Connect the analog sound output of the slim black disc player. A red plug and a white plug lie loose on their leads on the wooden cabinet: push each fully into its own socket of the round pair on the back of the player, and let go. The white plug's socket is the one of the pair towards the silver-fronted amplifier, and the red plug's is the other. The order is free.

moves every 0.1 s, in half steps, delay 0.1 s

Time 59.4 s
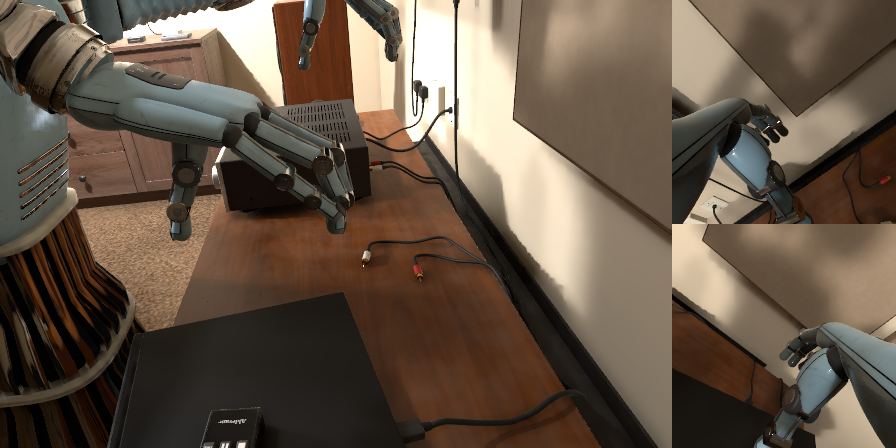C528 R478545344500600500600500505108t516523626i525655627m507655627r489656622l472656603e381513296 L502529443500600500400500495108t516477626i525345627m506345627r489344622l472344603e448501514

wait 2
Rr500488503l500497502
Rr499453501l502470515
Ri501500500r500421478l507429508
Rr501425450l509413473
Rr501457452l504440449
Rr501487476l502477457
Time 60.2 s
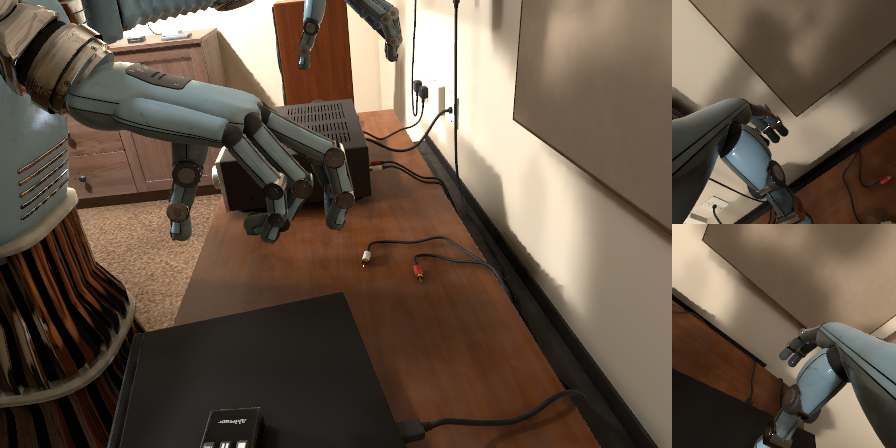C528 R478545344500600500600500505108t516523626i526655627m507655627r489569589l479570598e381513296 L502529443500600500400500495108t516477626i525345627m506345627r489344622l472344603e448500514

Rr501498492l501497481
Rl502500497
Rl502500497
Rr500499498
Rl501500497e504514501
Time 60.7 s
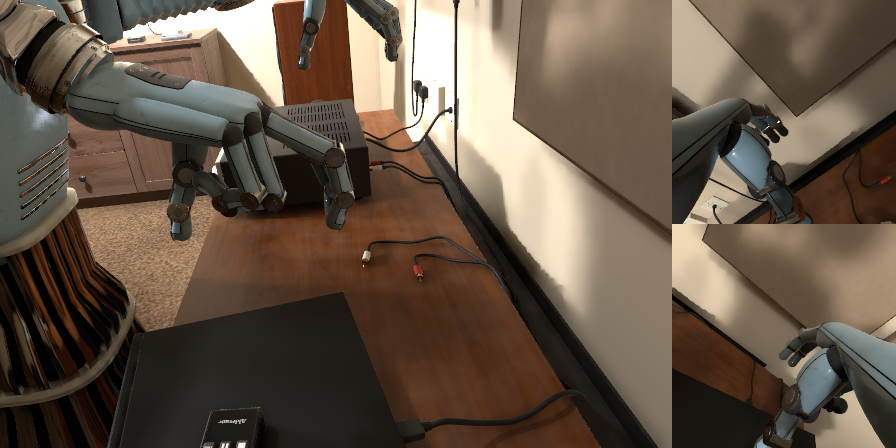C528 R478545344500600500600500505108t516523626i526655627m507655627r490564573l479561566e381513296 L502529443500600500400500495108t516477626i525345627m506345627r489344622l472344603e448500514

Rl501500497e509530503
Re509544503
Rl501500498e516550507
Rt500503500i500496500m500497500e517552508 L499500501
R512510514500502500500t500508502i500488500m500488500
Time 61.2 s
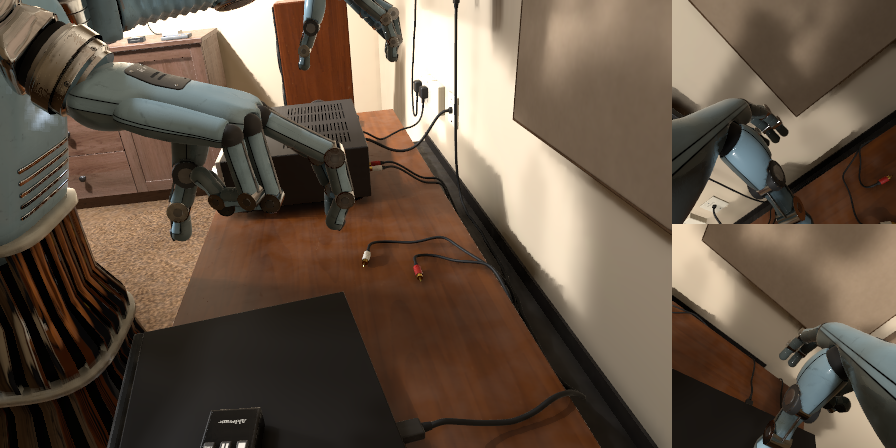C528 R478545344500600500600500505108t516524626i526654627m507655627r490563572l479561563e384525297 L502530443500600500400500495108t516477626i525345627m506345627r489344622l472344603e448501514

R525522532t500510502i500488500m500488500e538488501
R538534547497504500500t500510500i500488500m500488500e562466502
R548542557497506500500t500512500i500488500m500488500e584458506
R550544560497506500500t500510499i500488500m500488500e594482515
R549544559499508499500i500488500m500488500
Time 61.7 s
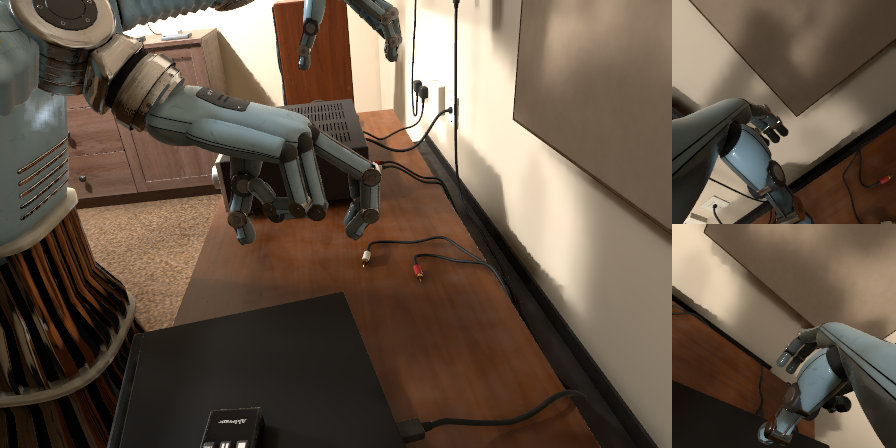C528 R489555357499600498600501500078t516539629i526633627m506634627r490563572l479561563e403518299 L502530443500600500400500495108t516477626i525345627m506345627r489344622l472344603e448500514

R545544563499508499500i500488500m500488500
R541548573499506499500t500504499i500488500m500488500
R535548581499506499500t500509500i500488500m500488500
R525546586497506497500t500512500i500495500m500495500
R518544587496506499500t500512500i500496500m500495500
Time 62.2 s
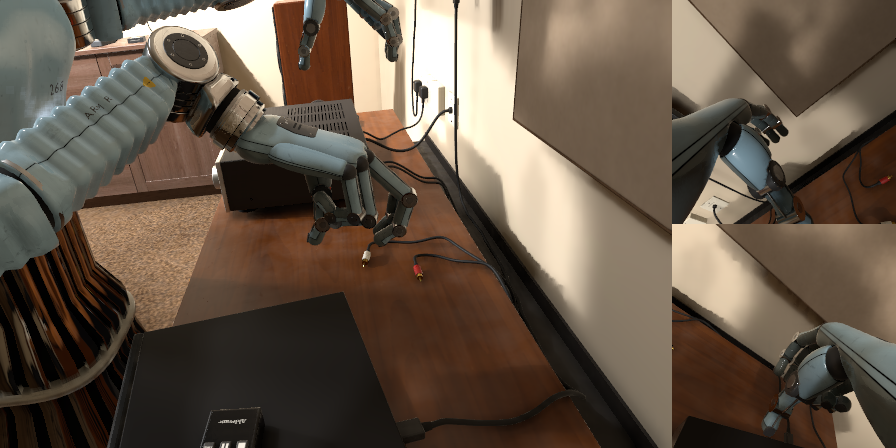C528 R499568376499600495600501493050t516550628i526616627m506617627r490563572l479561563e428539315 L502529443500600500400500495108t516477626i525345627m506345627r489344622l472344603e448500514

R513544587497506500500t500512499
R506542589499506499500t500501500m500498500r500500499
R503542589497508500500t500506500i499494499m500494499r500500497l501500497e547544587
R501542590497508500500t500501500i500499500m500499500r500501500l501500500e542536588
R500540589497506500500t500509499i500496499m500496499r500500498l501500498e533532590
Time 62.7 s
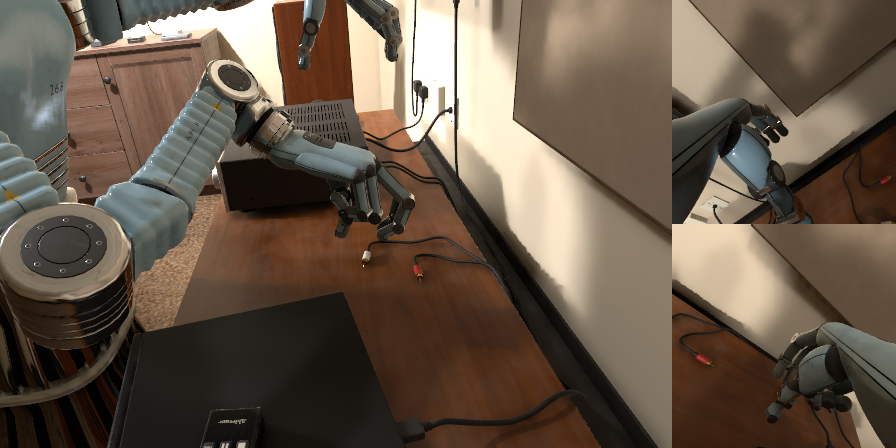C528 R502580401498600492599501485034t516560628i525611627m506612627r490563570l479561562e442552339 L502530443500600500400500495108t516477626i525345627m506345627r489344622l472344603e448500514

R500540589497506500500t500503499i500503500m500503500r500501502l501500501e526530592
R500540589497506500500t500503500i500499500m501500500r500501500l501500500e520524592
R500542589499506499500i500503501m500503501r500500501l501500501e514520592
R501540588499506499500e509516592
R501538579497506500500e504512585
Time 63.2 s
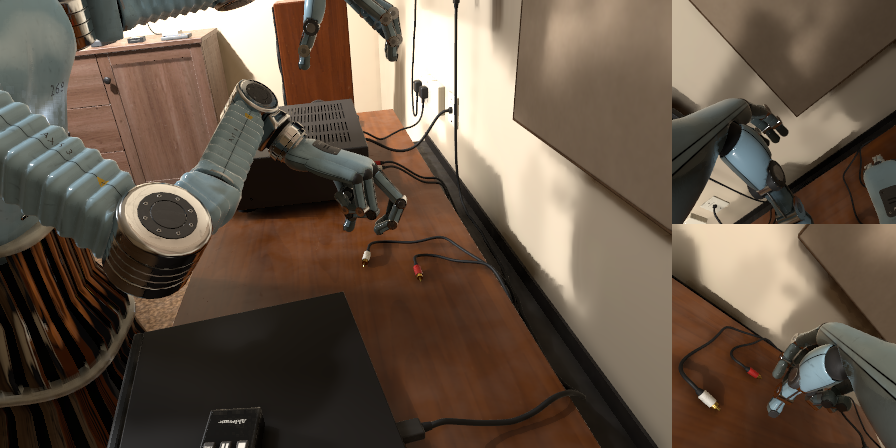C528 R502592426497599489598500479032t516565627i525614627m507614627r491563571l479561563e448558365 L502529443500600500400500495108t516477626i525345627m506345627r489344622l472344603e448500514

R500530566500504500500t500499500e501506571
R499518544501502499500
R500508517
hold
hold
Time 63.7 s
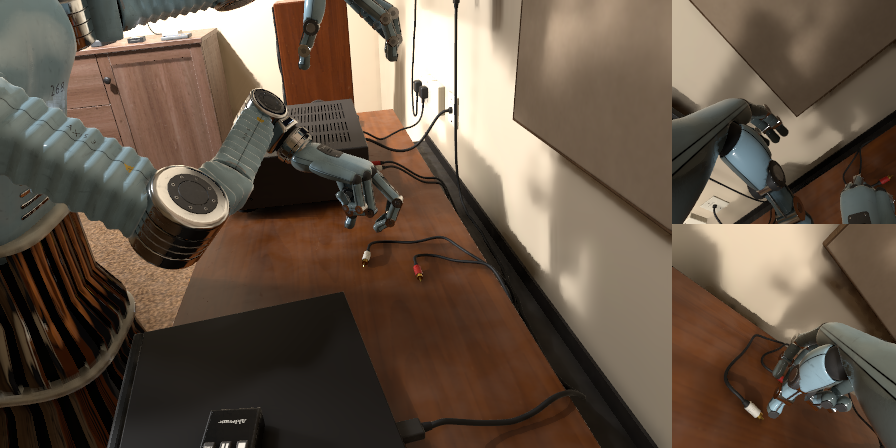C528 R503597436498599489597500477034t516564627i526614628m506614627r491563571l479561563e448559376 L502529443500600500400500495108t516477626i525345627m506345627r489344622l472344603e448501514

hold
hold
R499514499t500503499i500496500m500496500
R499532499
R497546497t500503499
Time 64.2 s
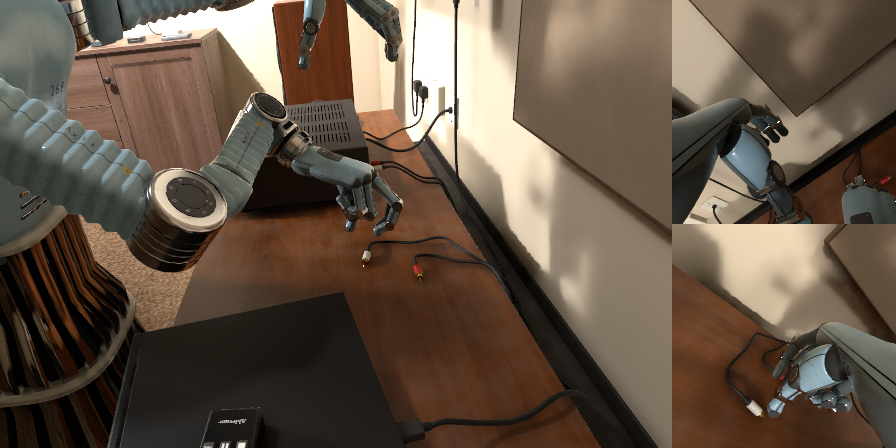C528 R503600435497599489597500477029t516566627i526611628m506611627r491563571l479561563e447561376 L502529443500600500400500495108t516477626i525345627m506345627r489344622l472344603e448501514

R499550496t500503500i500498500m500498500r500500499l501500499
R499542499t500501500i500500499m501500500r500500501l501500500
R500528500i500501500
R499520499i500501500
R499516499
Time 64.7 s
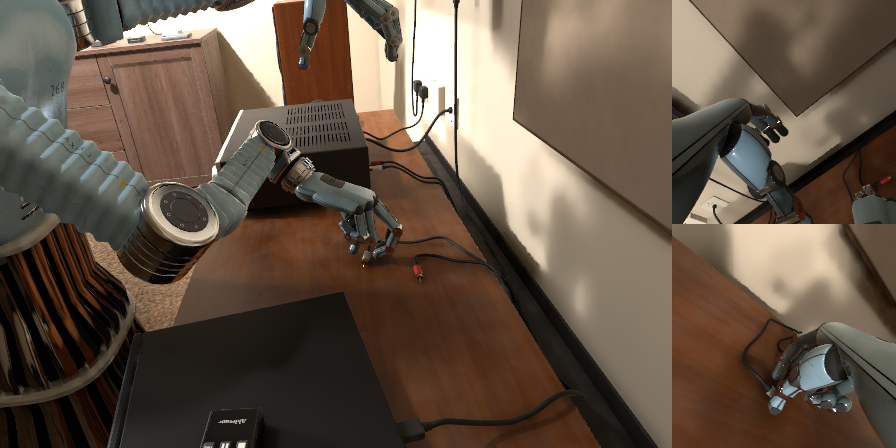C528 R502610435497599489597500477026t516567626i526611627m507610627r491563572l480560563e443564376 L502529443500600500400500495108t516477626i525345627m506345627r489344622l472344603e448501514

hold
hold
Rt500502502i500495500m499495500
R500500500t500504500
Rt500506499i500495500m500495500
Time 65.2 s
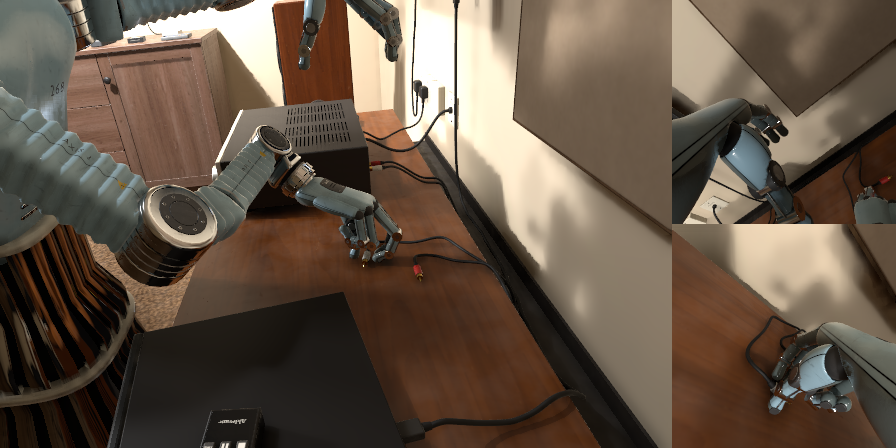C528 R503611435498599489597500477021t516570628i526607627m507607628r491563572l480560563e443565376 L502529443500600500400500495108t516477626i525345627m506345627r489344622l472344603e448501514

Ri500495500m500495500
Ri500495500m500495499
Rt500501500i500495500m500495500
Ri500495500m500495500
Rt500501500i500501500m500495500
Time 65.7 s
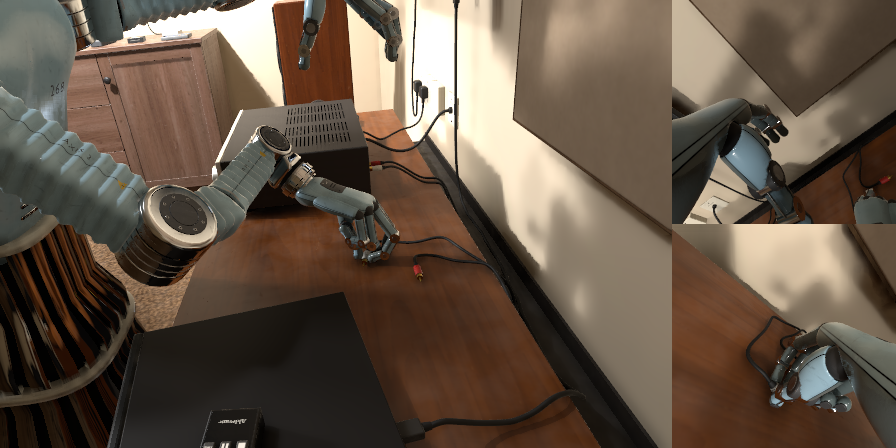C528 R503611435498599489597500477009t516574626i526601627m507600627r491563572l480560563e443565376 L502529443500600500400500495108t516477626i525345627m506345627r489344622l472344603e448501514

Rt500501500i500502500m500495500
Rt500505498i500498499m500499499r499500499
Rt501511495i499491498m500496498r500500497l500500497
Rt501518492i498488497m499491496r500499496l501500496
Rt501518492i498488497m499489496r500500496
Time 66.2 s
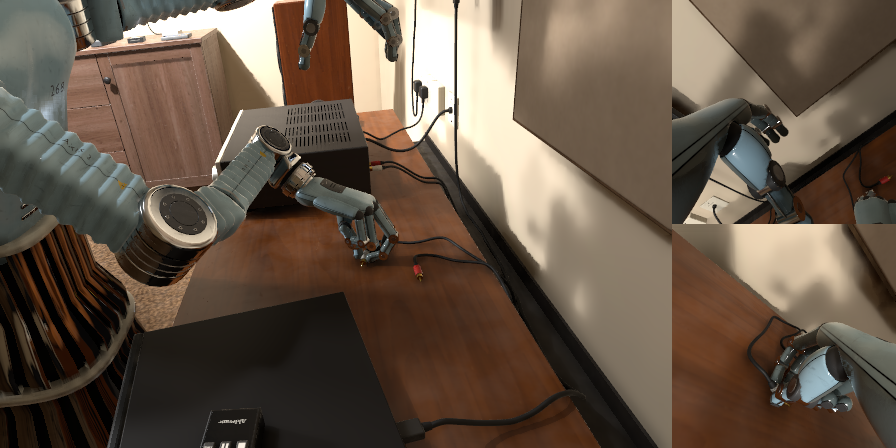C528 R502611435498599489597500477005t516577625i526599627m507598627r491562569l479561560e443565376 L502529443500600500400500495108t516477626i525345627m506345627r489344622l472344603e448501514

Rm499488496r500500496l501500496
Rr500500496
Rt503517493m499488495r499500496l501500497
Ri497489497r499500496l500500497
Rt502513495i498492497m499491496r500500498
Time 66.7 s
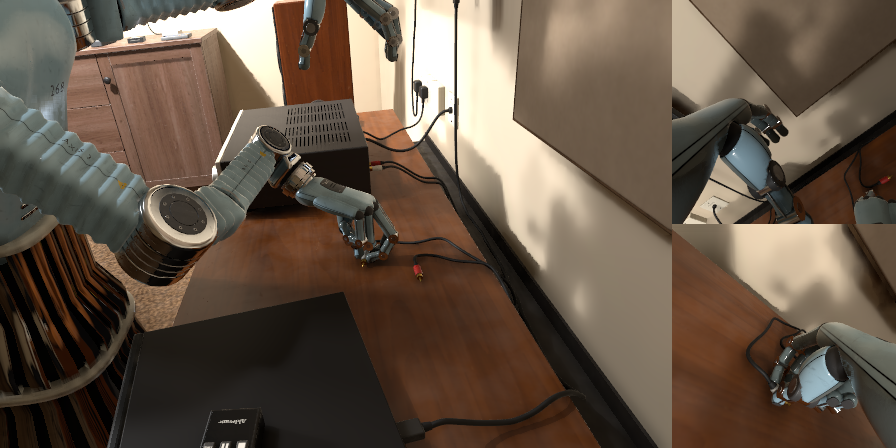C528 R503611435498599489597500477004t515578625i526599627m507598627r491561564l479561555e443564376 L502529443500600500400500495108t516477626i525345627m506345627r489344622l472344603e448501514

Rt501504498i499497499m500497499r500500501l500500501
Rt500499500i500501500m500501500
Rt500496500i500503500m500503500
Rt500496502i500505500m500505500
Rt500494500i500508500m500509500r500500503l501500502
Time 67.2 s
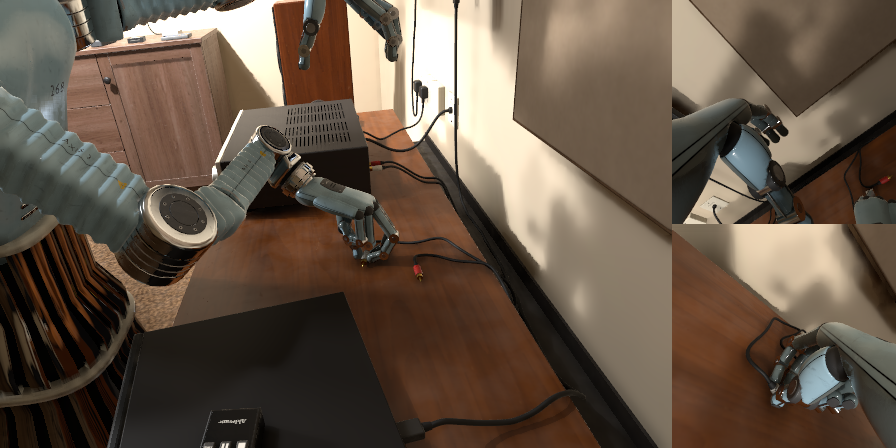C528 R502611435498599489597500477011t515574626i526602627m507601627r491561565l479561556e443565376 L502529443500600500400500495108t516477626i525345627m506345627r489344622l472344603e448501514

Rt500493501m500507500r500502504l501499504
Rt501499501i499505500m500504500r500502504
Rt501501500r499501504l501500503
Rm500499500l501500502
Ri500499500l501501502
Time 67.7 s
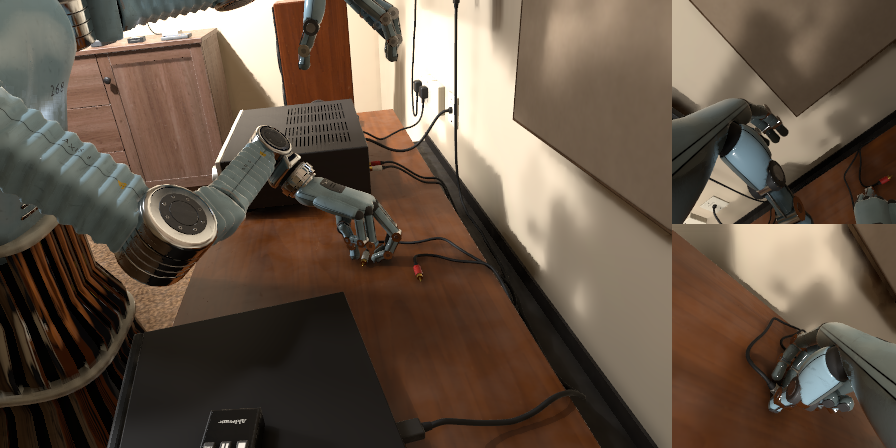C528 R502611435498599489597500477021t516571628i525609627m507608628r490563570l479560561e443565376 L502529443500600500400500495108t516477626i525345627m506345627r489344622l472344603e448501514

Ri500498500
R499502499t500505498i500495500m500495499
Rt500504499
Rt500502500i500495500m500495500
Ri500495500m500495500
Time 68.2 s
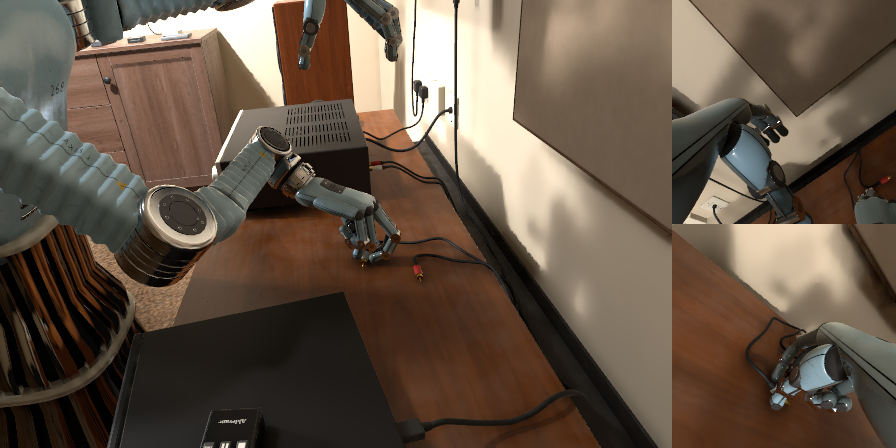C528 R503611435498599489597500477013t516574626i525605627m507602627r490563571l480561562e443565376 L502529443500600500400500495108t516477626i525345627m506345627r489344622l472344603e448501514

Rm500495500
Rt500500499i500495500m500495500
Rt500495501i500495500m500501500
Rt500505499i500499500m500499500
Rt501514496i499497499m499495498r500500497l500500497
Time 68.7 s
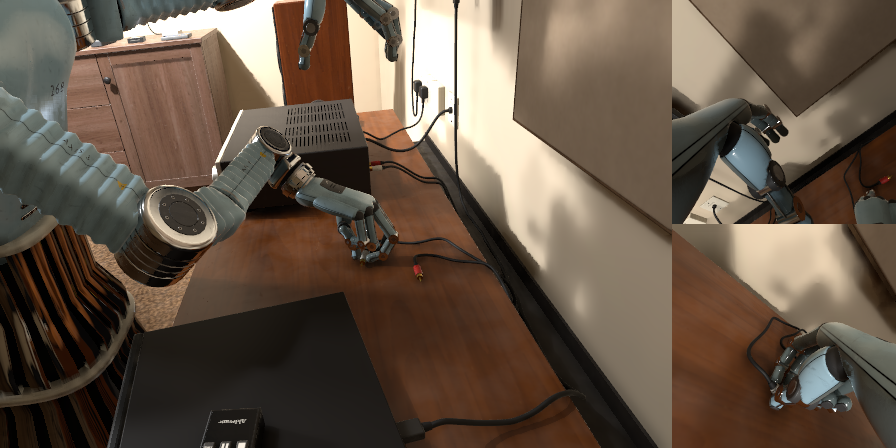C528 R502612435498599489597500477010t516572627i526599627m507599627r490563571l480561562e443565376 L502529443500600500400500495108t516477626i525345627m506345627r489344622l472344603e448501514

Rt502521492i498493498m499490496r500500496l501500496
Rt502519492i498491498m499489496
Rt502518492i498490497r500500496l501500497
Rm499488496r500500496l501500497
Rt502517493r500500496l501500497
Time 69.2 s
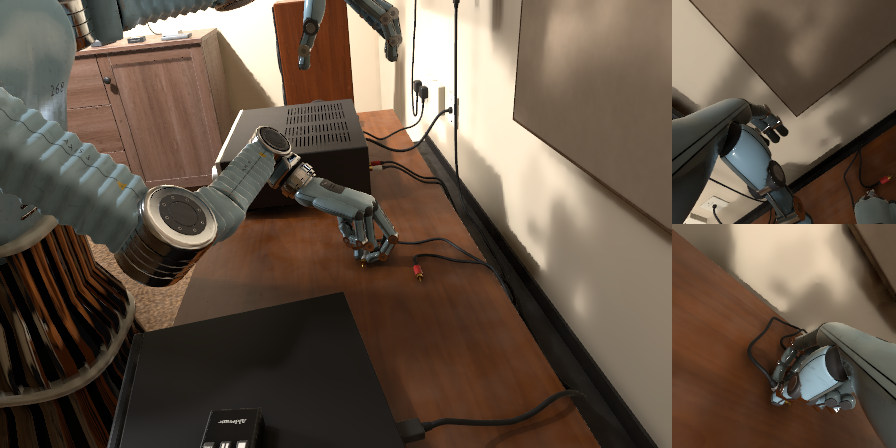C528 R502612435498599489597500477005t516578626i525600627m506599627r491563566l479561557e443565376 L501529443500600500400500495108t516477626i525345627m506345627r489344622l472344603e448501514

Rr500500496l500500497
Re508492497
Rr499500496l500500497e525474494
R500500500e539456494
Rr499501497l500501497e542446496
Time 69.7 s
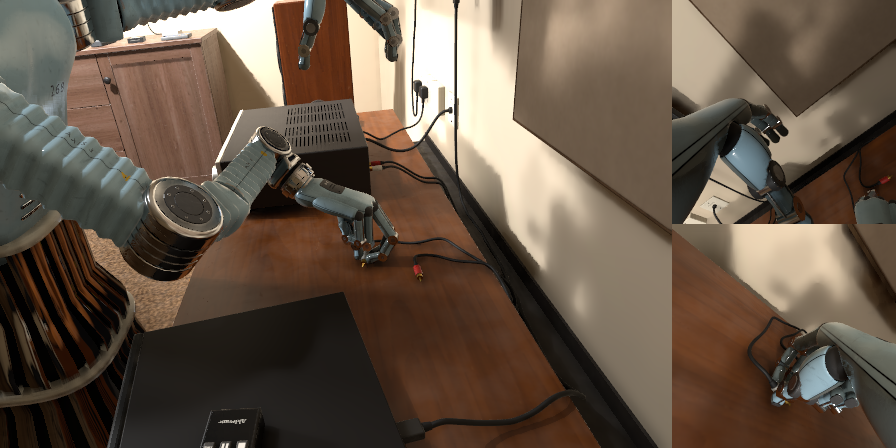C528 R502612435498599489597499477005t516577626i525600627m506598627r490562560l479561553e448559375 L502529443500600500400500495108t516477626i525345627m506345627r489344622l472344603e448501514

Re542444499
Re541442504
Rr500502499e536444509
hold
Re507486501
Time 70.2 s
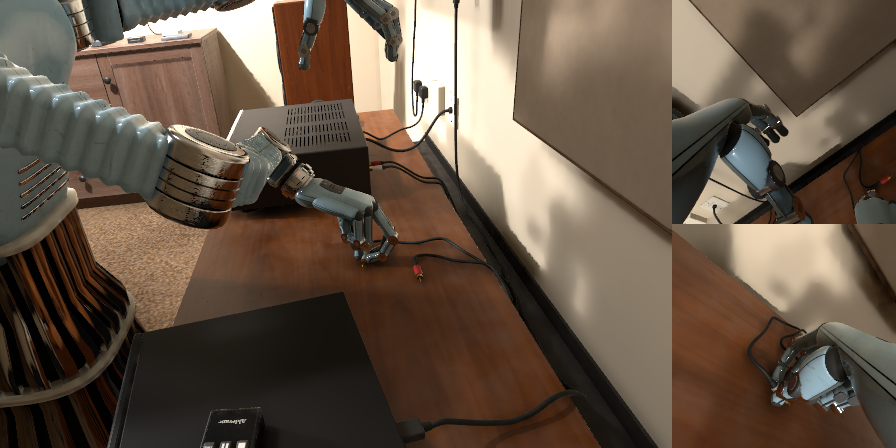C528 R503612435498599489597499477005t516577626i525600627m506598627r490564558l478562551e457546376 L502529443500600500400500495108t516477626i525345627m506345627r489344622l472344603e448501514

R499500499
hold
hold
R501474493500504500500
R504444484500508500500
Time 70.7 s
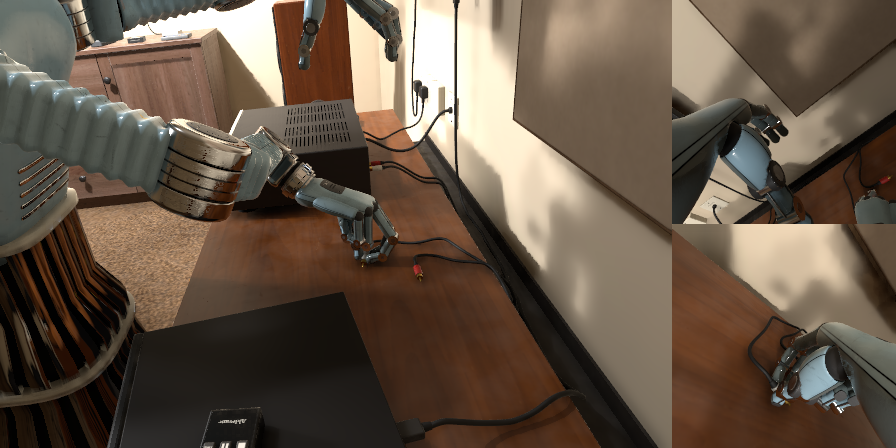C528 R502610434498599489597500476005t516577626i525600627m506598627r490564558l478562551e458545375 L502530443500600500400500495108t516477626i525345627m506345627r489344622l472344603e448501514

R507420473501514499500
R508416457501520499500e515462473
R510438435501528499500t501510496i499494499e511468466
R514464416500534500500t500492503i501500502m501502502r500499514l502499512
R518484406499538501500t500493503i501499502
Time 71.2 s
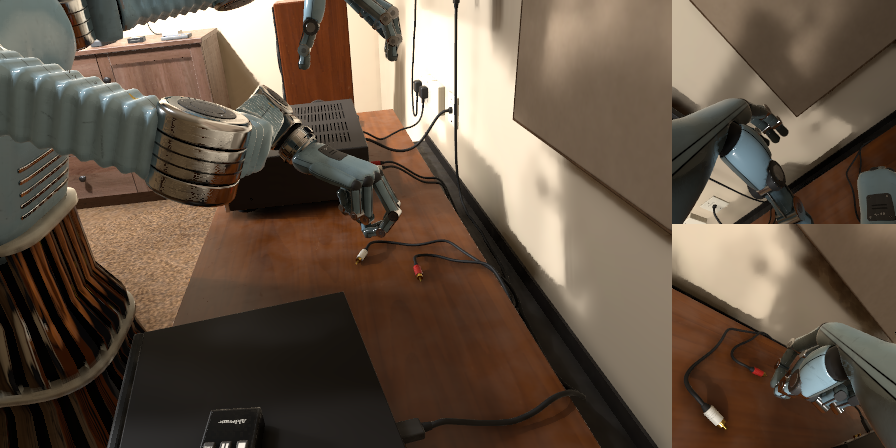C528 R505592420497600491590499455000t516585624i525595626m506592625r491563561l479561553e461537366 L501529443500600500400500495108t516477626i525345627m506345627r489344622l472344603e448500514

R518494404500538500500t500490503i501498501
R517496402499536501500e494496458
R517496399494536503500e495490462
R518496401493534504500e497490466
R520498402492532509500e499478469
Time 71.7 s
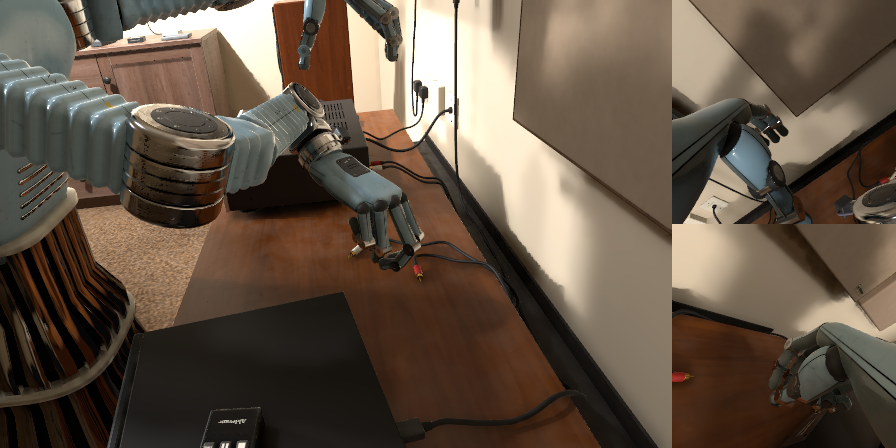C528 R509591392491599491569500428001t516576627i526593627m506593627r491563572l480561563e459536355 L502529443500600500400500495108t516477626i525345627m506345627r489344622l472344603e448501514

R518500404489528514500e508458474
R518498406488526516500t500501499i499497499m500498499r500500498l501500499e512446484
R518500409489526514500t501508497i498493498m500494498r500499496l501500496e513444493
R517500416489524511500t501514493i497490496m499490496e510458498
R513502438490522504500t501512493r500500496l501500496e506486506
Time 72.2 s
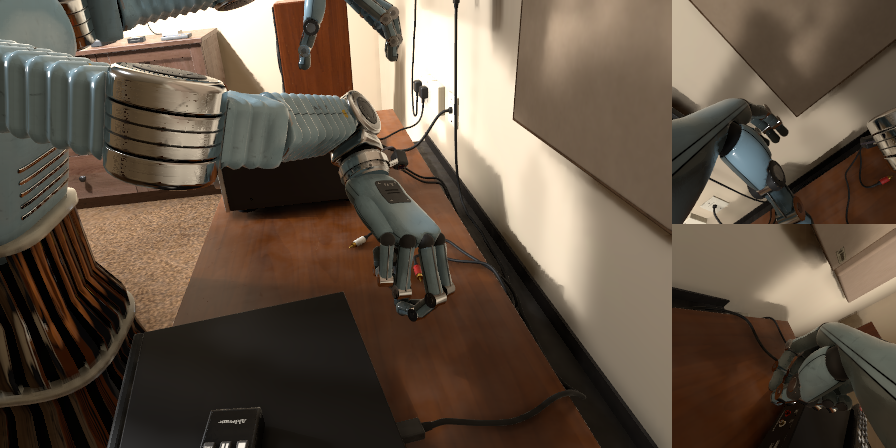C528 R513592366475596486548499412000t517580625i524589626m506589625r491563569l480561560e461524351 L501529443500600500400500495108t516477626i525345627m506345627r489344622l472344603e448500514

R509504459490520499500t501507495i499495498m499496498r500500496l501500497
R503502480t500494503i502505502m501506503r500500504l500500504
Rt500496503
R500500500
Rt500498501
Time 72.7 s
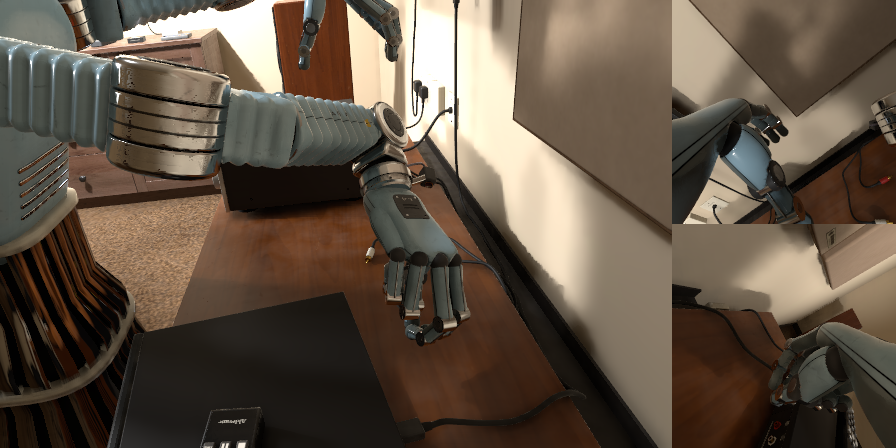C528 R515592361474595484540495409000t516576626i526594627m507593627r491563571l479561563e462524352 L502529443500600500400500495108t516477626i525345627m506345627r489344622l472344603e448501514

Rt500498500
hold
Rt500500499i500499500
Rt500501500
hold
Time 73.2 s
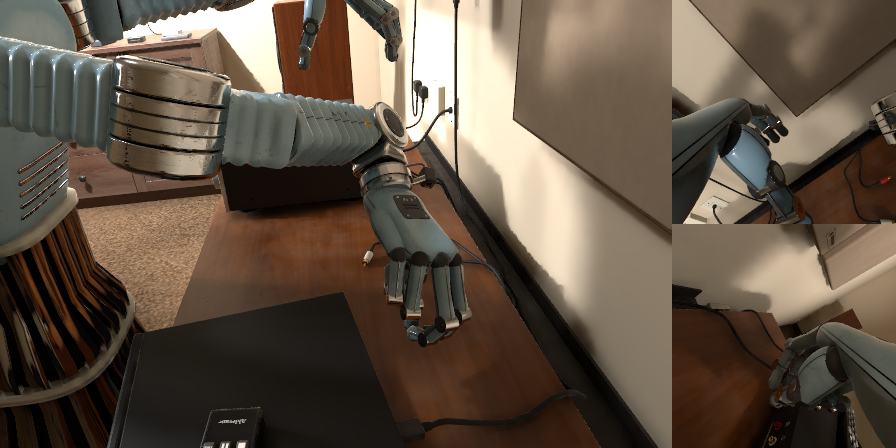C528 R515592361474595484540495409001t516575626i526593628m507593627r491563572l479561563e462525352 L502529443500600500400500495108t516477626i525345627m506345627r489344622l472344603e448501514

Rt500501499i499497499m500496499r500500499l501500499
Rt501508496i498493497m499492497r500500496l501500496
Rt502514492i497490496m499489495
Rt500497502i501503501m500504501r499500501l500500501
Rt500498503
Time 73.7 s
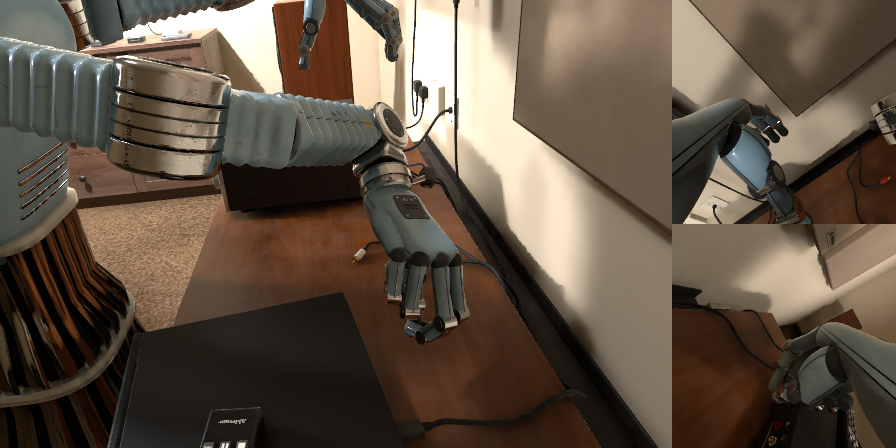C528 R515592361474595484540495409000t517580624i525589626m507588625r491562569l480561560e462525352 L502529443500600500400500495108t516477626i525345627m506345627r489344622l472344603e448501514

hold
R497498509501498499500t500496501i501515501m500516501l501500501
R492498534504494496500t500490501i500519500m500519500e504492507
R488496561507490490500i500519500m500518500e510478518
R486494587510484487500t500494500i499510499e515464531
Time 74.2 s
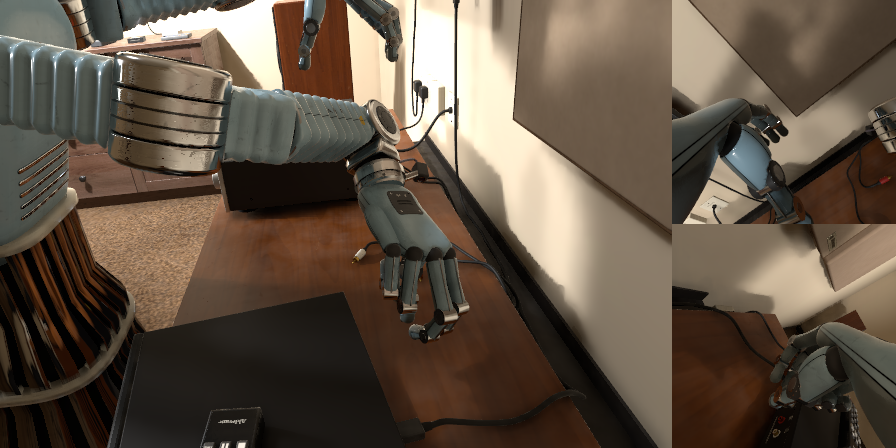C528 R514592368479597485544496410024t516570628i526610628m507611627r490563571l479561563e463522354 L502529443500600500400500495108t516477626i525345627m506345627r489344622l472344603e448501514

R480494601513482487500t500494500e516466538
R478496604511482489500t500497500e512482542
R479496602510482490500t500498499e511484549
R478496604508480494500t500500498e509484556
R476496605506478497500e507496559
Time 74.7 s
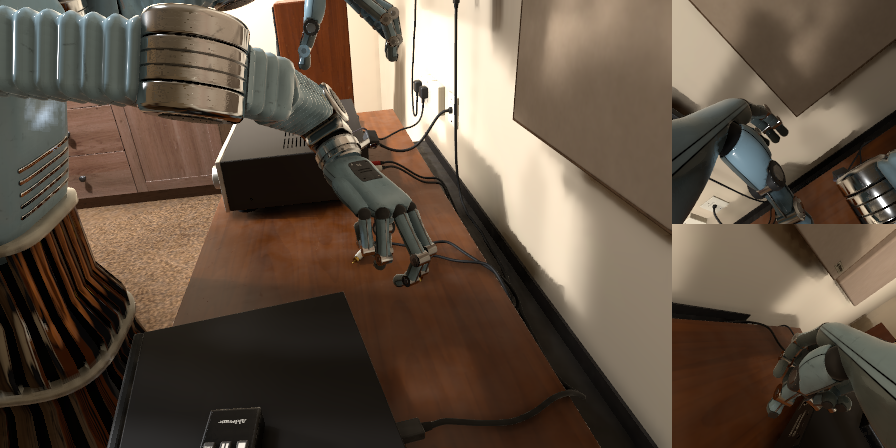C528 R509591397491599492560499420033t516564628i526614627m507614627r490563571l479561563e466516367 L501529443500600500400500495108t516477626i525345627m506345627r489344622l472344603e448500514

R476496605504478499500e504504562
R475496604503478500500e501496571
R475496604500478500500e498484579
R475500601499478501500e493490579
R478506595500478503500e488504569
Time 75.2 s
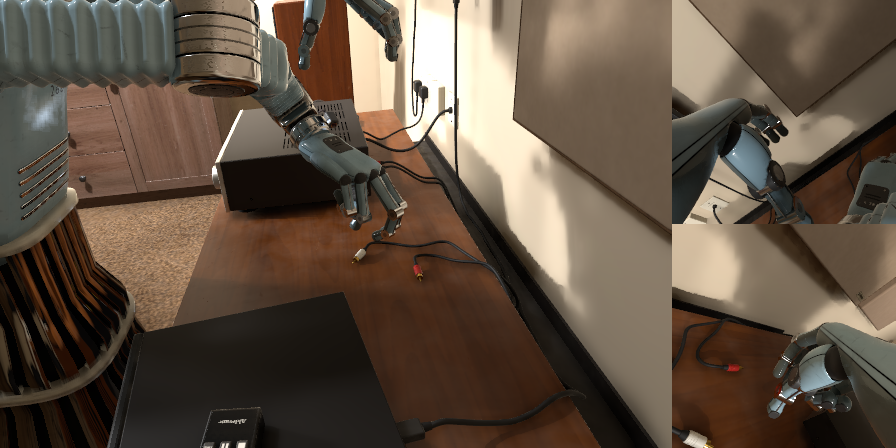C528 R503591426493599491575499434034t516564627i526614627m507614627r490563571l479561563e466515388 L502529443500600500400500495108t516477626i525345627m506345627r489344622l472344603e448501514

R481516577501480501500e488512553
R488528541501486501500
R496530513501492501500
R499518501501496499500
R499504499501498499500
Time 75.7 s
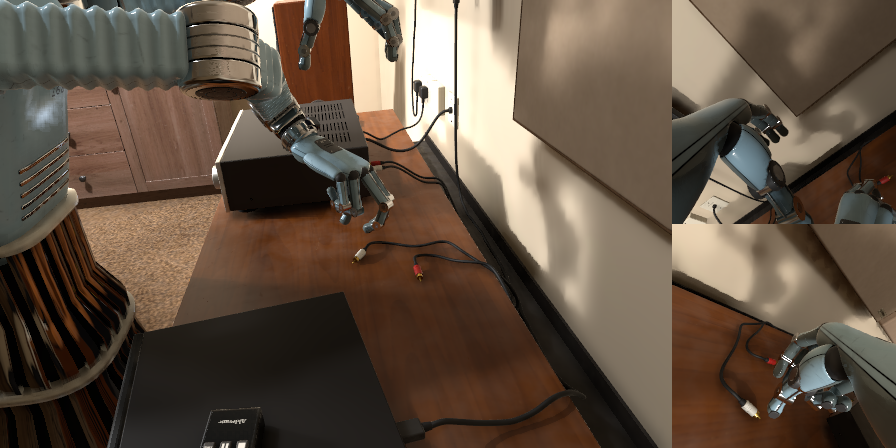C528 R500597437493599490582500443034t516564627i526614627m507614627r490563571l479561563e464519396 L502529443500600500400500495108t516477626i525345627m506345627r489344622l472344603e448501514

hold
hold
hold
R500516500t500503500i500497501m500496500
R500534500t500502500i500499501m500498500
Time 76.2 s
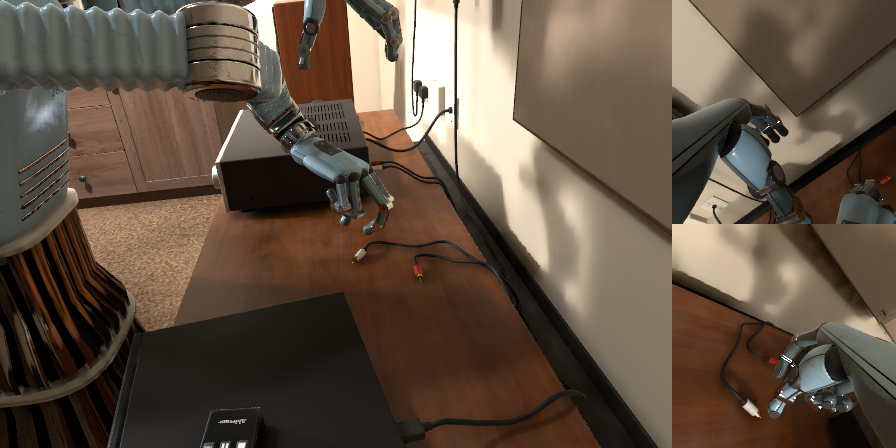C528 R500598437494599491583500444033t516564627i526614627m507614628r490563571l479561563e464520395 L502529443500600500400500495108t516477626i525345627m506345627r489344622l472344603e448501514

R500546500t500508499i499495500m500495499r500500497l501500497
R500550500t500501500i500498500m500498500r500501500l501500500
R499542501t501509499i500493499m500494499r500500498l501500498
R499530499t500499500i501500500m500501500r500500502l501500502
R499520499r500500501e494508506
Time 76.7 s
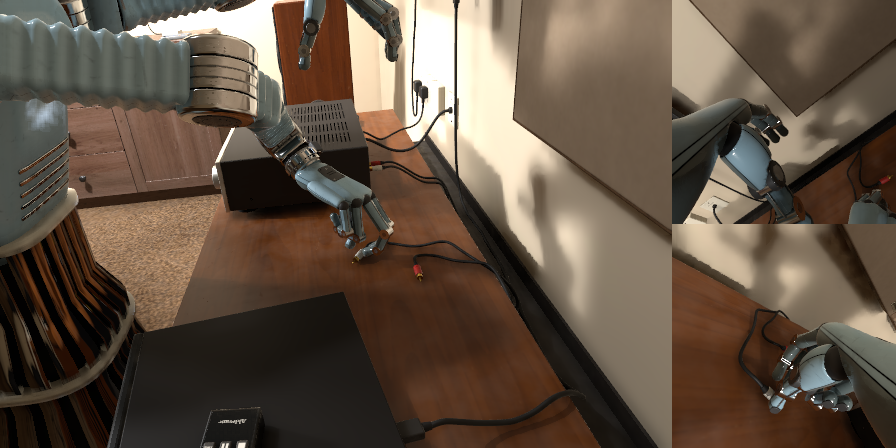C528 R500610437493599490583500444019t517572626i526607627m507608627r490563570l480561561e461528398 L502529443500600500400500495108t516477626i525345627m506345627r489344622l472344603e448501514

R500514500i500503500
hold
R499502499
Rt500501501i500495500m500495500
Rt500505500
Rt500506499m500495500
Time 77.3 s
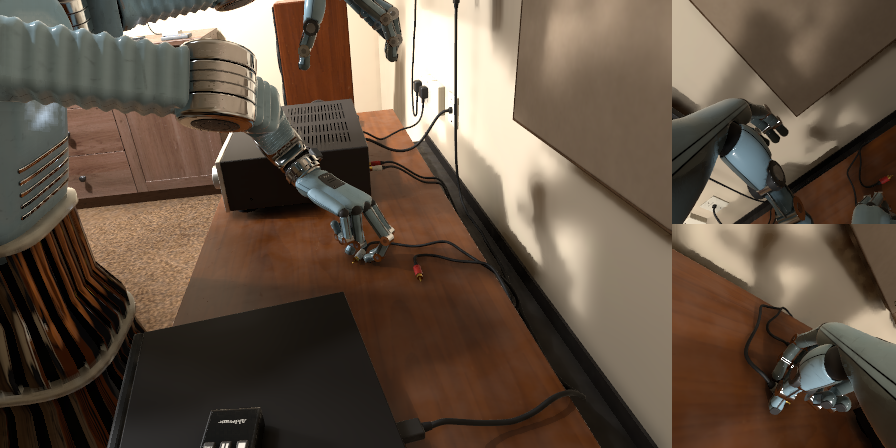C528 R500611437494599491583500444022t516569627i526608627m507608627r491563572l480561563e461528398 L502529443500600500400500495108t516477626i525345627m506345627r489344622l472344603e448501514

Rt500504499i500495500m500495500
Rm500495501
Ri500495500m500495500
Ri500495501m500495500
Rt500501500i500495501m500500499
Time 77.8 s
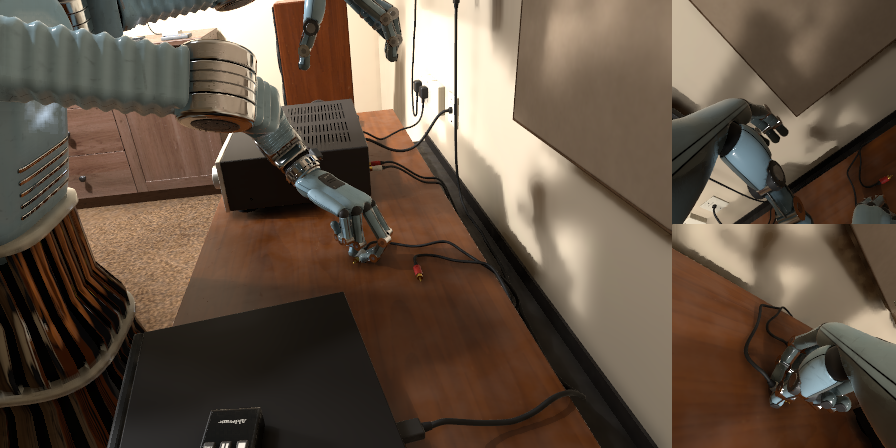C528 R500612437494599491583500444010t516575626i526602627m507601627r491563572l480561563e461528398 L502529443500600500400500495108t516477626i525345627m506345627r489344622l472344603e448501514

Rt500504499i499499500m500499499l500500499
Rt501512496i499496499m500495498r500500497l500500497
Rt502518492i498492497m499490497r500500496l501500496
Rt502518492i498490497m499489496r500500496
Rt502518493i498489497m499489496r500500496l501500496
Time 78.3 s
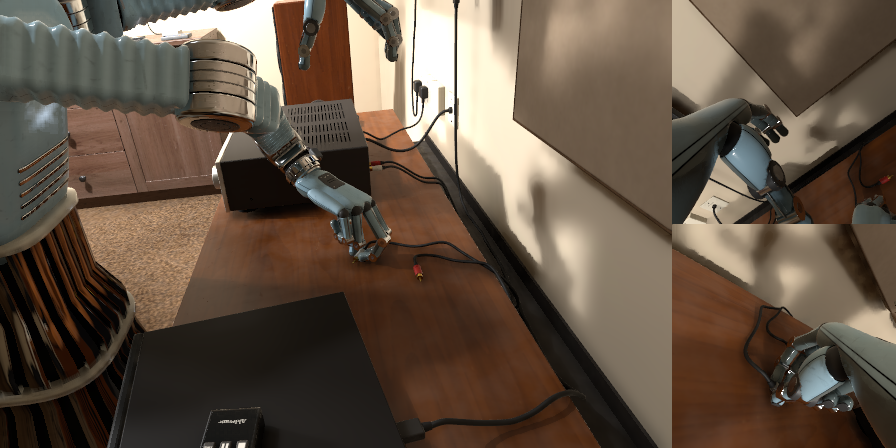C528 R500612437494599491583500444005t516578625i525600627m507599627r491563568l479561560e461528398 L502529443500600500400500495108t516477626i525345627m506345627r489344622l472344603e448501514

Rt502517493r500500496
Rr500500496l501500497
Rr499500496l500500497
hold
R500496500m499488496r499500496l500500497
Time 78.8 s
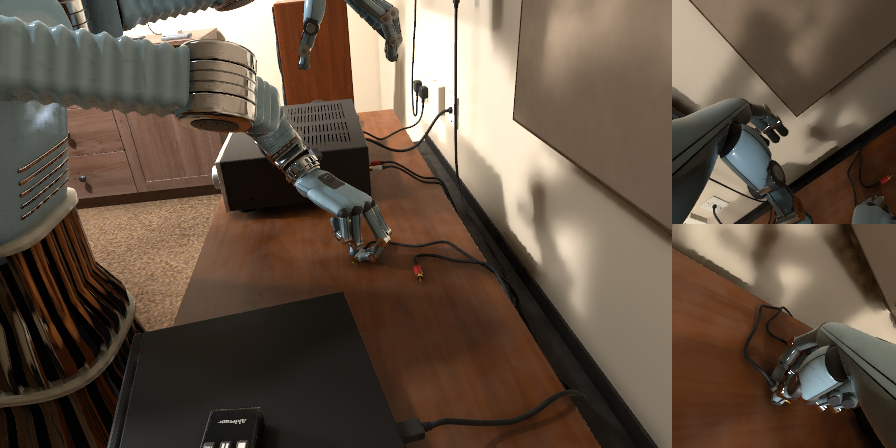C528 R500612437494599491583500444004t516578626i526600627m507600627r491562563l479561555e461528398 L502529443500600500400500495108t516477626i525345627m506345627r489344622l472344603e448501514

R501476493500502500500
R504448484501506499500t502516493i498489496r500501497l500501497
R507424473501512499500
R509418459501516499500e519446463
R516438435501522499500r499502499e518454450
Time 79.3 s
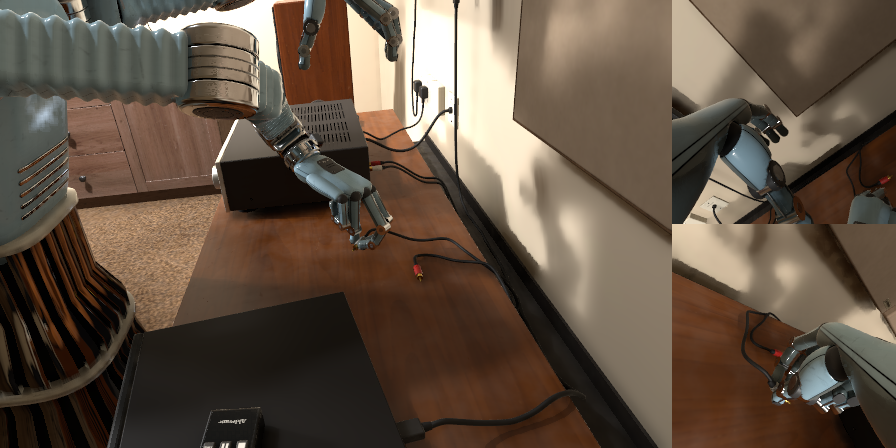C528 R501599432494600492579500439004t516578626i526600627m506599627r491562559l478562551e465519391 L502529443500600500400500495108t516477626i525345627m506345627r489344622l472344603e448500514

R521464412501530501500e513474440
R524482401501532501500e510488435
R524492398501532501500e505494435
R522498399500530503500e502496441
R521500401499528504500e499496443
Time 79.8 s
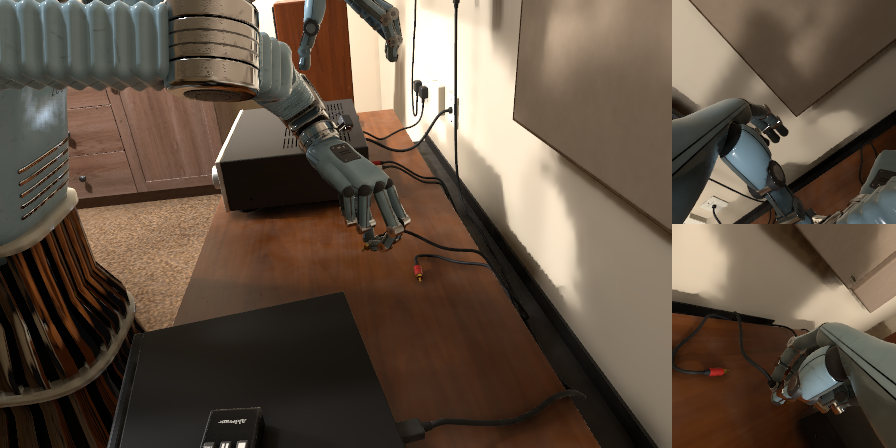C528 R507592407492600496559502419004t516578626i526600627m506599627r490564558l478562551e467515374 L502529443500600500400500495108t516477626i525345627m506345627r489344622l472344603e448500514

R521502401497526506500e498498448
R521504403494522509500e495498456
R518506406493518510500e495502462
R517508408492514511500e495504468
R517512408492514511500e494506472
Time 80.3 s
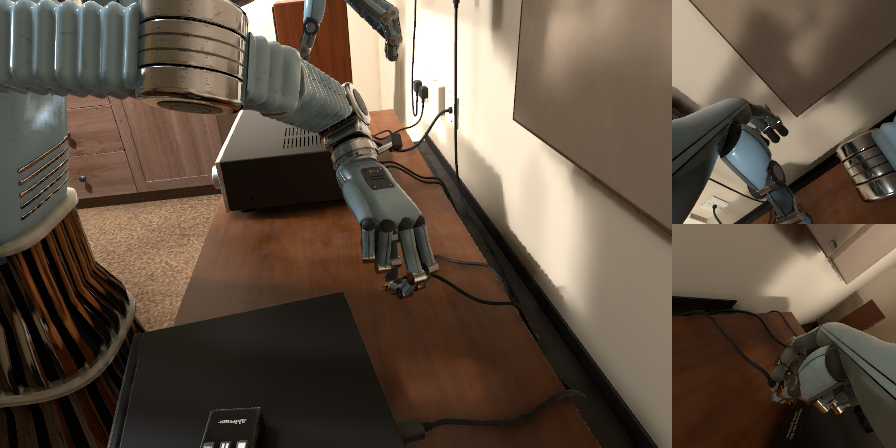C528 R512593380483598495541502409004t516578626i526600627m506599627r490564558l478562551e465515361 L502529443500600500400500495108t516477626i525345627m506345627r489344622l472344603e448501514

R514514413495516511500e494508477
R502526435504518510500
R491538458514520508500
R485538475516518507500
R488530486514514505500
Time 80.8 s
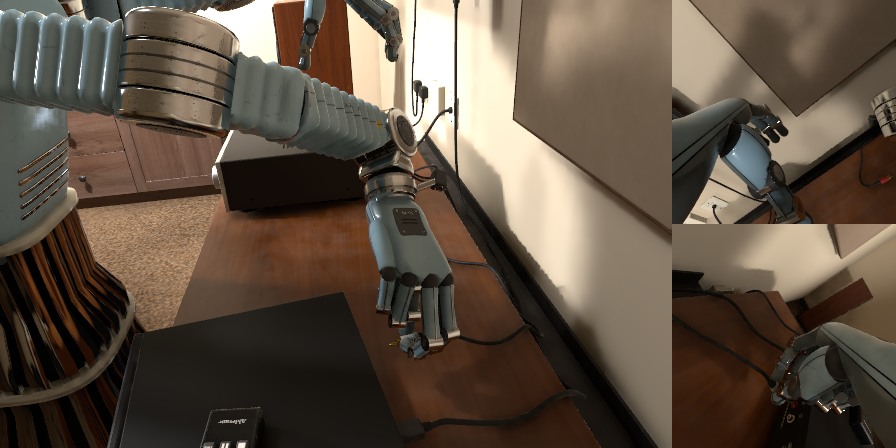C528 R512601363473596503524510403004t516578626i526600627m506599627r490564558l478562551e463519355 L502529443500600500400500495108t516477626i525345627m506345627r489344622l472344603e448501514

R494516494509508503500
hold
hold
hold
hold
R493500499
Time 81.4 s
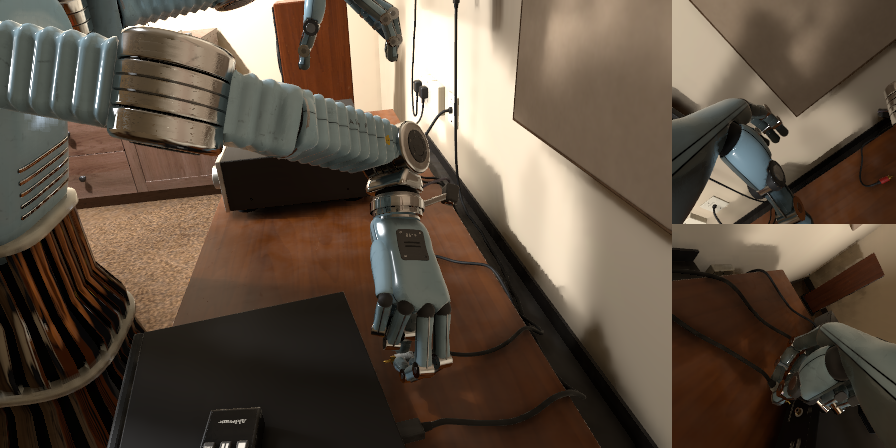C528 R511604362471595509519515403004t516578626i526600627m506599627r490564558l478562551e463520354 L502529443500600500400500495108t516477626i525345627m506345627r489344622l472344603e448501514

R487500496
R486498495
R484498496
R484500496
R487500496501498501500
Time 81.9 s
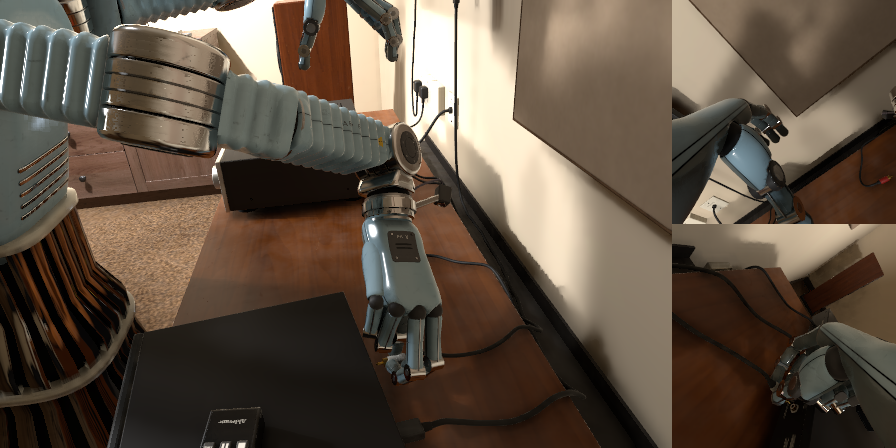C528 R507604361471595509519515403004t516578626i526600627m506599627r490564558l478562551e462520350 L502529443500600500400500495108t516477626i525345627m506345627r489344622l472344603e448501514

R489500497
R486500497
R483500497
R482502496
R482502496 L497498500
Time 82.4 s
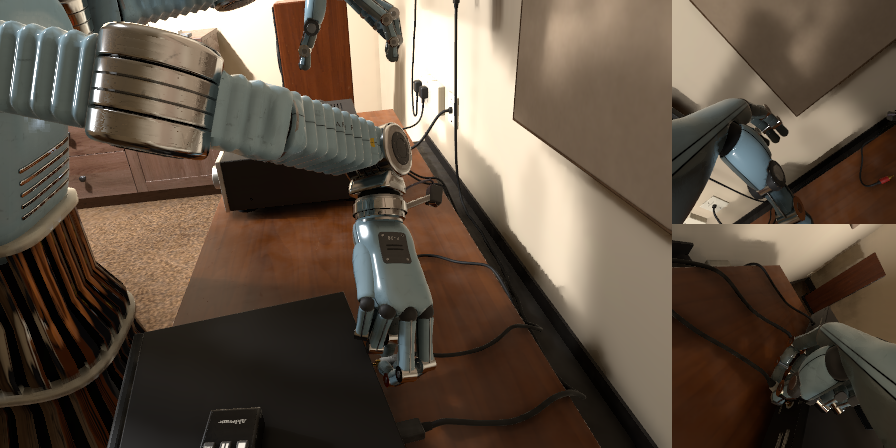C528 R506603361472595510520516403004t516579626i526600627m506600627r490564558l478562551e461519348 L502530443500600500400500495108t516477626i525345627m506345627r489344622l472344603e448501514

R480502495 L497498500
R480504495
hold
R491502497 L499498499
R496502499
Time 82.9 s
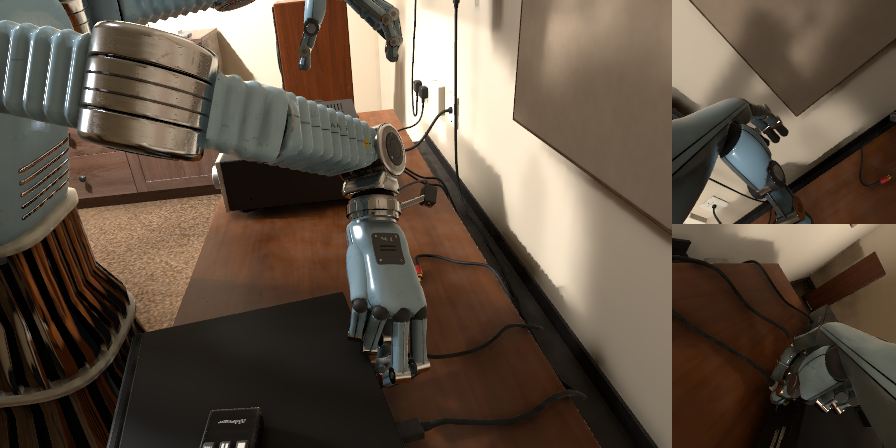C528 R504603360472595510520516403004t517579626i526600627m506599627r490564558l478562551e461519347 L502530443500600500400500495108t516477626i525345627m506345627r489344622l472344603e448501514

R500502500t501515494i497488496m500488495r500501499
R503502500
R501502501
R500502500
hold
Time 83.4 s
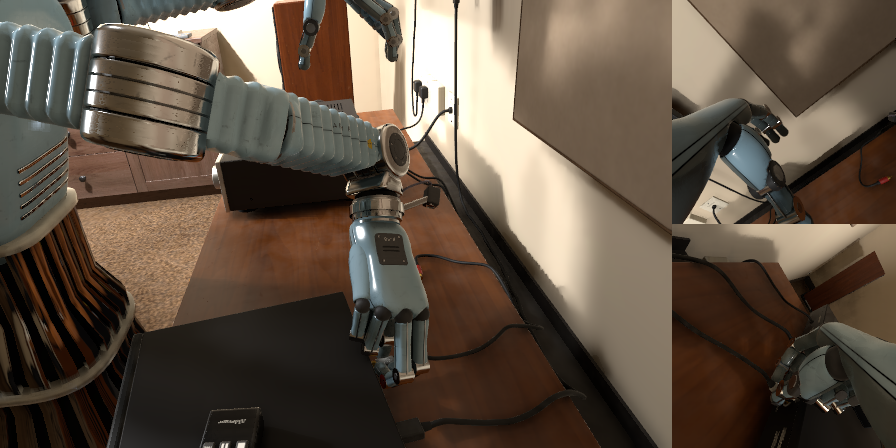C528 R505603360471595510520516403004t516578626i525599627m507599627r490564557l478562551e461519348 L502529443500600500400500495108t516477626i525345627m506345627r489344622l472344603e448501514

R501502501
hold
hold
Rt502512495i499492497m499491496
Rt501504499i500497499m500497499
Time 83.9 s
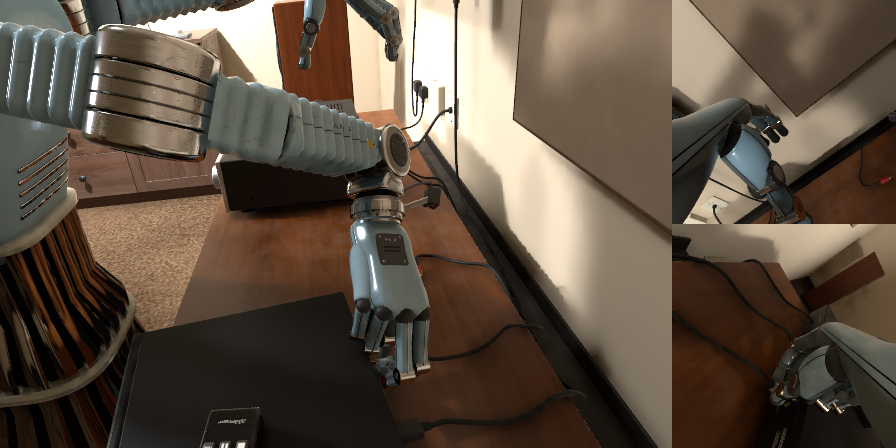C528 R505603360470595509520516403004t516578626i525599627m507599627r490564557l478562551e461519348 L502529443500600500400500495108t516477626i525345627m506345627r489344622l472344603e448501514

Rt500499500i500501500m500501500
Rt500497500i500503500m500503500
Rt500496501i500505500m500506500
Rt500495502i500506500m500509500r500499506l501498504
Rt500495502m499506500r500499505l501499504
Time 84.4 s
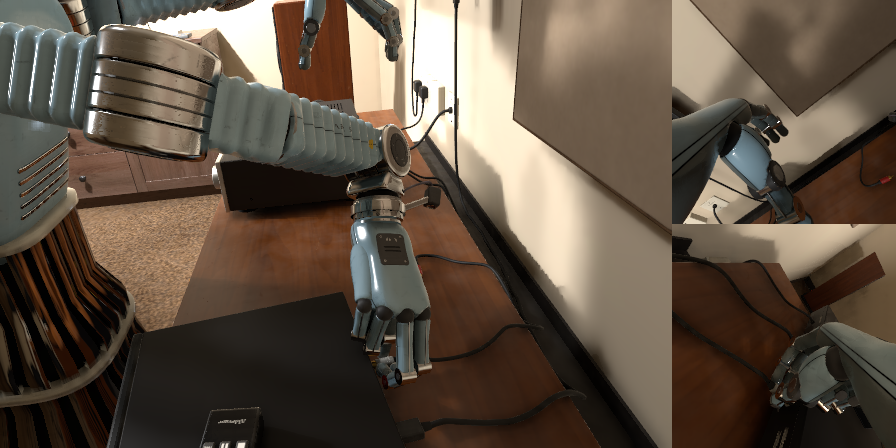C528 R505604361470595509520516403013t516573627i525603627m508603627r490564557l478562551e461519348 L502529443500600500400500495108t516477626i525345627m506345627r489344622l472344603e448501514

Rt500498499m499502500r500499509l501499508
Ri501501500r500500505l501500505
Rt500501498r500500503l501501504
Rt500500499r500500503l501500502
Rl501500502
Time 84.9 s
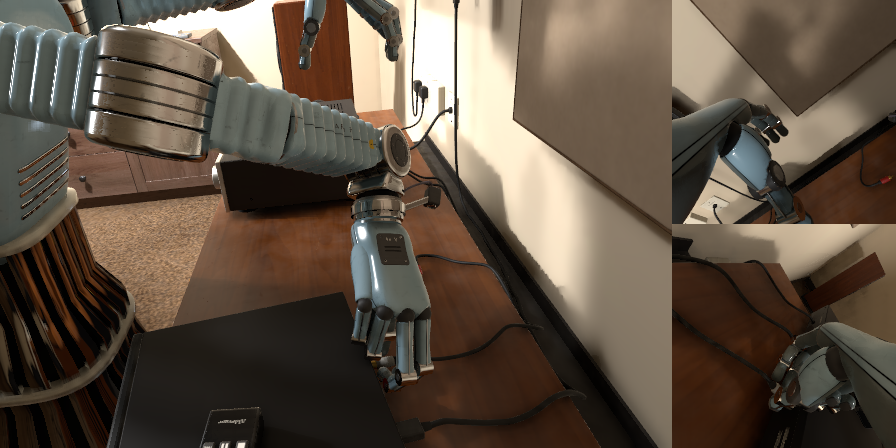C528 R505604361471595509520516403019t516571626i526607627m507607627r491563566l479561560e461519348 L502529443500600500400500495108t516477626i525345627m506345627r489344622l472344603e448501514

Rr500500503l501500502
Rr500500503l501500502
hold
R496498496
hold
R497498497
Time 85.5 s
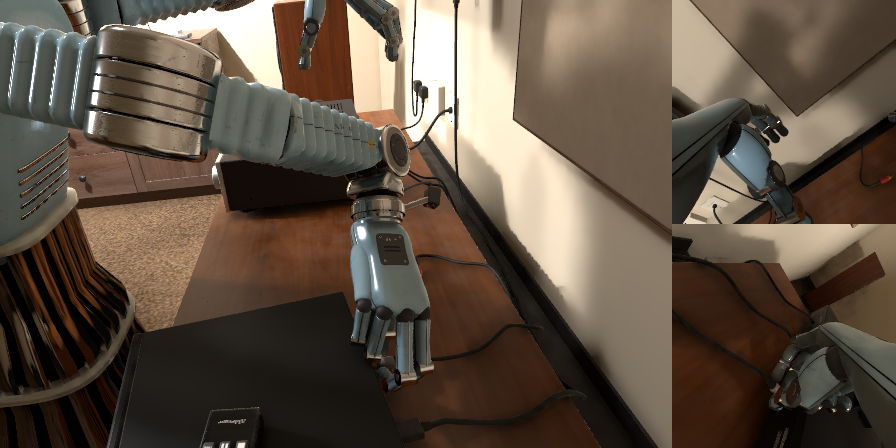C528 R505604360471595509520516403019t516571626i526607627m507607627r491563571l479561563e461519348 L502529443500600500400500495108t516477626i525345627m506345627r489344622l472344603e448501514

hold
hold
R501490501
R503478506e504482504
R506462514500496497500
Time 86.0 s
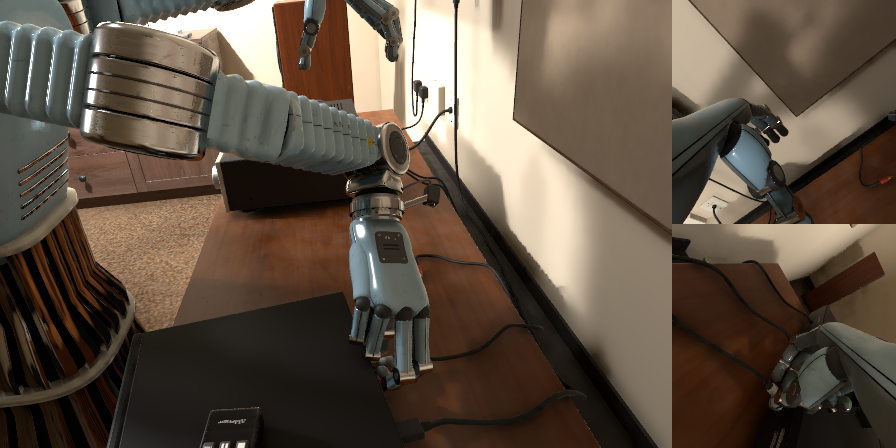C528 R505601361471595510520516403019t516571626i526607627m507607627r491563571l479561563e461517348 L502529443500600500400500495108t516477626i525345627m506345627r489344622l472344603e448501514

R509448522499490496500
R512438534497482492500
R513438544498474487500t500499502i500505500m500505500
R512454548498470487500t500493501i500507500m500507500
R512476551498470487500t500491501
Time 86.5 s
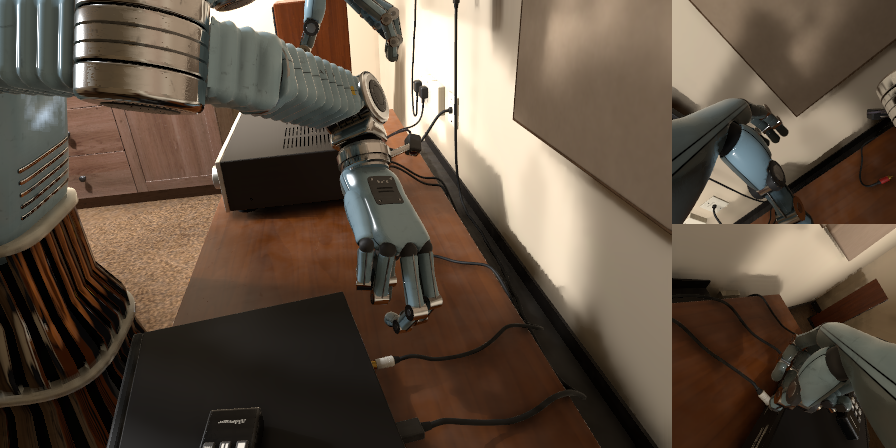C528 R509587370479598503540511409025t516569628i526611627m507611627r491563571l479561563e462509348 L502529443500600500400500495108t516477626i525345627m506345627r489344622l472344603e448501514

R511500555498468487500t500494500e507494521
R511516558498468487500t500499500
R509520559498468487500t500501499i500501500m500501500
R511518558498468490500t501502498
R512512556500468492500
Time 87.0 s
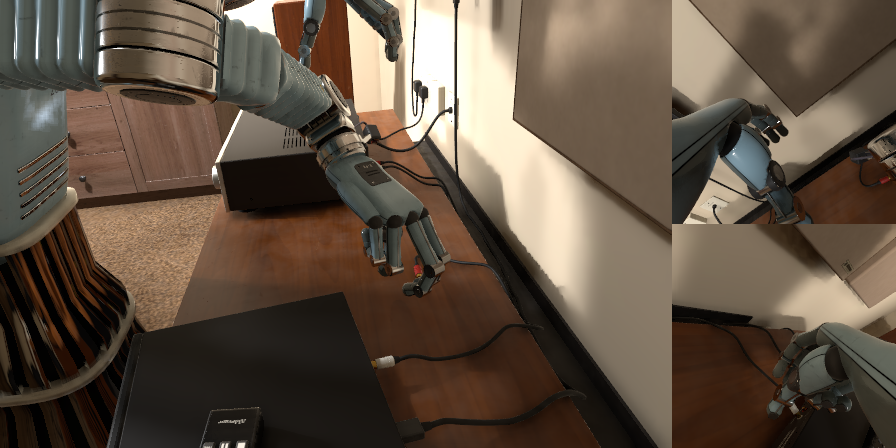C528 R513590385490599495566503425034t516563628i526614627m507614627r491563571l479561563e464510354 L502529443500600500400500495108t516477626i525345627m506345627r489344622l472344603e448500514

R512508554500466494500
R512504554500466497500e506496517
R514502552499466499500e506492517
R514500552499466499500e503494514
R515496551500466500500e502492510
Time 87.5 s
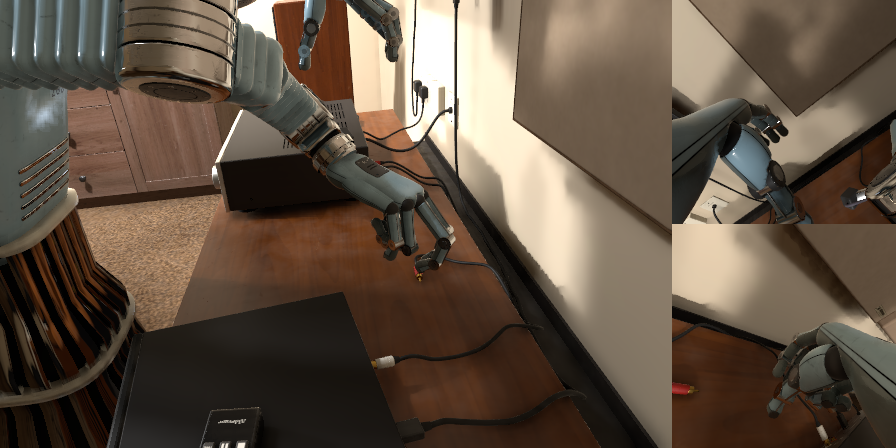C528 R517591400495600492587500451034t516563627i526614627m507614627r491563571l479561563e465509359 L502529443500600500400500495108t516477626i525345627m506345627r489344622l472344603e448501514

R514498549500466500500e502494510
R514500549500466500500
R515496551499466499500
R514498549499466499500
R512506545500466500500
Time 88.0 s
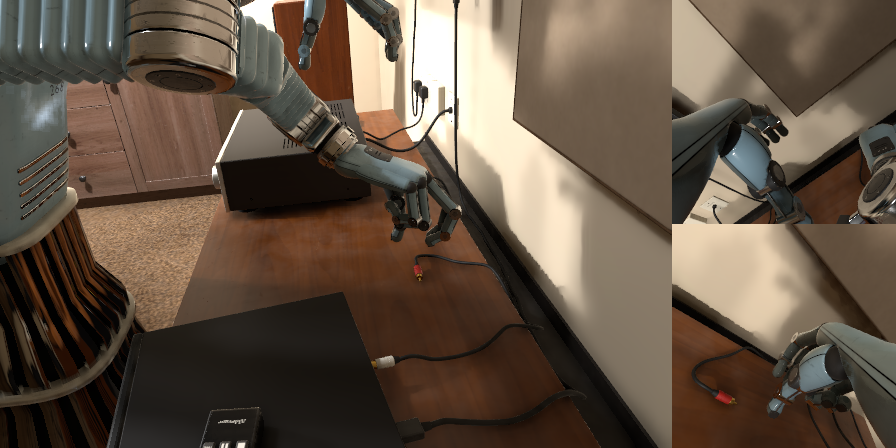C528 R521591414498599488598500482034t516563627i526614627m507614627r491563571l479561563e466508362 L502529443500600500400500495108t516477626i525345627m506345627r489344622l472344603e448501514

R511514541500468500500
R506524525501474499500e500508500
R502532507501482499500
R500520497500490500500
R500506497
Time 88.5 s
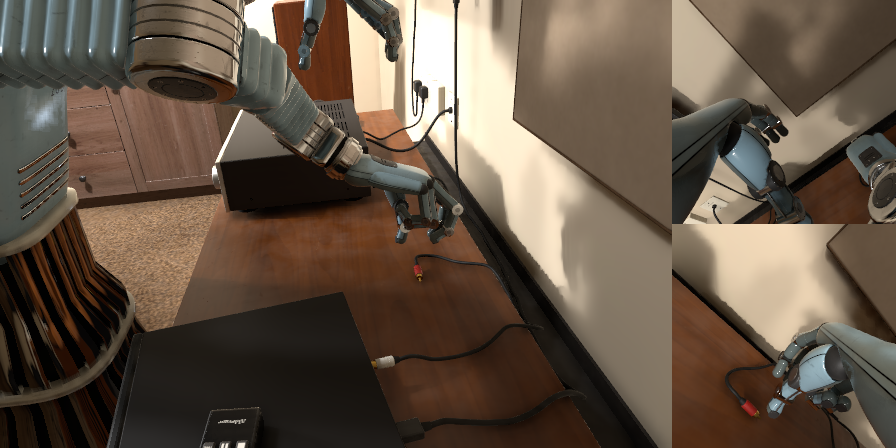C528 R523597420500599487600500503034t516564627i526614627m507614627r491563571l479561563e466511362 L502529443500600500400500495108t516477626i525345627m506345627r489344622l472344603e448501514

hold
hold
hold
hold
R499500501
R500500503
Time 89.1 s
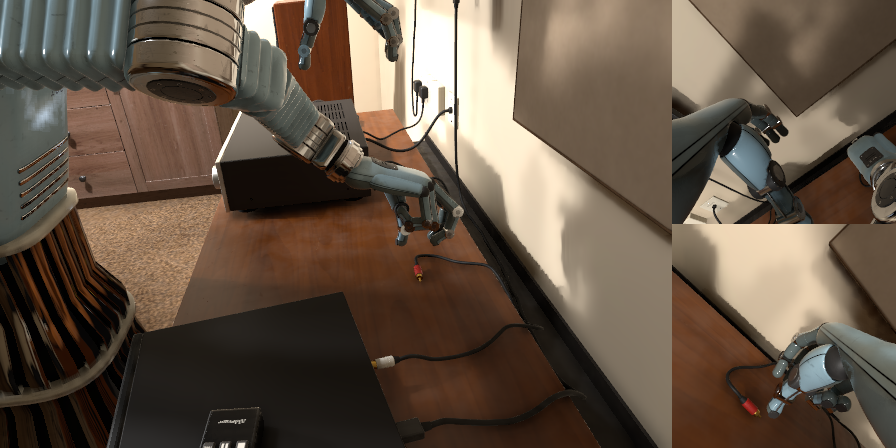C528 R523597420500599488600500503034t516564627i526614627m507614627r491563571l479561563e466511362 L502529443500600500400500495108t516477626i525345627m506345627r489344622l472344603e448501514

hold
hold
R500498500
hold
R500508500501502499500t500501500i500499500m500499500
R500524500501504499500t500507499i499495499m500495499r500500498l501500498
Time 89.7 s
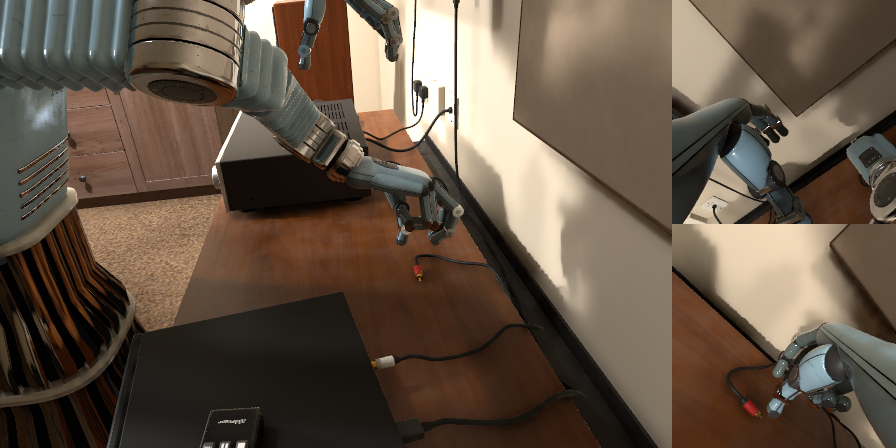C528 R523597420500599488600500503034t516564627i526614627m507614627r491563571l479561563e466512362 L502529443500600500400500495108t516477626i525345627m506345627r489344622l472344603e448501514

R499538499500506500500t500501500i500499500m500499500r500500501l501500500
R499548499500506500500t500508499i499494500m500495499r500500498l501500498
R500548500500506500500t500500499i500499501m500499501r500500502l501500501e499532518
R500538500t500500499e499522516
R500524500t500498500
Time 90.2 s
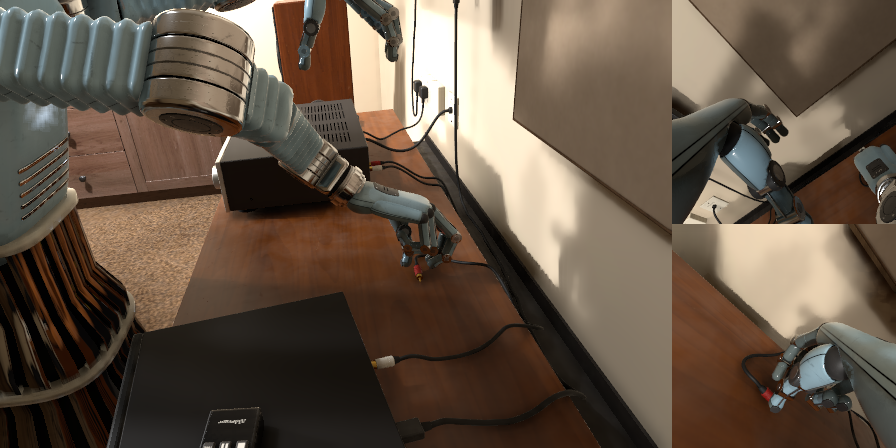C528 R523609420499599488600500498024t516569626i525610627m507610627r491563571l480560563e466520367 L502530443500600500400500495108t516477626i525345627m506345627r489344622l472344603e448501514

R499516499
R499510499
R500504500
hold
hold
Rt500503502i500496500m500495500
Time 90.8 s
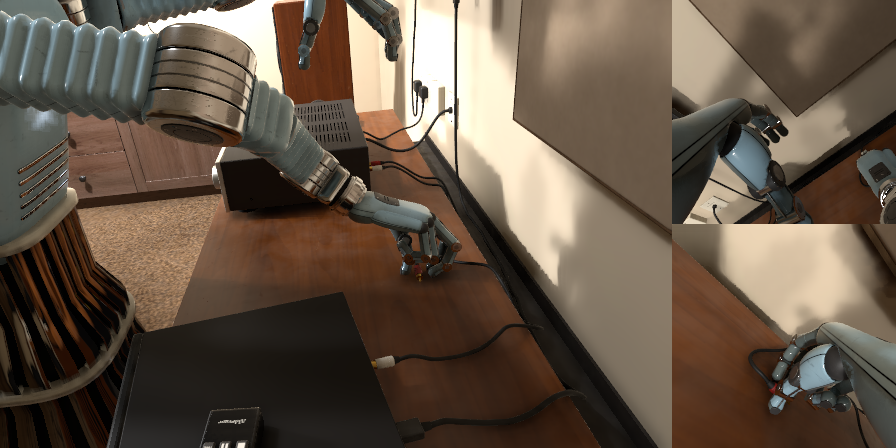C528 R523611420500599488600500498025t516568626i525609627m507610627r491563572l480560563e465522367 L502529443500600500400500495108t516477626i525345627m506345627r489344622l472344603e448501514

Rt500504500
Rt500505500m500495500
Ri500496501m500495500
Ri500496501m500495500
Ri500496501m500495500
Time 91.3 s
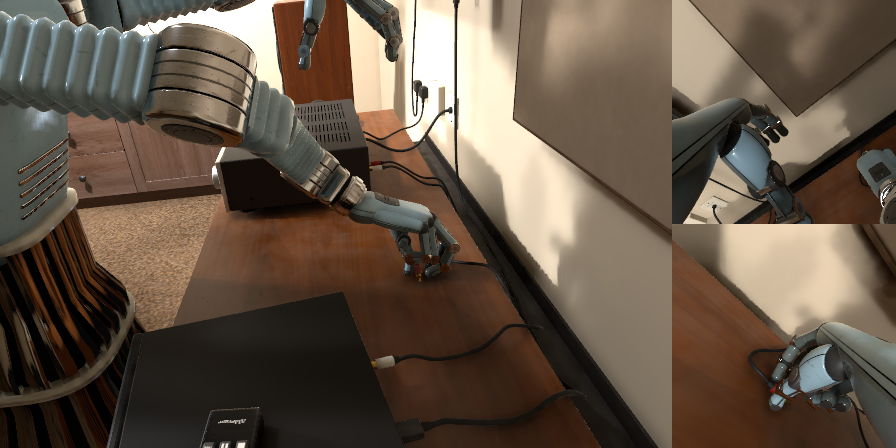C528 R524611420500599488600500498014t516574627i525605627m507603627r491563572l480560563e465522367 L502529443500600500400500495108t516477626i525345627m506345627r489344622l472344603e448501514

Rt500502500i500495500m500495500
Rt500506499i500495500m500495500
Rt500504500i500495500m500500499
Rt500498500i500499499m500498499r499500499
Rt500505497i499495498m500494497r499500497l500500497
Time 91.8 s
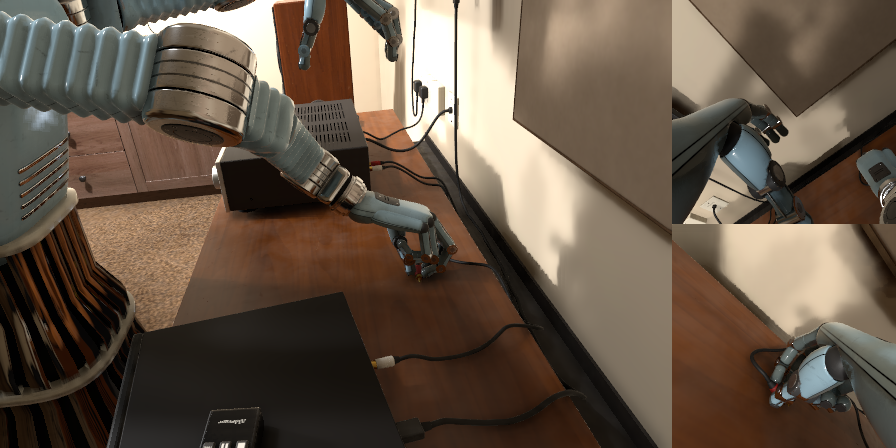C528 R524611420500599488600500498008t516576627i526600628m507599627r491563572l480560563e465522367 L502529443500600500400500495108t516477626i525345627m506345627r489344622l472344603e448501514

Rt501513494i498491497m499489496r500499496l501500496
Rt501517494i498491498m499490497r500500496
Rr500500496l501500496
Rr500500496
Rt502514495m500490496r500500496l501500497
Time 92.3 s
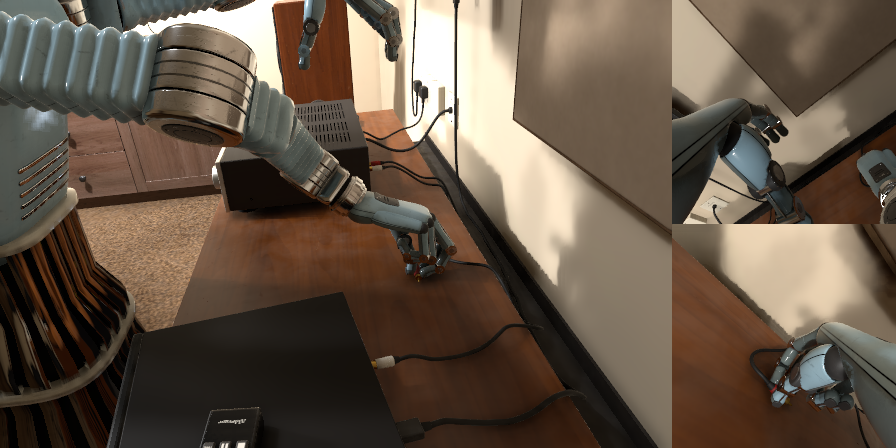C528 R523612420500599488600500498004t516577626i525598627m506598627r491562566l480561558e465522367 L502529443500600500400500495108t516477626i525345627m506345627r489344622l472344603e448501514

Rr499500496l500500497
Rt501507498i499496499m500495498r500500499l500500499
Rt500501500i500500501m499500500r500500502l500500502
Rt500498500i500502500m499502500
Rt500497500i500505500m500505500
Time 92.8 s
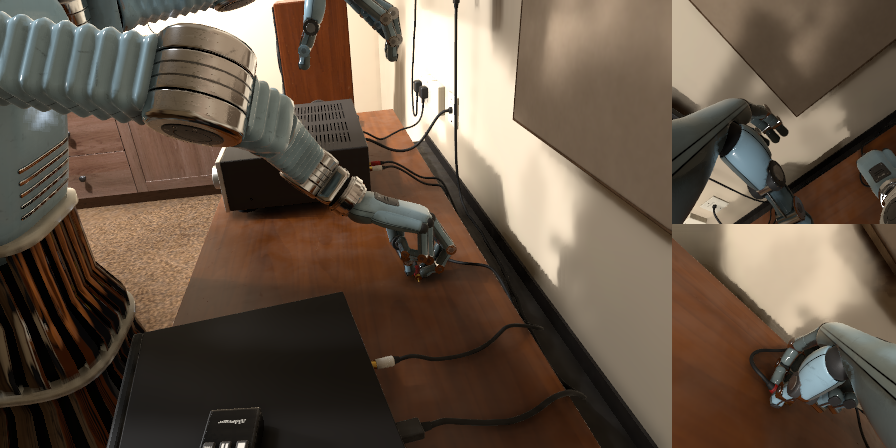C528 R523612420500599488600500498007t516575627i525599627m507598627r491562565l479561557e465522367 L502529443500600500400500495108t516477626i525345627m506345627r489344622l472344603e448501514

Rt500495501i500507500m500509500r500501502l501500502
Rt500495502i501508501r500500503l501500502
Ri501507501l501500502
Ri501505500r499500503l500500502
Ri501503500l500500502
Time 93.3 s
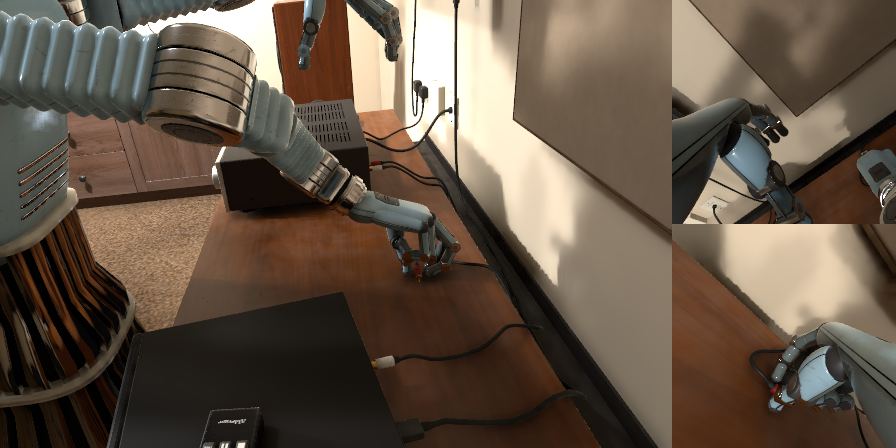C528 R523611420500599488600500498020t516571628i525608627m506607627r491562568l479561560e465522367 L502529443500600500400500495108t516477626i525345627m506345627r489344622l472344603e448501514

Rt501499498i501500500r499501503l501500503
Rt501501500i500499500l501500502
Rt501504499i499497500m500498500r500501499l501500499
Rt500500499m500500501r500501500l501500500
Rt500499498
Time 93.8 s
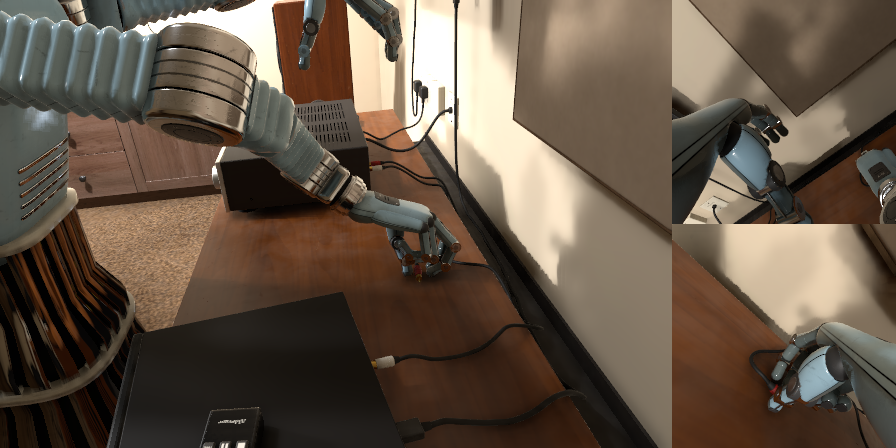C528 R523611420499599488600500498019t516572628i526608627m506607627r491563570l479561562e465522367 L502529443500600500400500495108t516477626i525345627m506345627r489344622l472344603e448501514

R499502499m500501500
R499504496
Rt500508500i500495501m500495500
Rt500508500
Rm500495500
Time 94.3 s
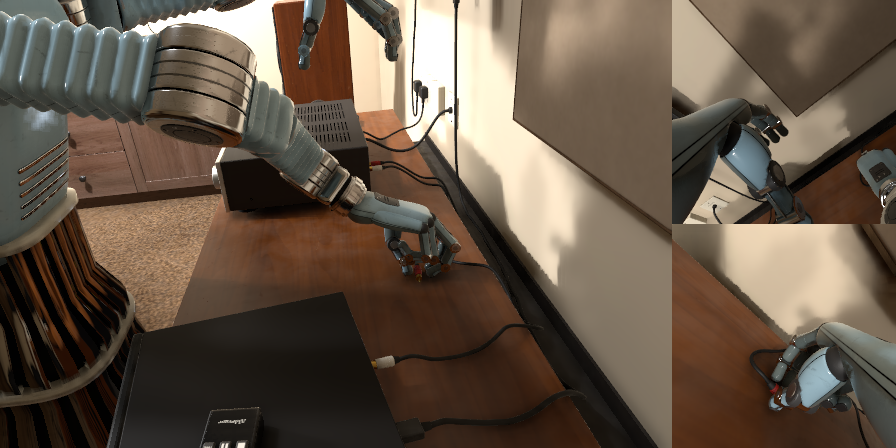C528 R524611420500599488600500498015t516574627i525605627m506605627r491563571l479561562e465522367 L502529443500600500400500495108t516477626i525345627m506345627r489344622l472344603e448501514

Rt500499500i500495500m500495500
Rt500493501i500495500m501500500
Ri500495500m500501500
Rt500499500i500499499m500498499
Rt501512495i499493498m499490497r500500497l501500497
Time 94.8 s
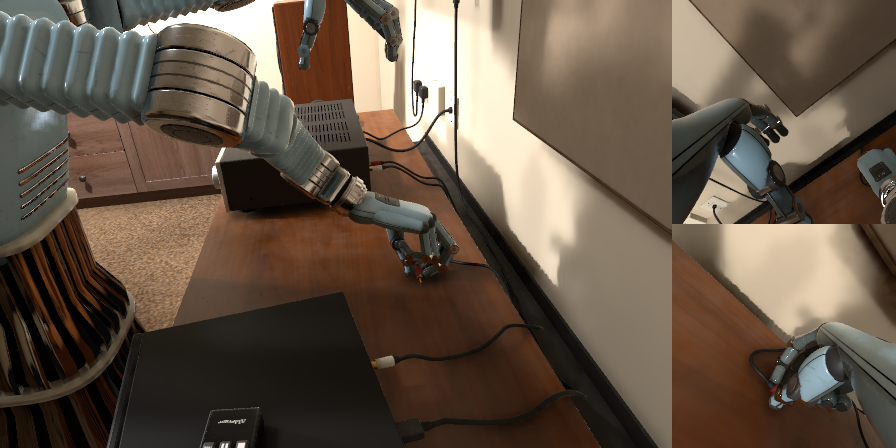C528 R524611420500599488600500498012t516572627i526600627m507602628r491563571l479561562e465522367 L502529443500600500400500495108t516477626i525345627m506345627r489344622l472344603e448501514

Rt502519492i498489497m499486496r500500496
Rt502519491i498488497m499488496l501500496
Rm499488496r500500496l501500497
Rr500500496l501500497
Rt502516493m500488496r499500496l500500497
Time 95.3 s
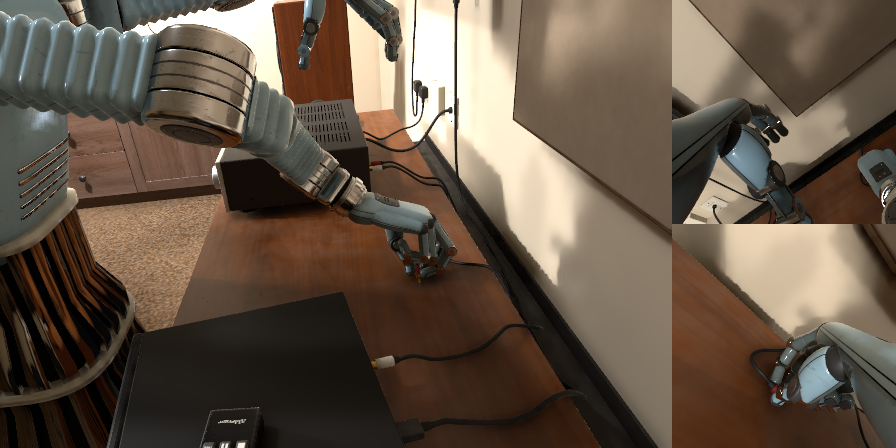C528 R523612420500599488600500498004t516577625i526598626m506597627r491563566l480561558e465522367 L502529443500600500400500495108t516477626i525345627m506345627r489344622l472344603e448501514

Rr499500496l500500497
hold
R499490496500502500500r500500496l500500497
R497466492500508500500
R498436484501514499500r500501497l500501497e504458484
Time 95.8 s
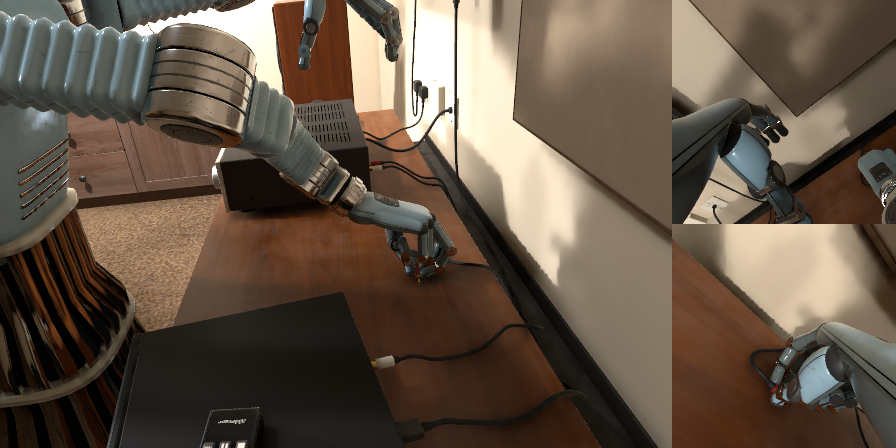C528 R523610419499599488600500496004t516576625i526598627m507597627r491562561l479561553e465520366 L502530443500600500400500495108t516477626i525345627m506345627r489344622l472344603e448501514

R497416477501518499500e504444482
R495422465501524499500e503450480
R494448455501532501500r499502499
R492472448501534501500
R491486446501534501500
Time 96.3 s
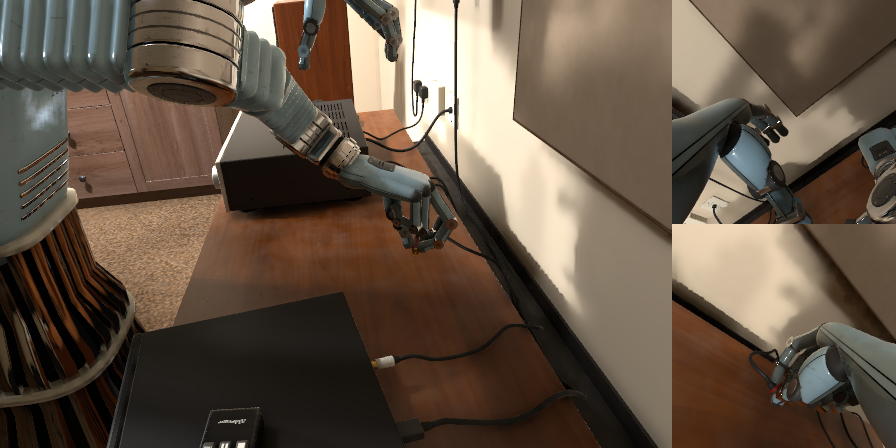C528 R522593410498600491596499474004t516576625i526598627m507597627r490563558l478563551e466510360 L502529443500600500400500495108t516477626i525345627m506345627r489344622l472344603e448501514

R489496445501534501500
R492498445503534500500e497500489
R493496444501536499500
R492496442500536500500
R491500441500534503500
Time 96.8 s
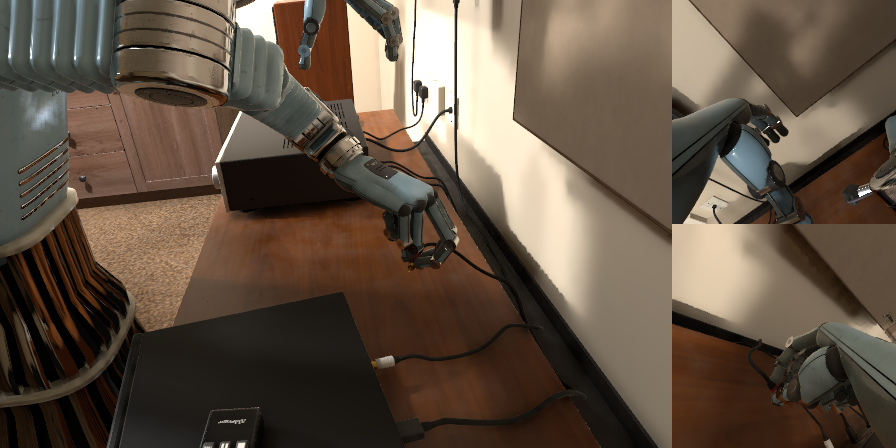C528 R519592395496600494583500444004t516576625i526598627m507597627r490564558l478563551e465511356 L502529443500600500400500495108t516477626i525345627m506345627r489344622l472344603e448501514

R493500438500532503500
R496500432497534503500e496498485
R495502428496534504500e496498487
R497504422494532506500e494502483
R499506415493532510500e494506483
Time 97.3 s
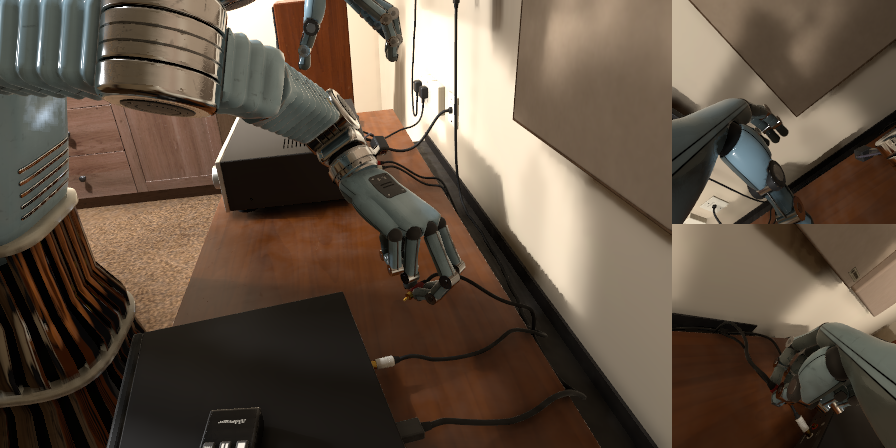C528 R517592376491599495561502420004t516576625i526598627m507597627r490564558l478563551e463512351 L502529443500600500400500495108t516477626i525345627m506345627r489344622l472344603e448501514

R499508415493532510500e494510486
R497510417494532509500e496510487
R492520434502530510500
R487536465511526508500
R484540488516520507500
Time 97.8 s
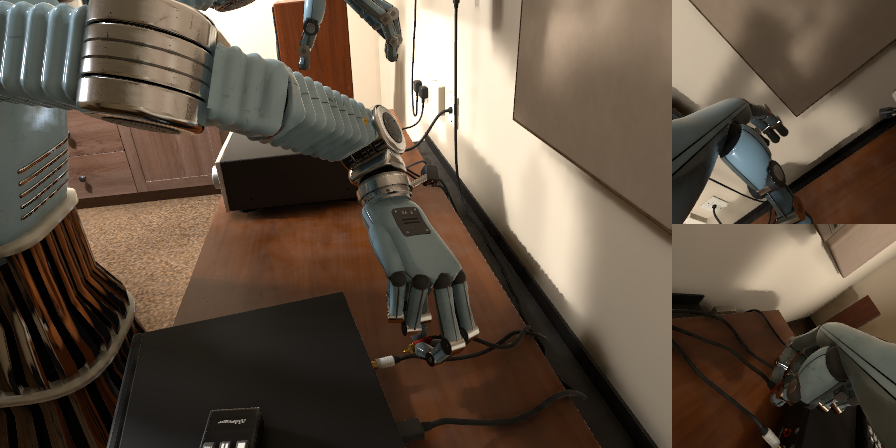C528 R515597355480598498534505406004t516576625i526598627m507597627r490564558l478563551e461515347 L502529443500600500400500495108t516477626i525345627m506345627r489344622l472344603e448501514

R484536496514516505500t503516493i497488496m499488494r500501499
R489526500511510503500
R494510500506504500500
hold
hold
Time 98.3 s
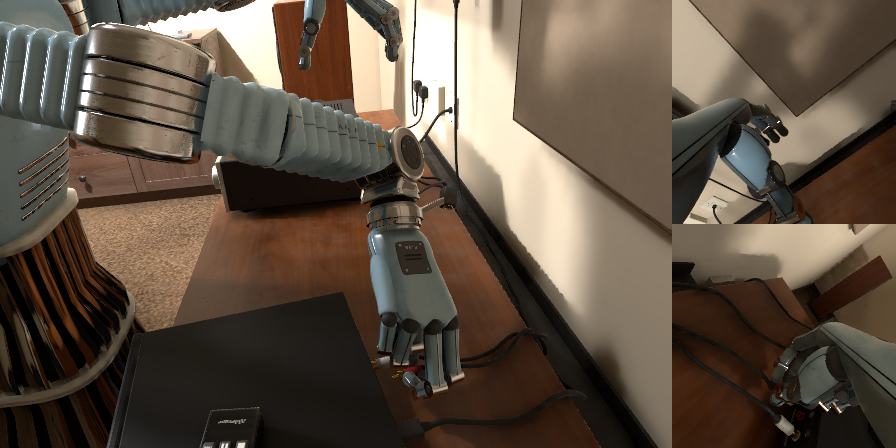C528 R512603355477597511524516404004t516576625i526598627m507597627r490565557l478563551e460519346 L502529443500600500400500495108t516477626i525345627m506345627r489344622l472344603e448501514

hold
hold
R499500501
hold
hold
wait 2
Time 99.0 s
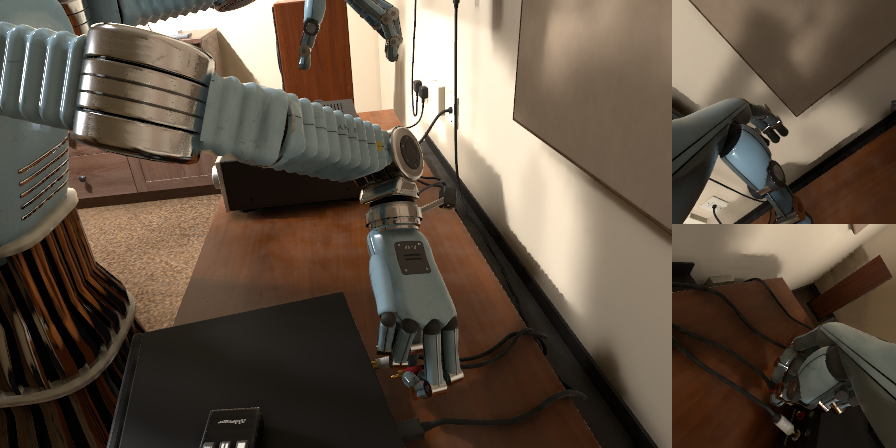C528 R512604355477597510524516404004t516576625i526598627m507597627r490565557l478563551e460519346 L502529443500600500400500495108t516477626i525345627m506345627r489344622l472344603e448501514

hold
hold
hold
hold
hold
Rt502515494
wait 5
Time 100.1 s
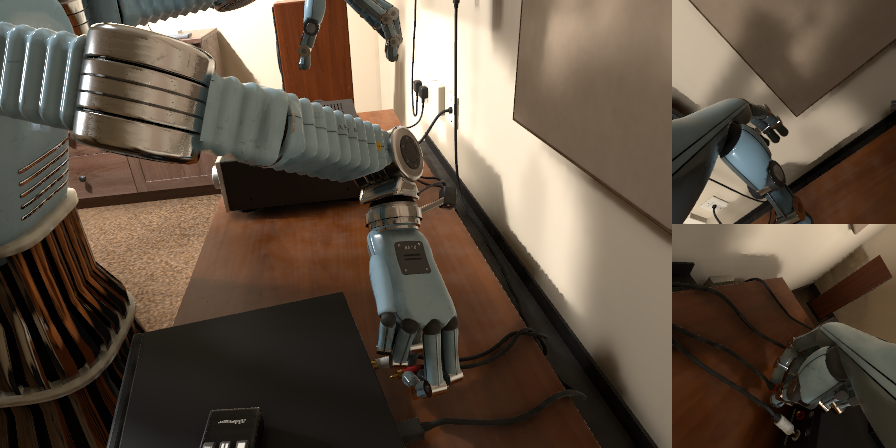C528 R512604355477597510524516404005t516575626i525597627m507597627r490565557l478563551e460519346 L502529443500600500400500495108t516477626i525345627m506345627r489344622l472344603e448501514

hold
hold
hold
hold
hold
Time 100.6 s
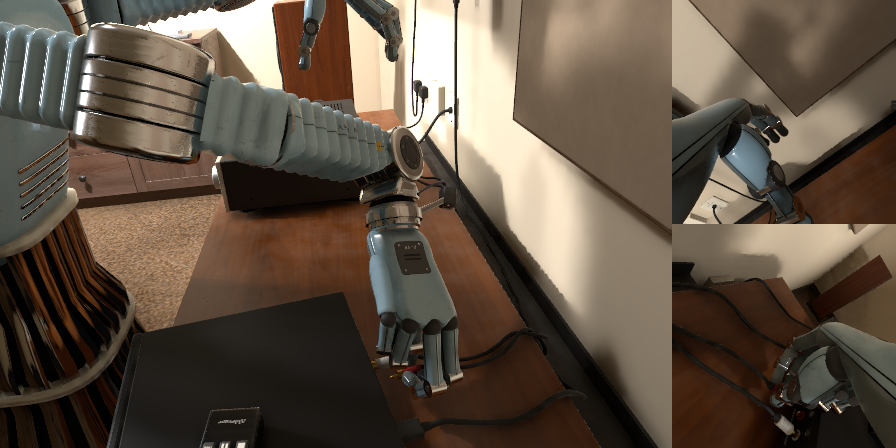C528 R512604355477597510524516404005t516575626i525597627m507597626r490565557l478563551e460519346 L502529443500600500400500495108t516477626i525345627m506345627r489344622l472344603e448501514

hold
hold
hold
hold
hold
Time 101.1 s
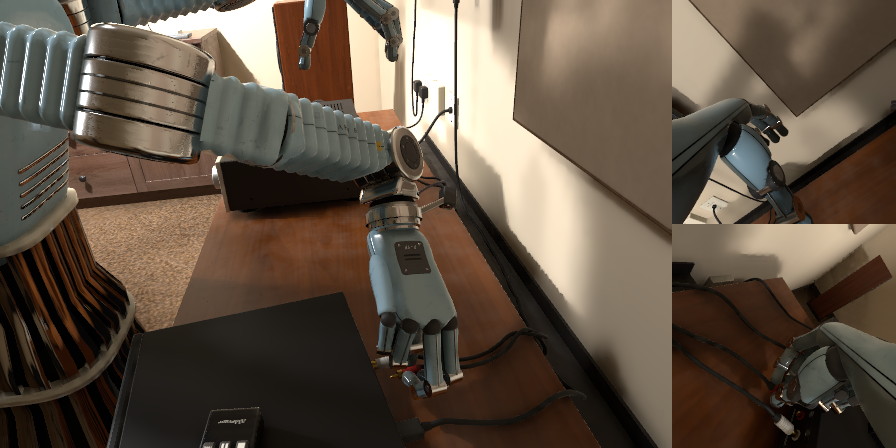C528 R512604355477597510524516404005t516575626i525597627m507596626r490565557l478563551e460519346 L502529443500600500400500495108t516477626i525345627m506345627r489344622l472344603e448501514

hold
hold
hold
R494498497500504500500
R489498495500508500500
R486498495
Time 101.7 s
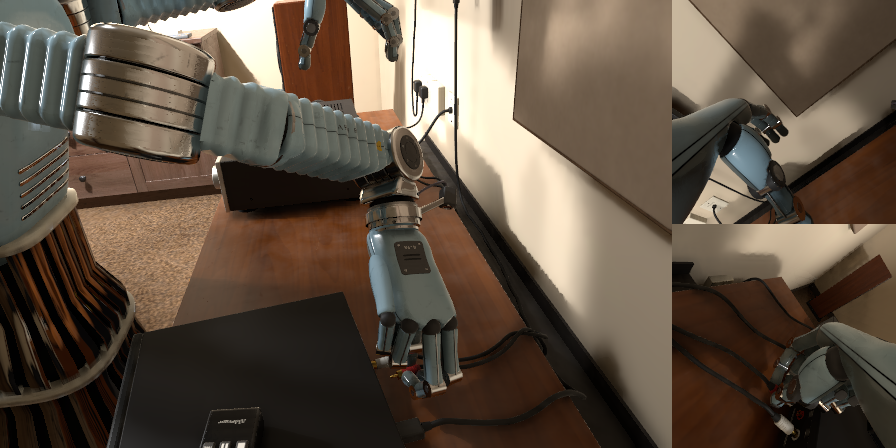C528 R512603355477597511522516404005t516575626i525597627m507596626r490565557l478563551e460519346 L502529443500600500400500495108t516477626i525345627m506345627r489344622l472344603e448501514

R484498496500504500500
R484498496
R486500497
R489500497
R486498497
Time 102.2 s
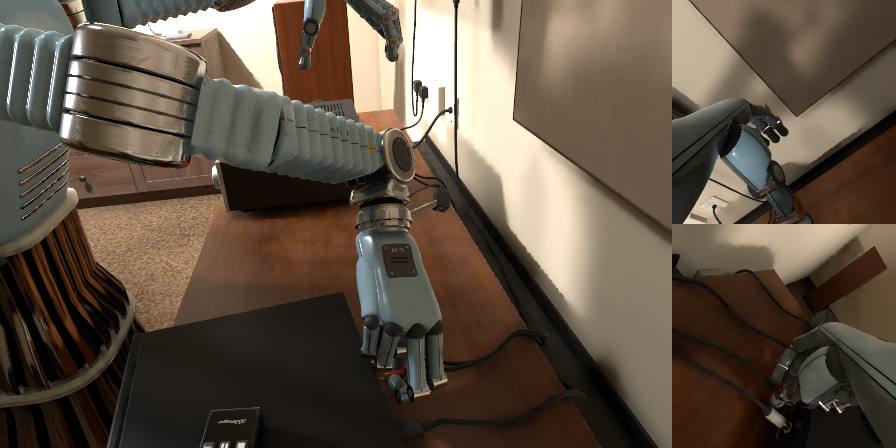C528 R508603354478597511519516403005t516575626i525597627m507597626r490565557l478563551e459518343 L502529443500600500400500495108t516477626i525345627m506345627r489344622l472344603e448501514

R483498497
R483500497
R483500497 L497498500
R482502496
R482502496
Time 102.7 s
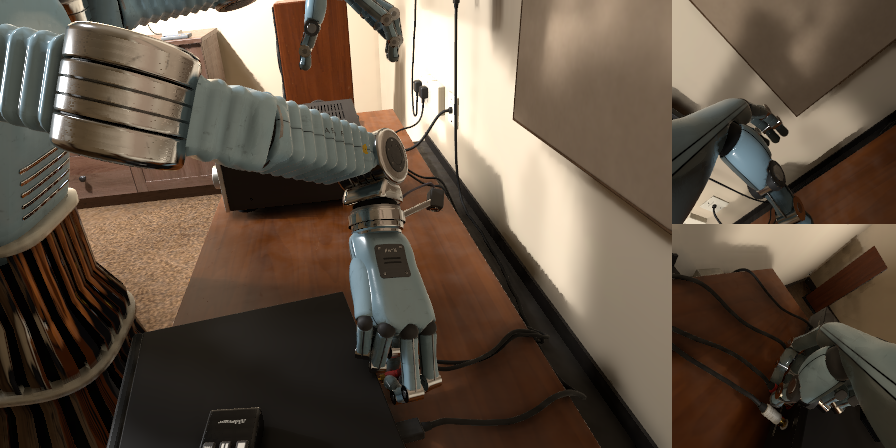C528 R507603354479597512520516403005t517575626i526597626m507597627r490565557l478563551e458518341 L502530443500600500400500495108t516477626i525345627m506345627r489344622l472344603e448501514

hold
R494500497
R497500500 L497498500
R501500501
R504500501
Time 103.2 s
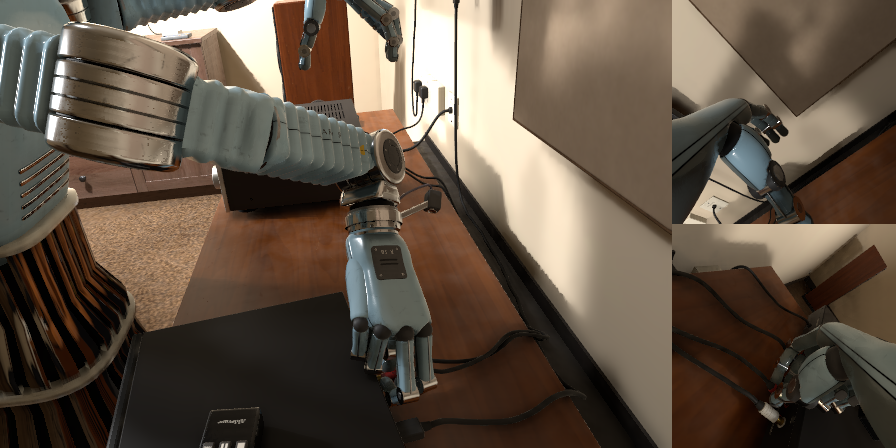C528 R506603353478597512519516403005t517575626i525597627m507597627r490565557l478563551e458518341 L502529443500600500400500495108t516477626i525345627m506345627r489344622l472344603e448501514

hold
hold
Rt501512495i498492497m499491496 L500500500
Rt500504499i499497499m500497499
Rt500499500i500501500m500501500 L499500501
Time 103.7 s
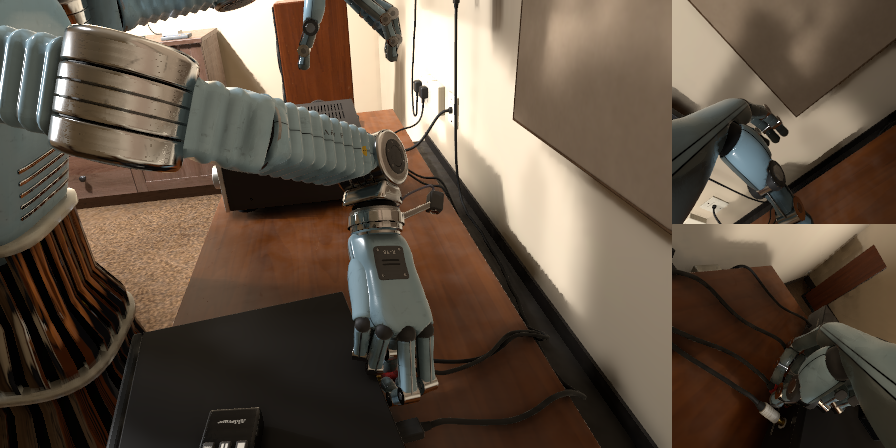C528 R506603353478597511519516403005t516575626i525597627m507597627r490565557l478563551e458518342 L501529443500600500400500495108t516477626i525345627m506345627r489344622l472344603e448501514

Rt500497500i500503500m500503500
Rt500497502i500505500m500505500
Rt500496502 L500498500
R500500500t501497501
Rt501500499m500501500
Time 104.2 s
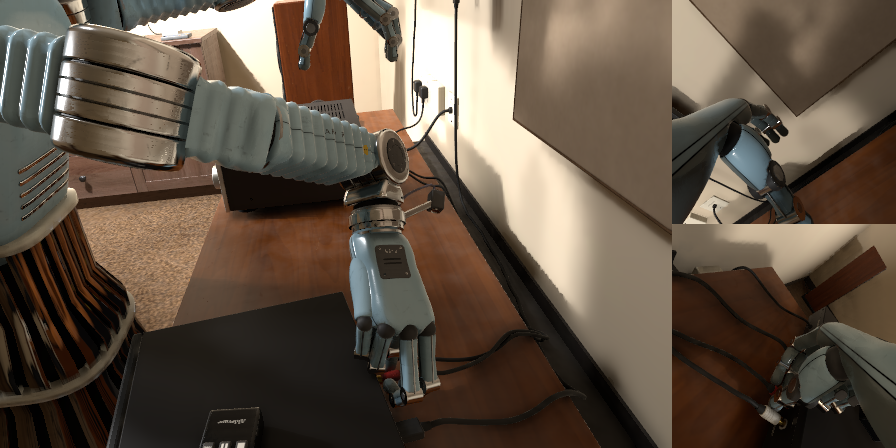C528 R506603354478597511519516403014t516571628i525602627m507601627r490565557l478563551e459518342 L502529443500600500400500495108t516477626i525345627m506345627r489344622l472344603e448501514

Rt501500499 L499500499
hold
R499498499t501499499r501500500l499500500
Rt500499500
Rt500501500
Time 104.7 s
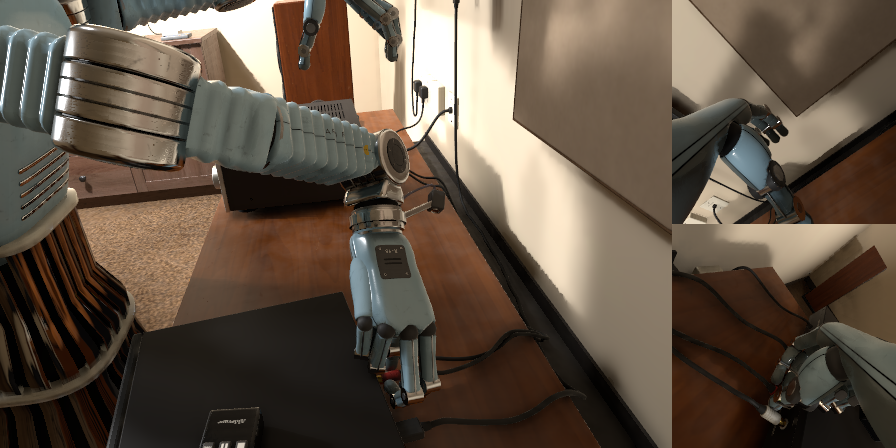C528 R506603354478597511519516403014t517571627i525602627m507602627r491565557l477562551e459518342 L501529443500600500400500495108t516477626i525345627m506345627r489344622l472344603e448501514

Rt500500501
R499496501t499498501r499500500l501500500
R501488501t499499501
R504480501t499498500e501482501
R506468506499498499500t500501499
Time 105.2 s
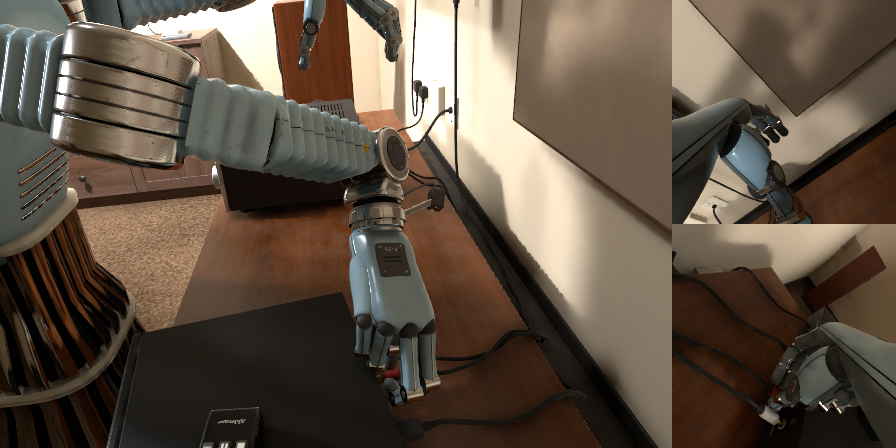C528 R507602354478597511519516403015t516570628i525602627m507602627r491565557l477562551e459516342 L502529443500600500400500495108t516477626i525345627m506345627r489344622l472344603e448501514

R506458514499496499500t500499500i500506500m500507500r500500502l501499503
R502452532496492499500t500487500i500518500m500519500r500499505l501500504
R498448548493488499500t500485501i500518501r500497507l502499507
R498446554493486499500t500492500r500499508l501500504
R497448555496486499500t500496501m500504500l502498505
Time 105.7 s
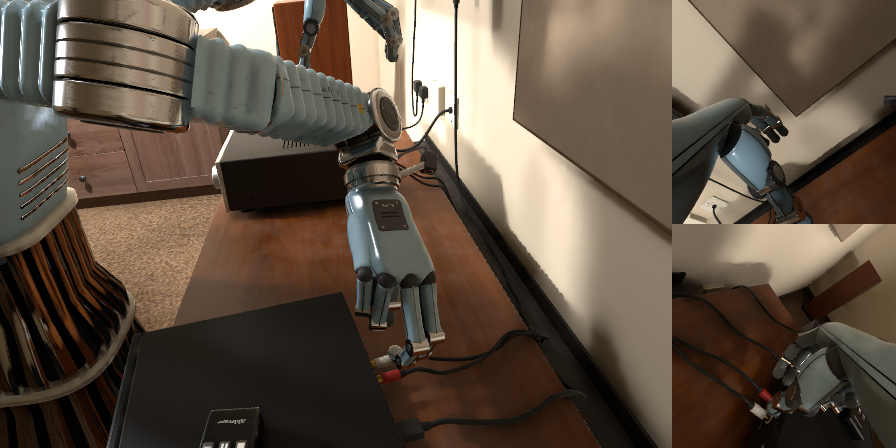C528 R508589362479598506527512404044t516559628i525619627m507619627r491562563l479561557e461510345 L501529443500600500400500495108t516477626i525345627m506345627r489344622l472344603e448501514

R495448554496486499500r500500503l501499504e513466529
R497448552493488499500t500501498r500500503l501499504e513452538
R497456547494490500500r500500503e512452539
R498466534497492500500e508458532
R499482518r499501502
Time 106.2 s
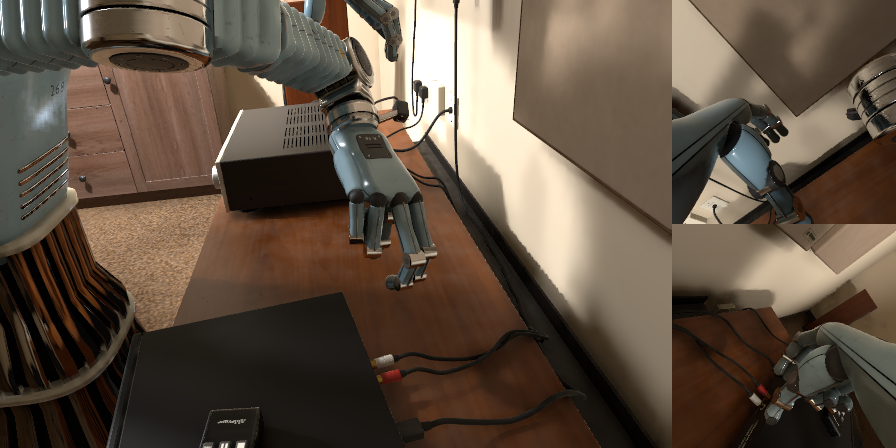C528 R507576375480598499538507408047t516557628i525621628m507621627r491563570l479560562e464499354 L501529443500600500400500495108t516477626i525345627m506345627r489344622l472344603e448501514

R499492504500498500500
L500500500
R500500500r500500501
hold
hold
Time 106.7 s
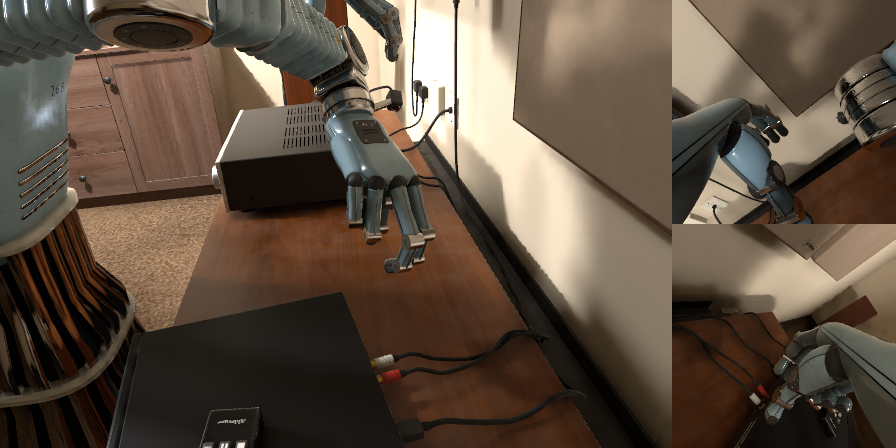C528 R507575377480598498540506408047t516557628i525621628m507621627r490563572l479560563e464498355 L502529443500600500400500495108t516477626i525345627m506345627r489344622l472344603e448501514

hold
hold
hold
hold
hold
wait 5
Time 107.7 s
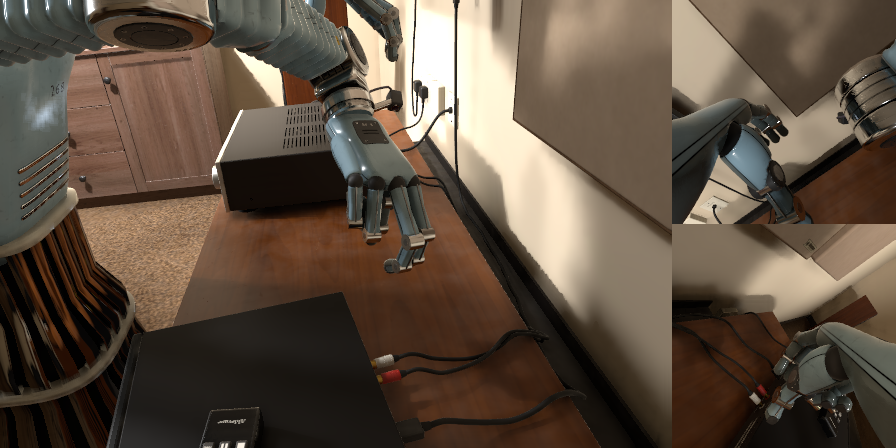C528 R507575377480598498539506408047t516557628i525621628m507621627r491563572l479560563e464498355 L502529443500600500400500495108t516477626i525345627m506345627r489344622l472344603e448501514

done
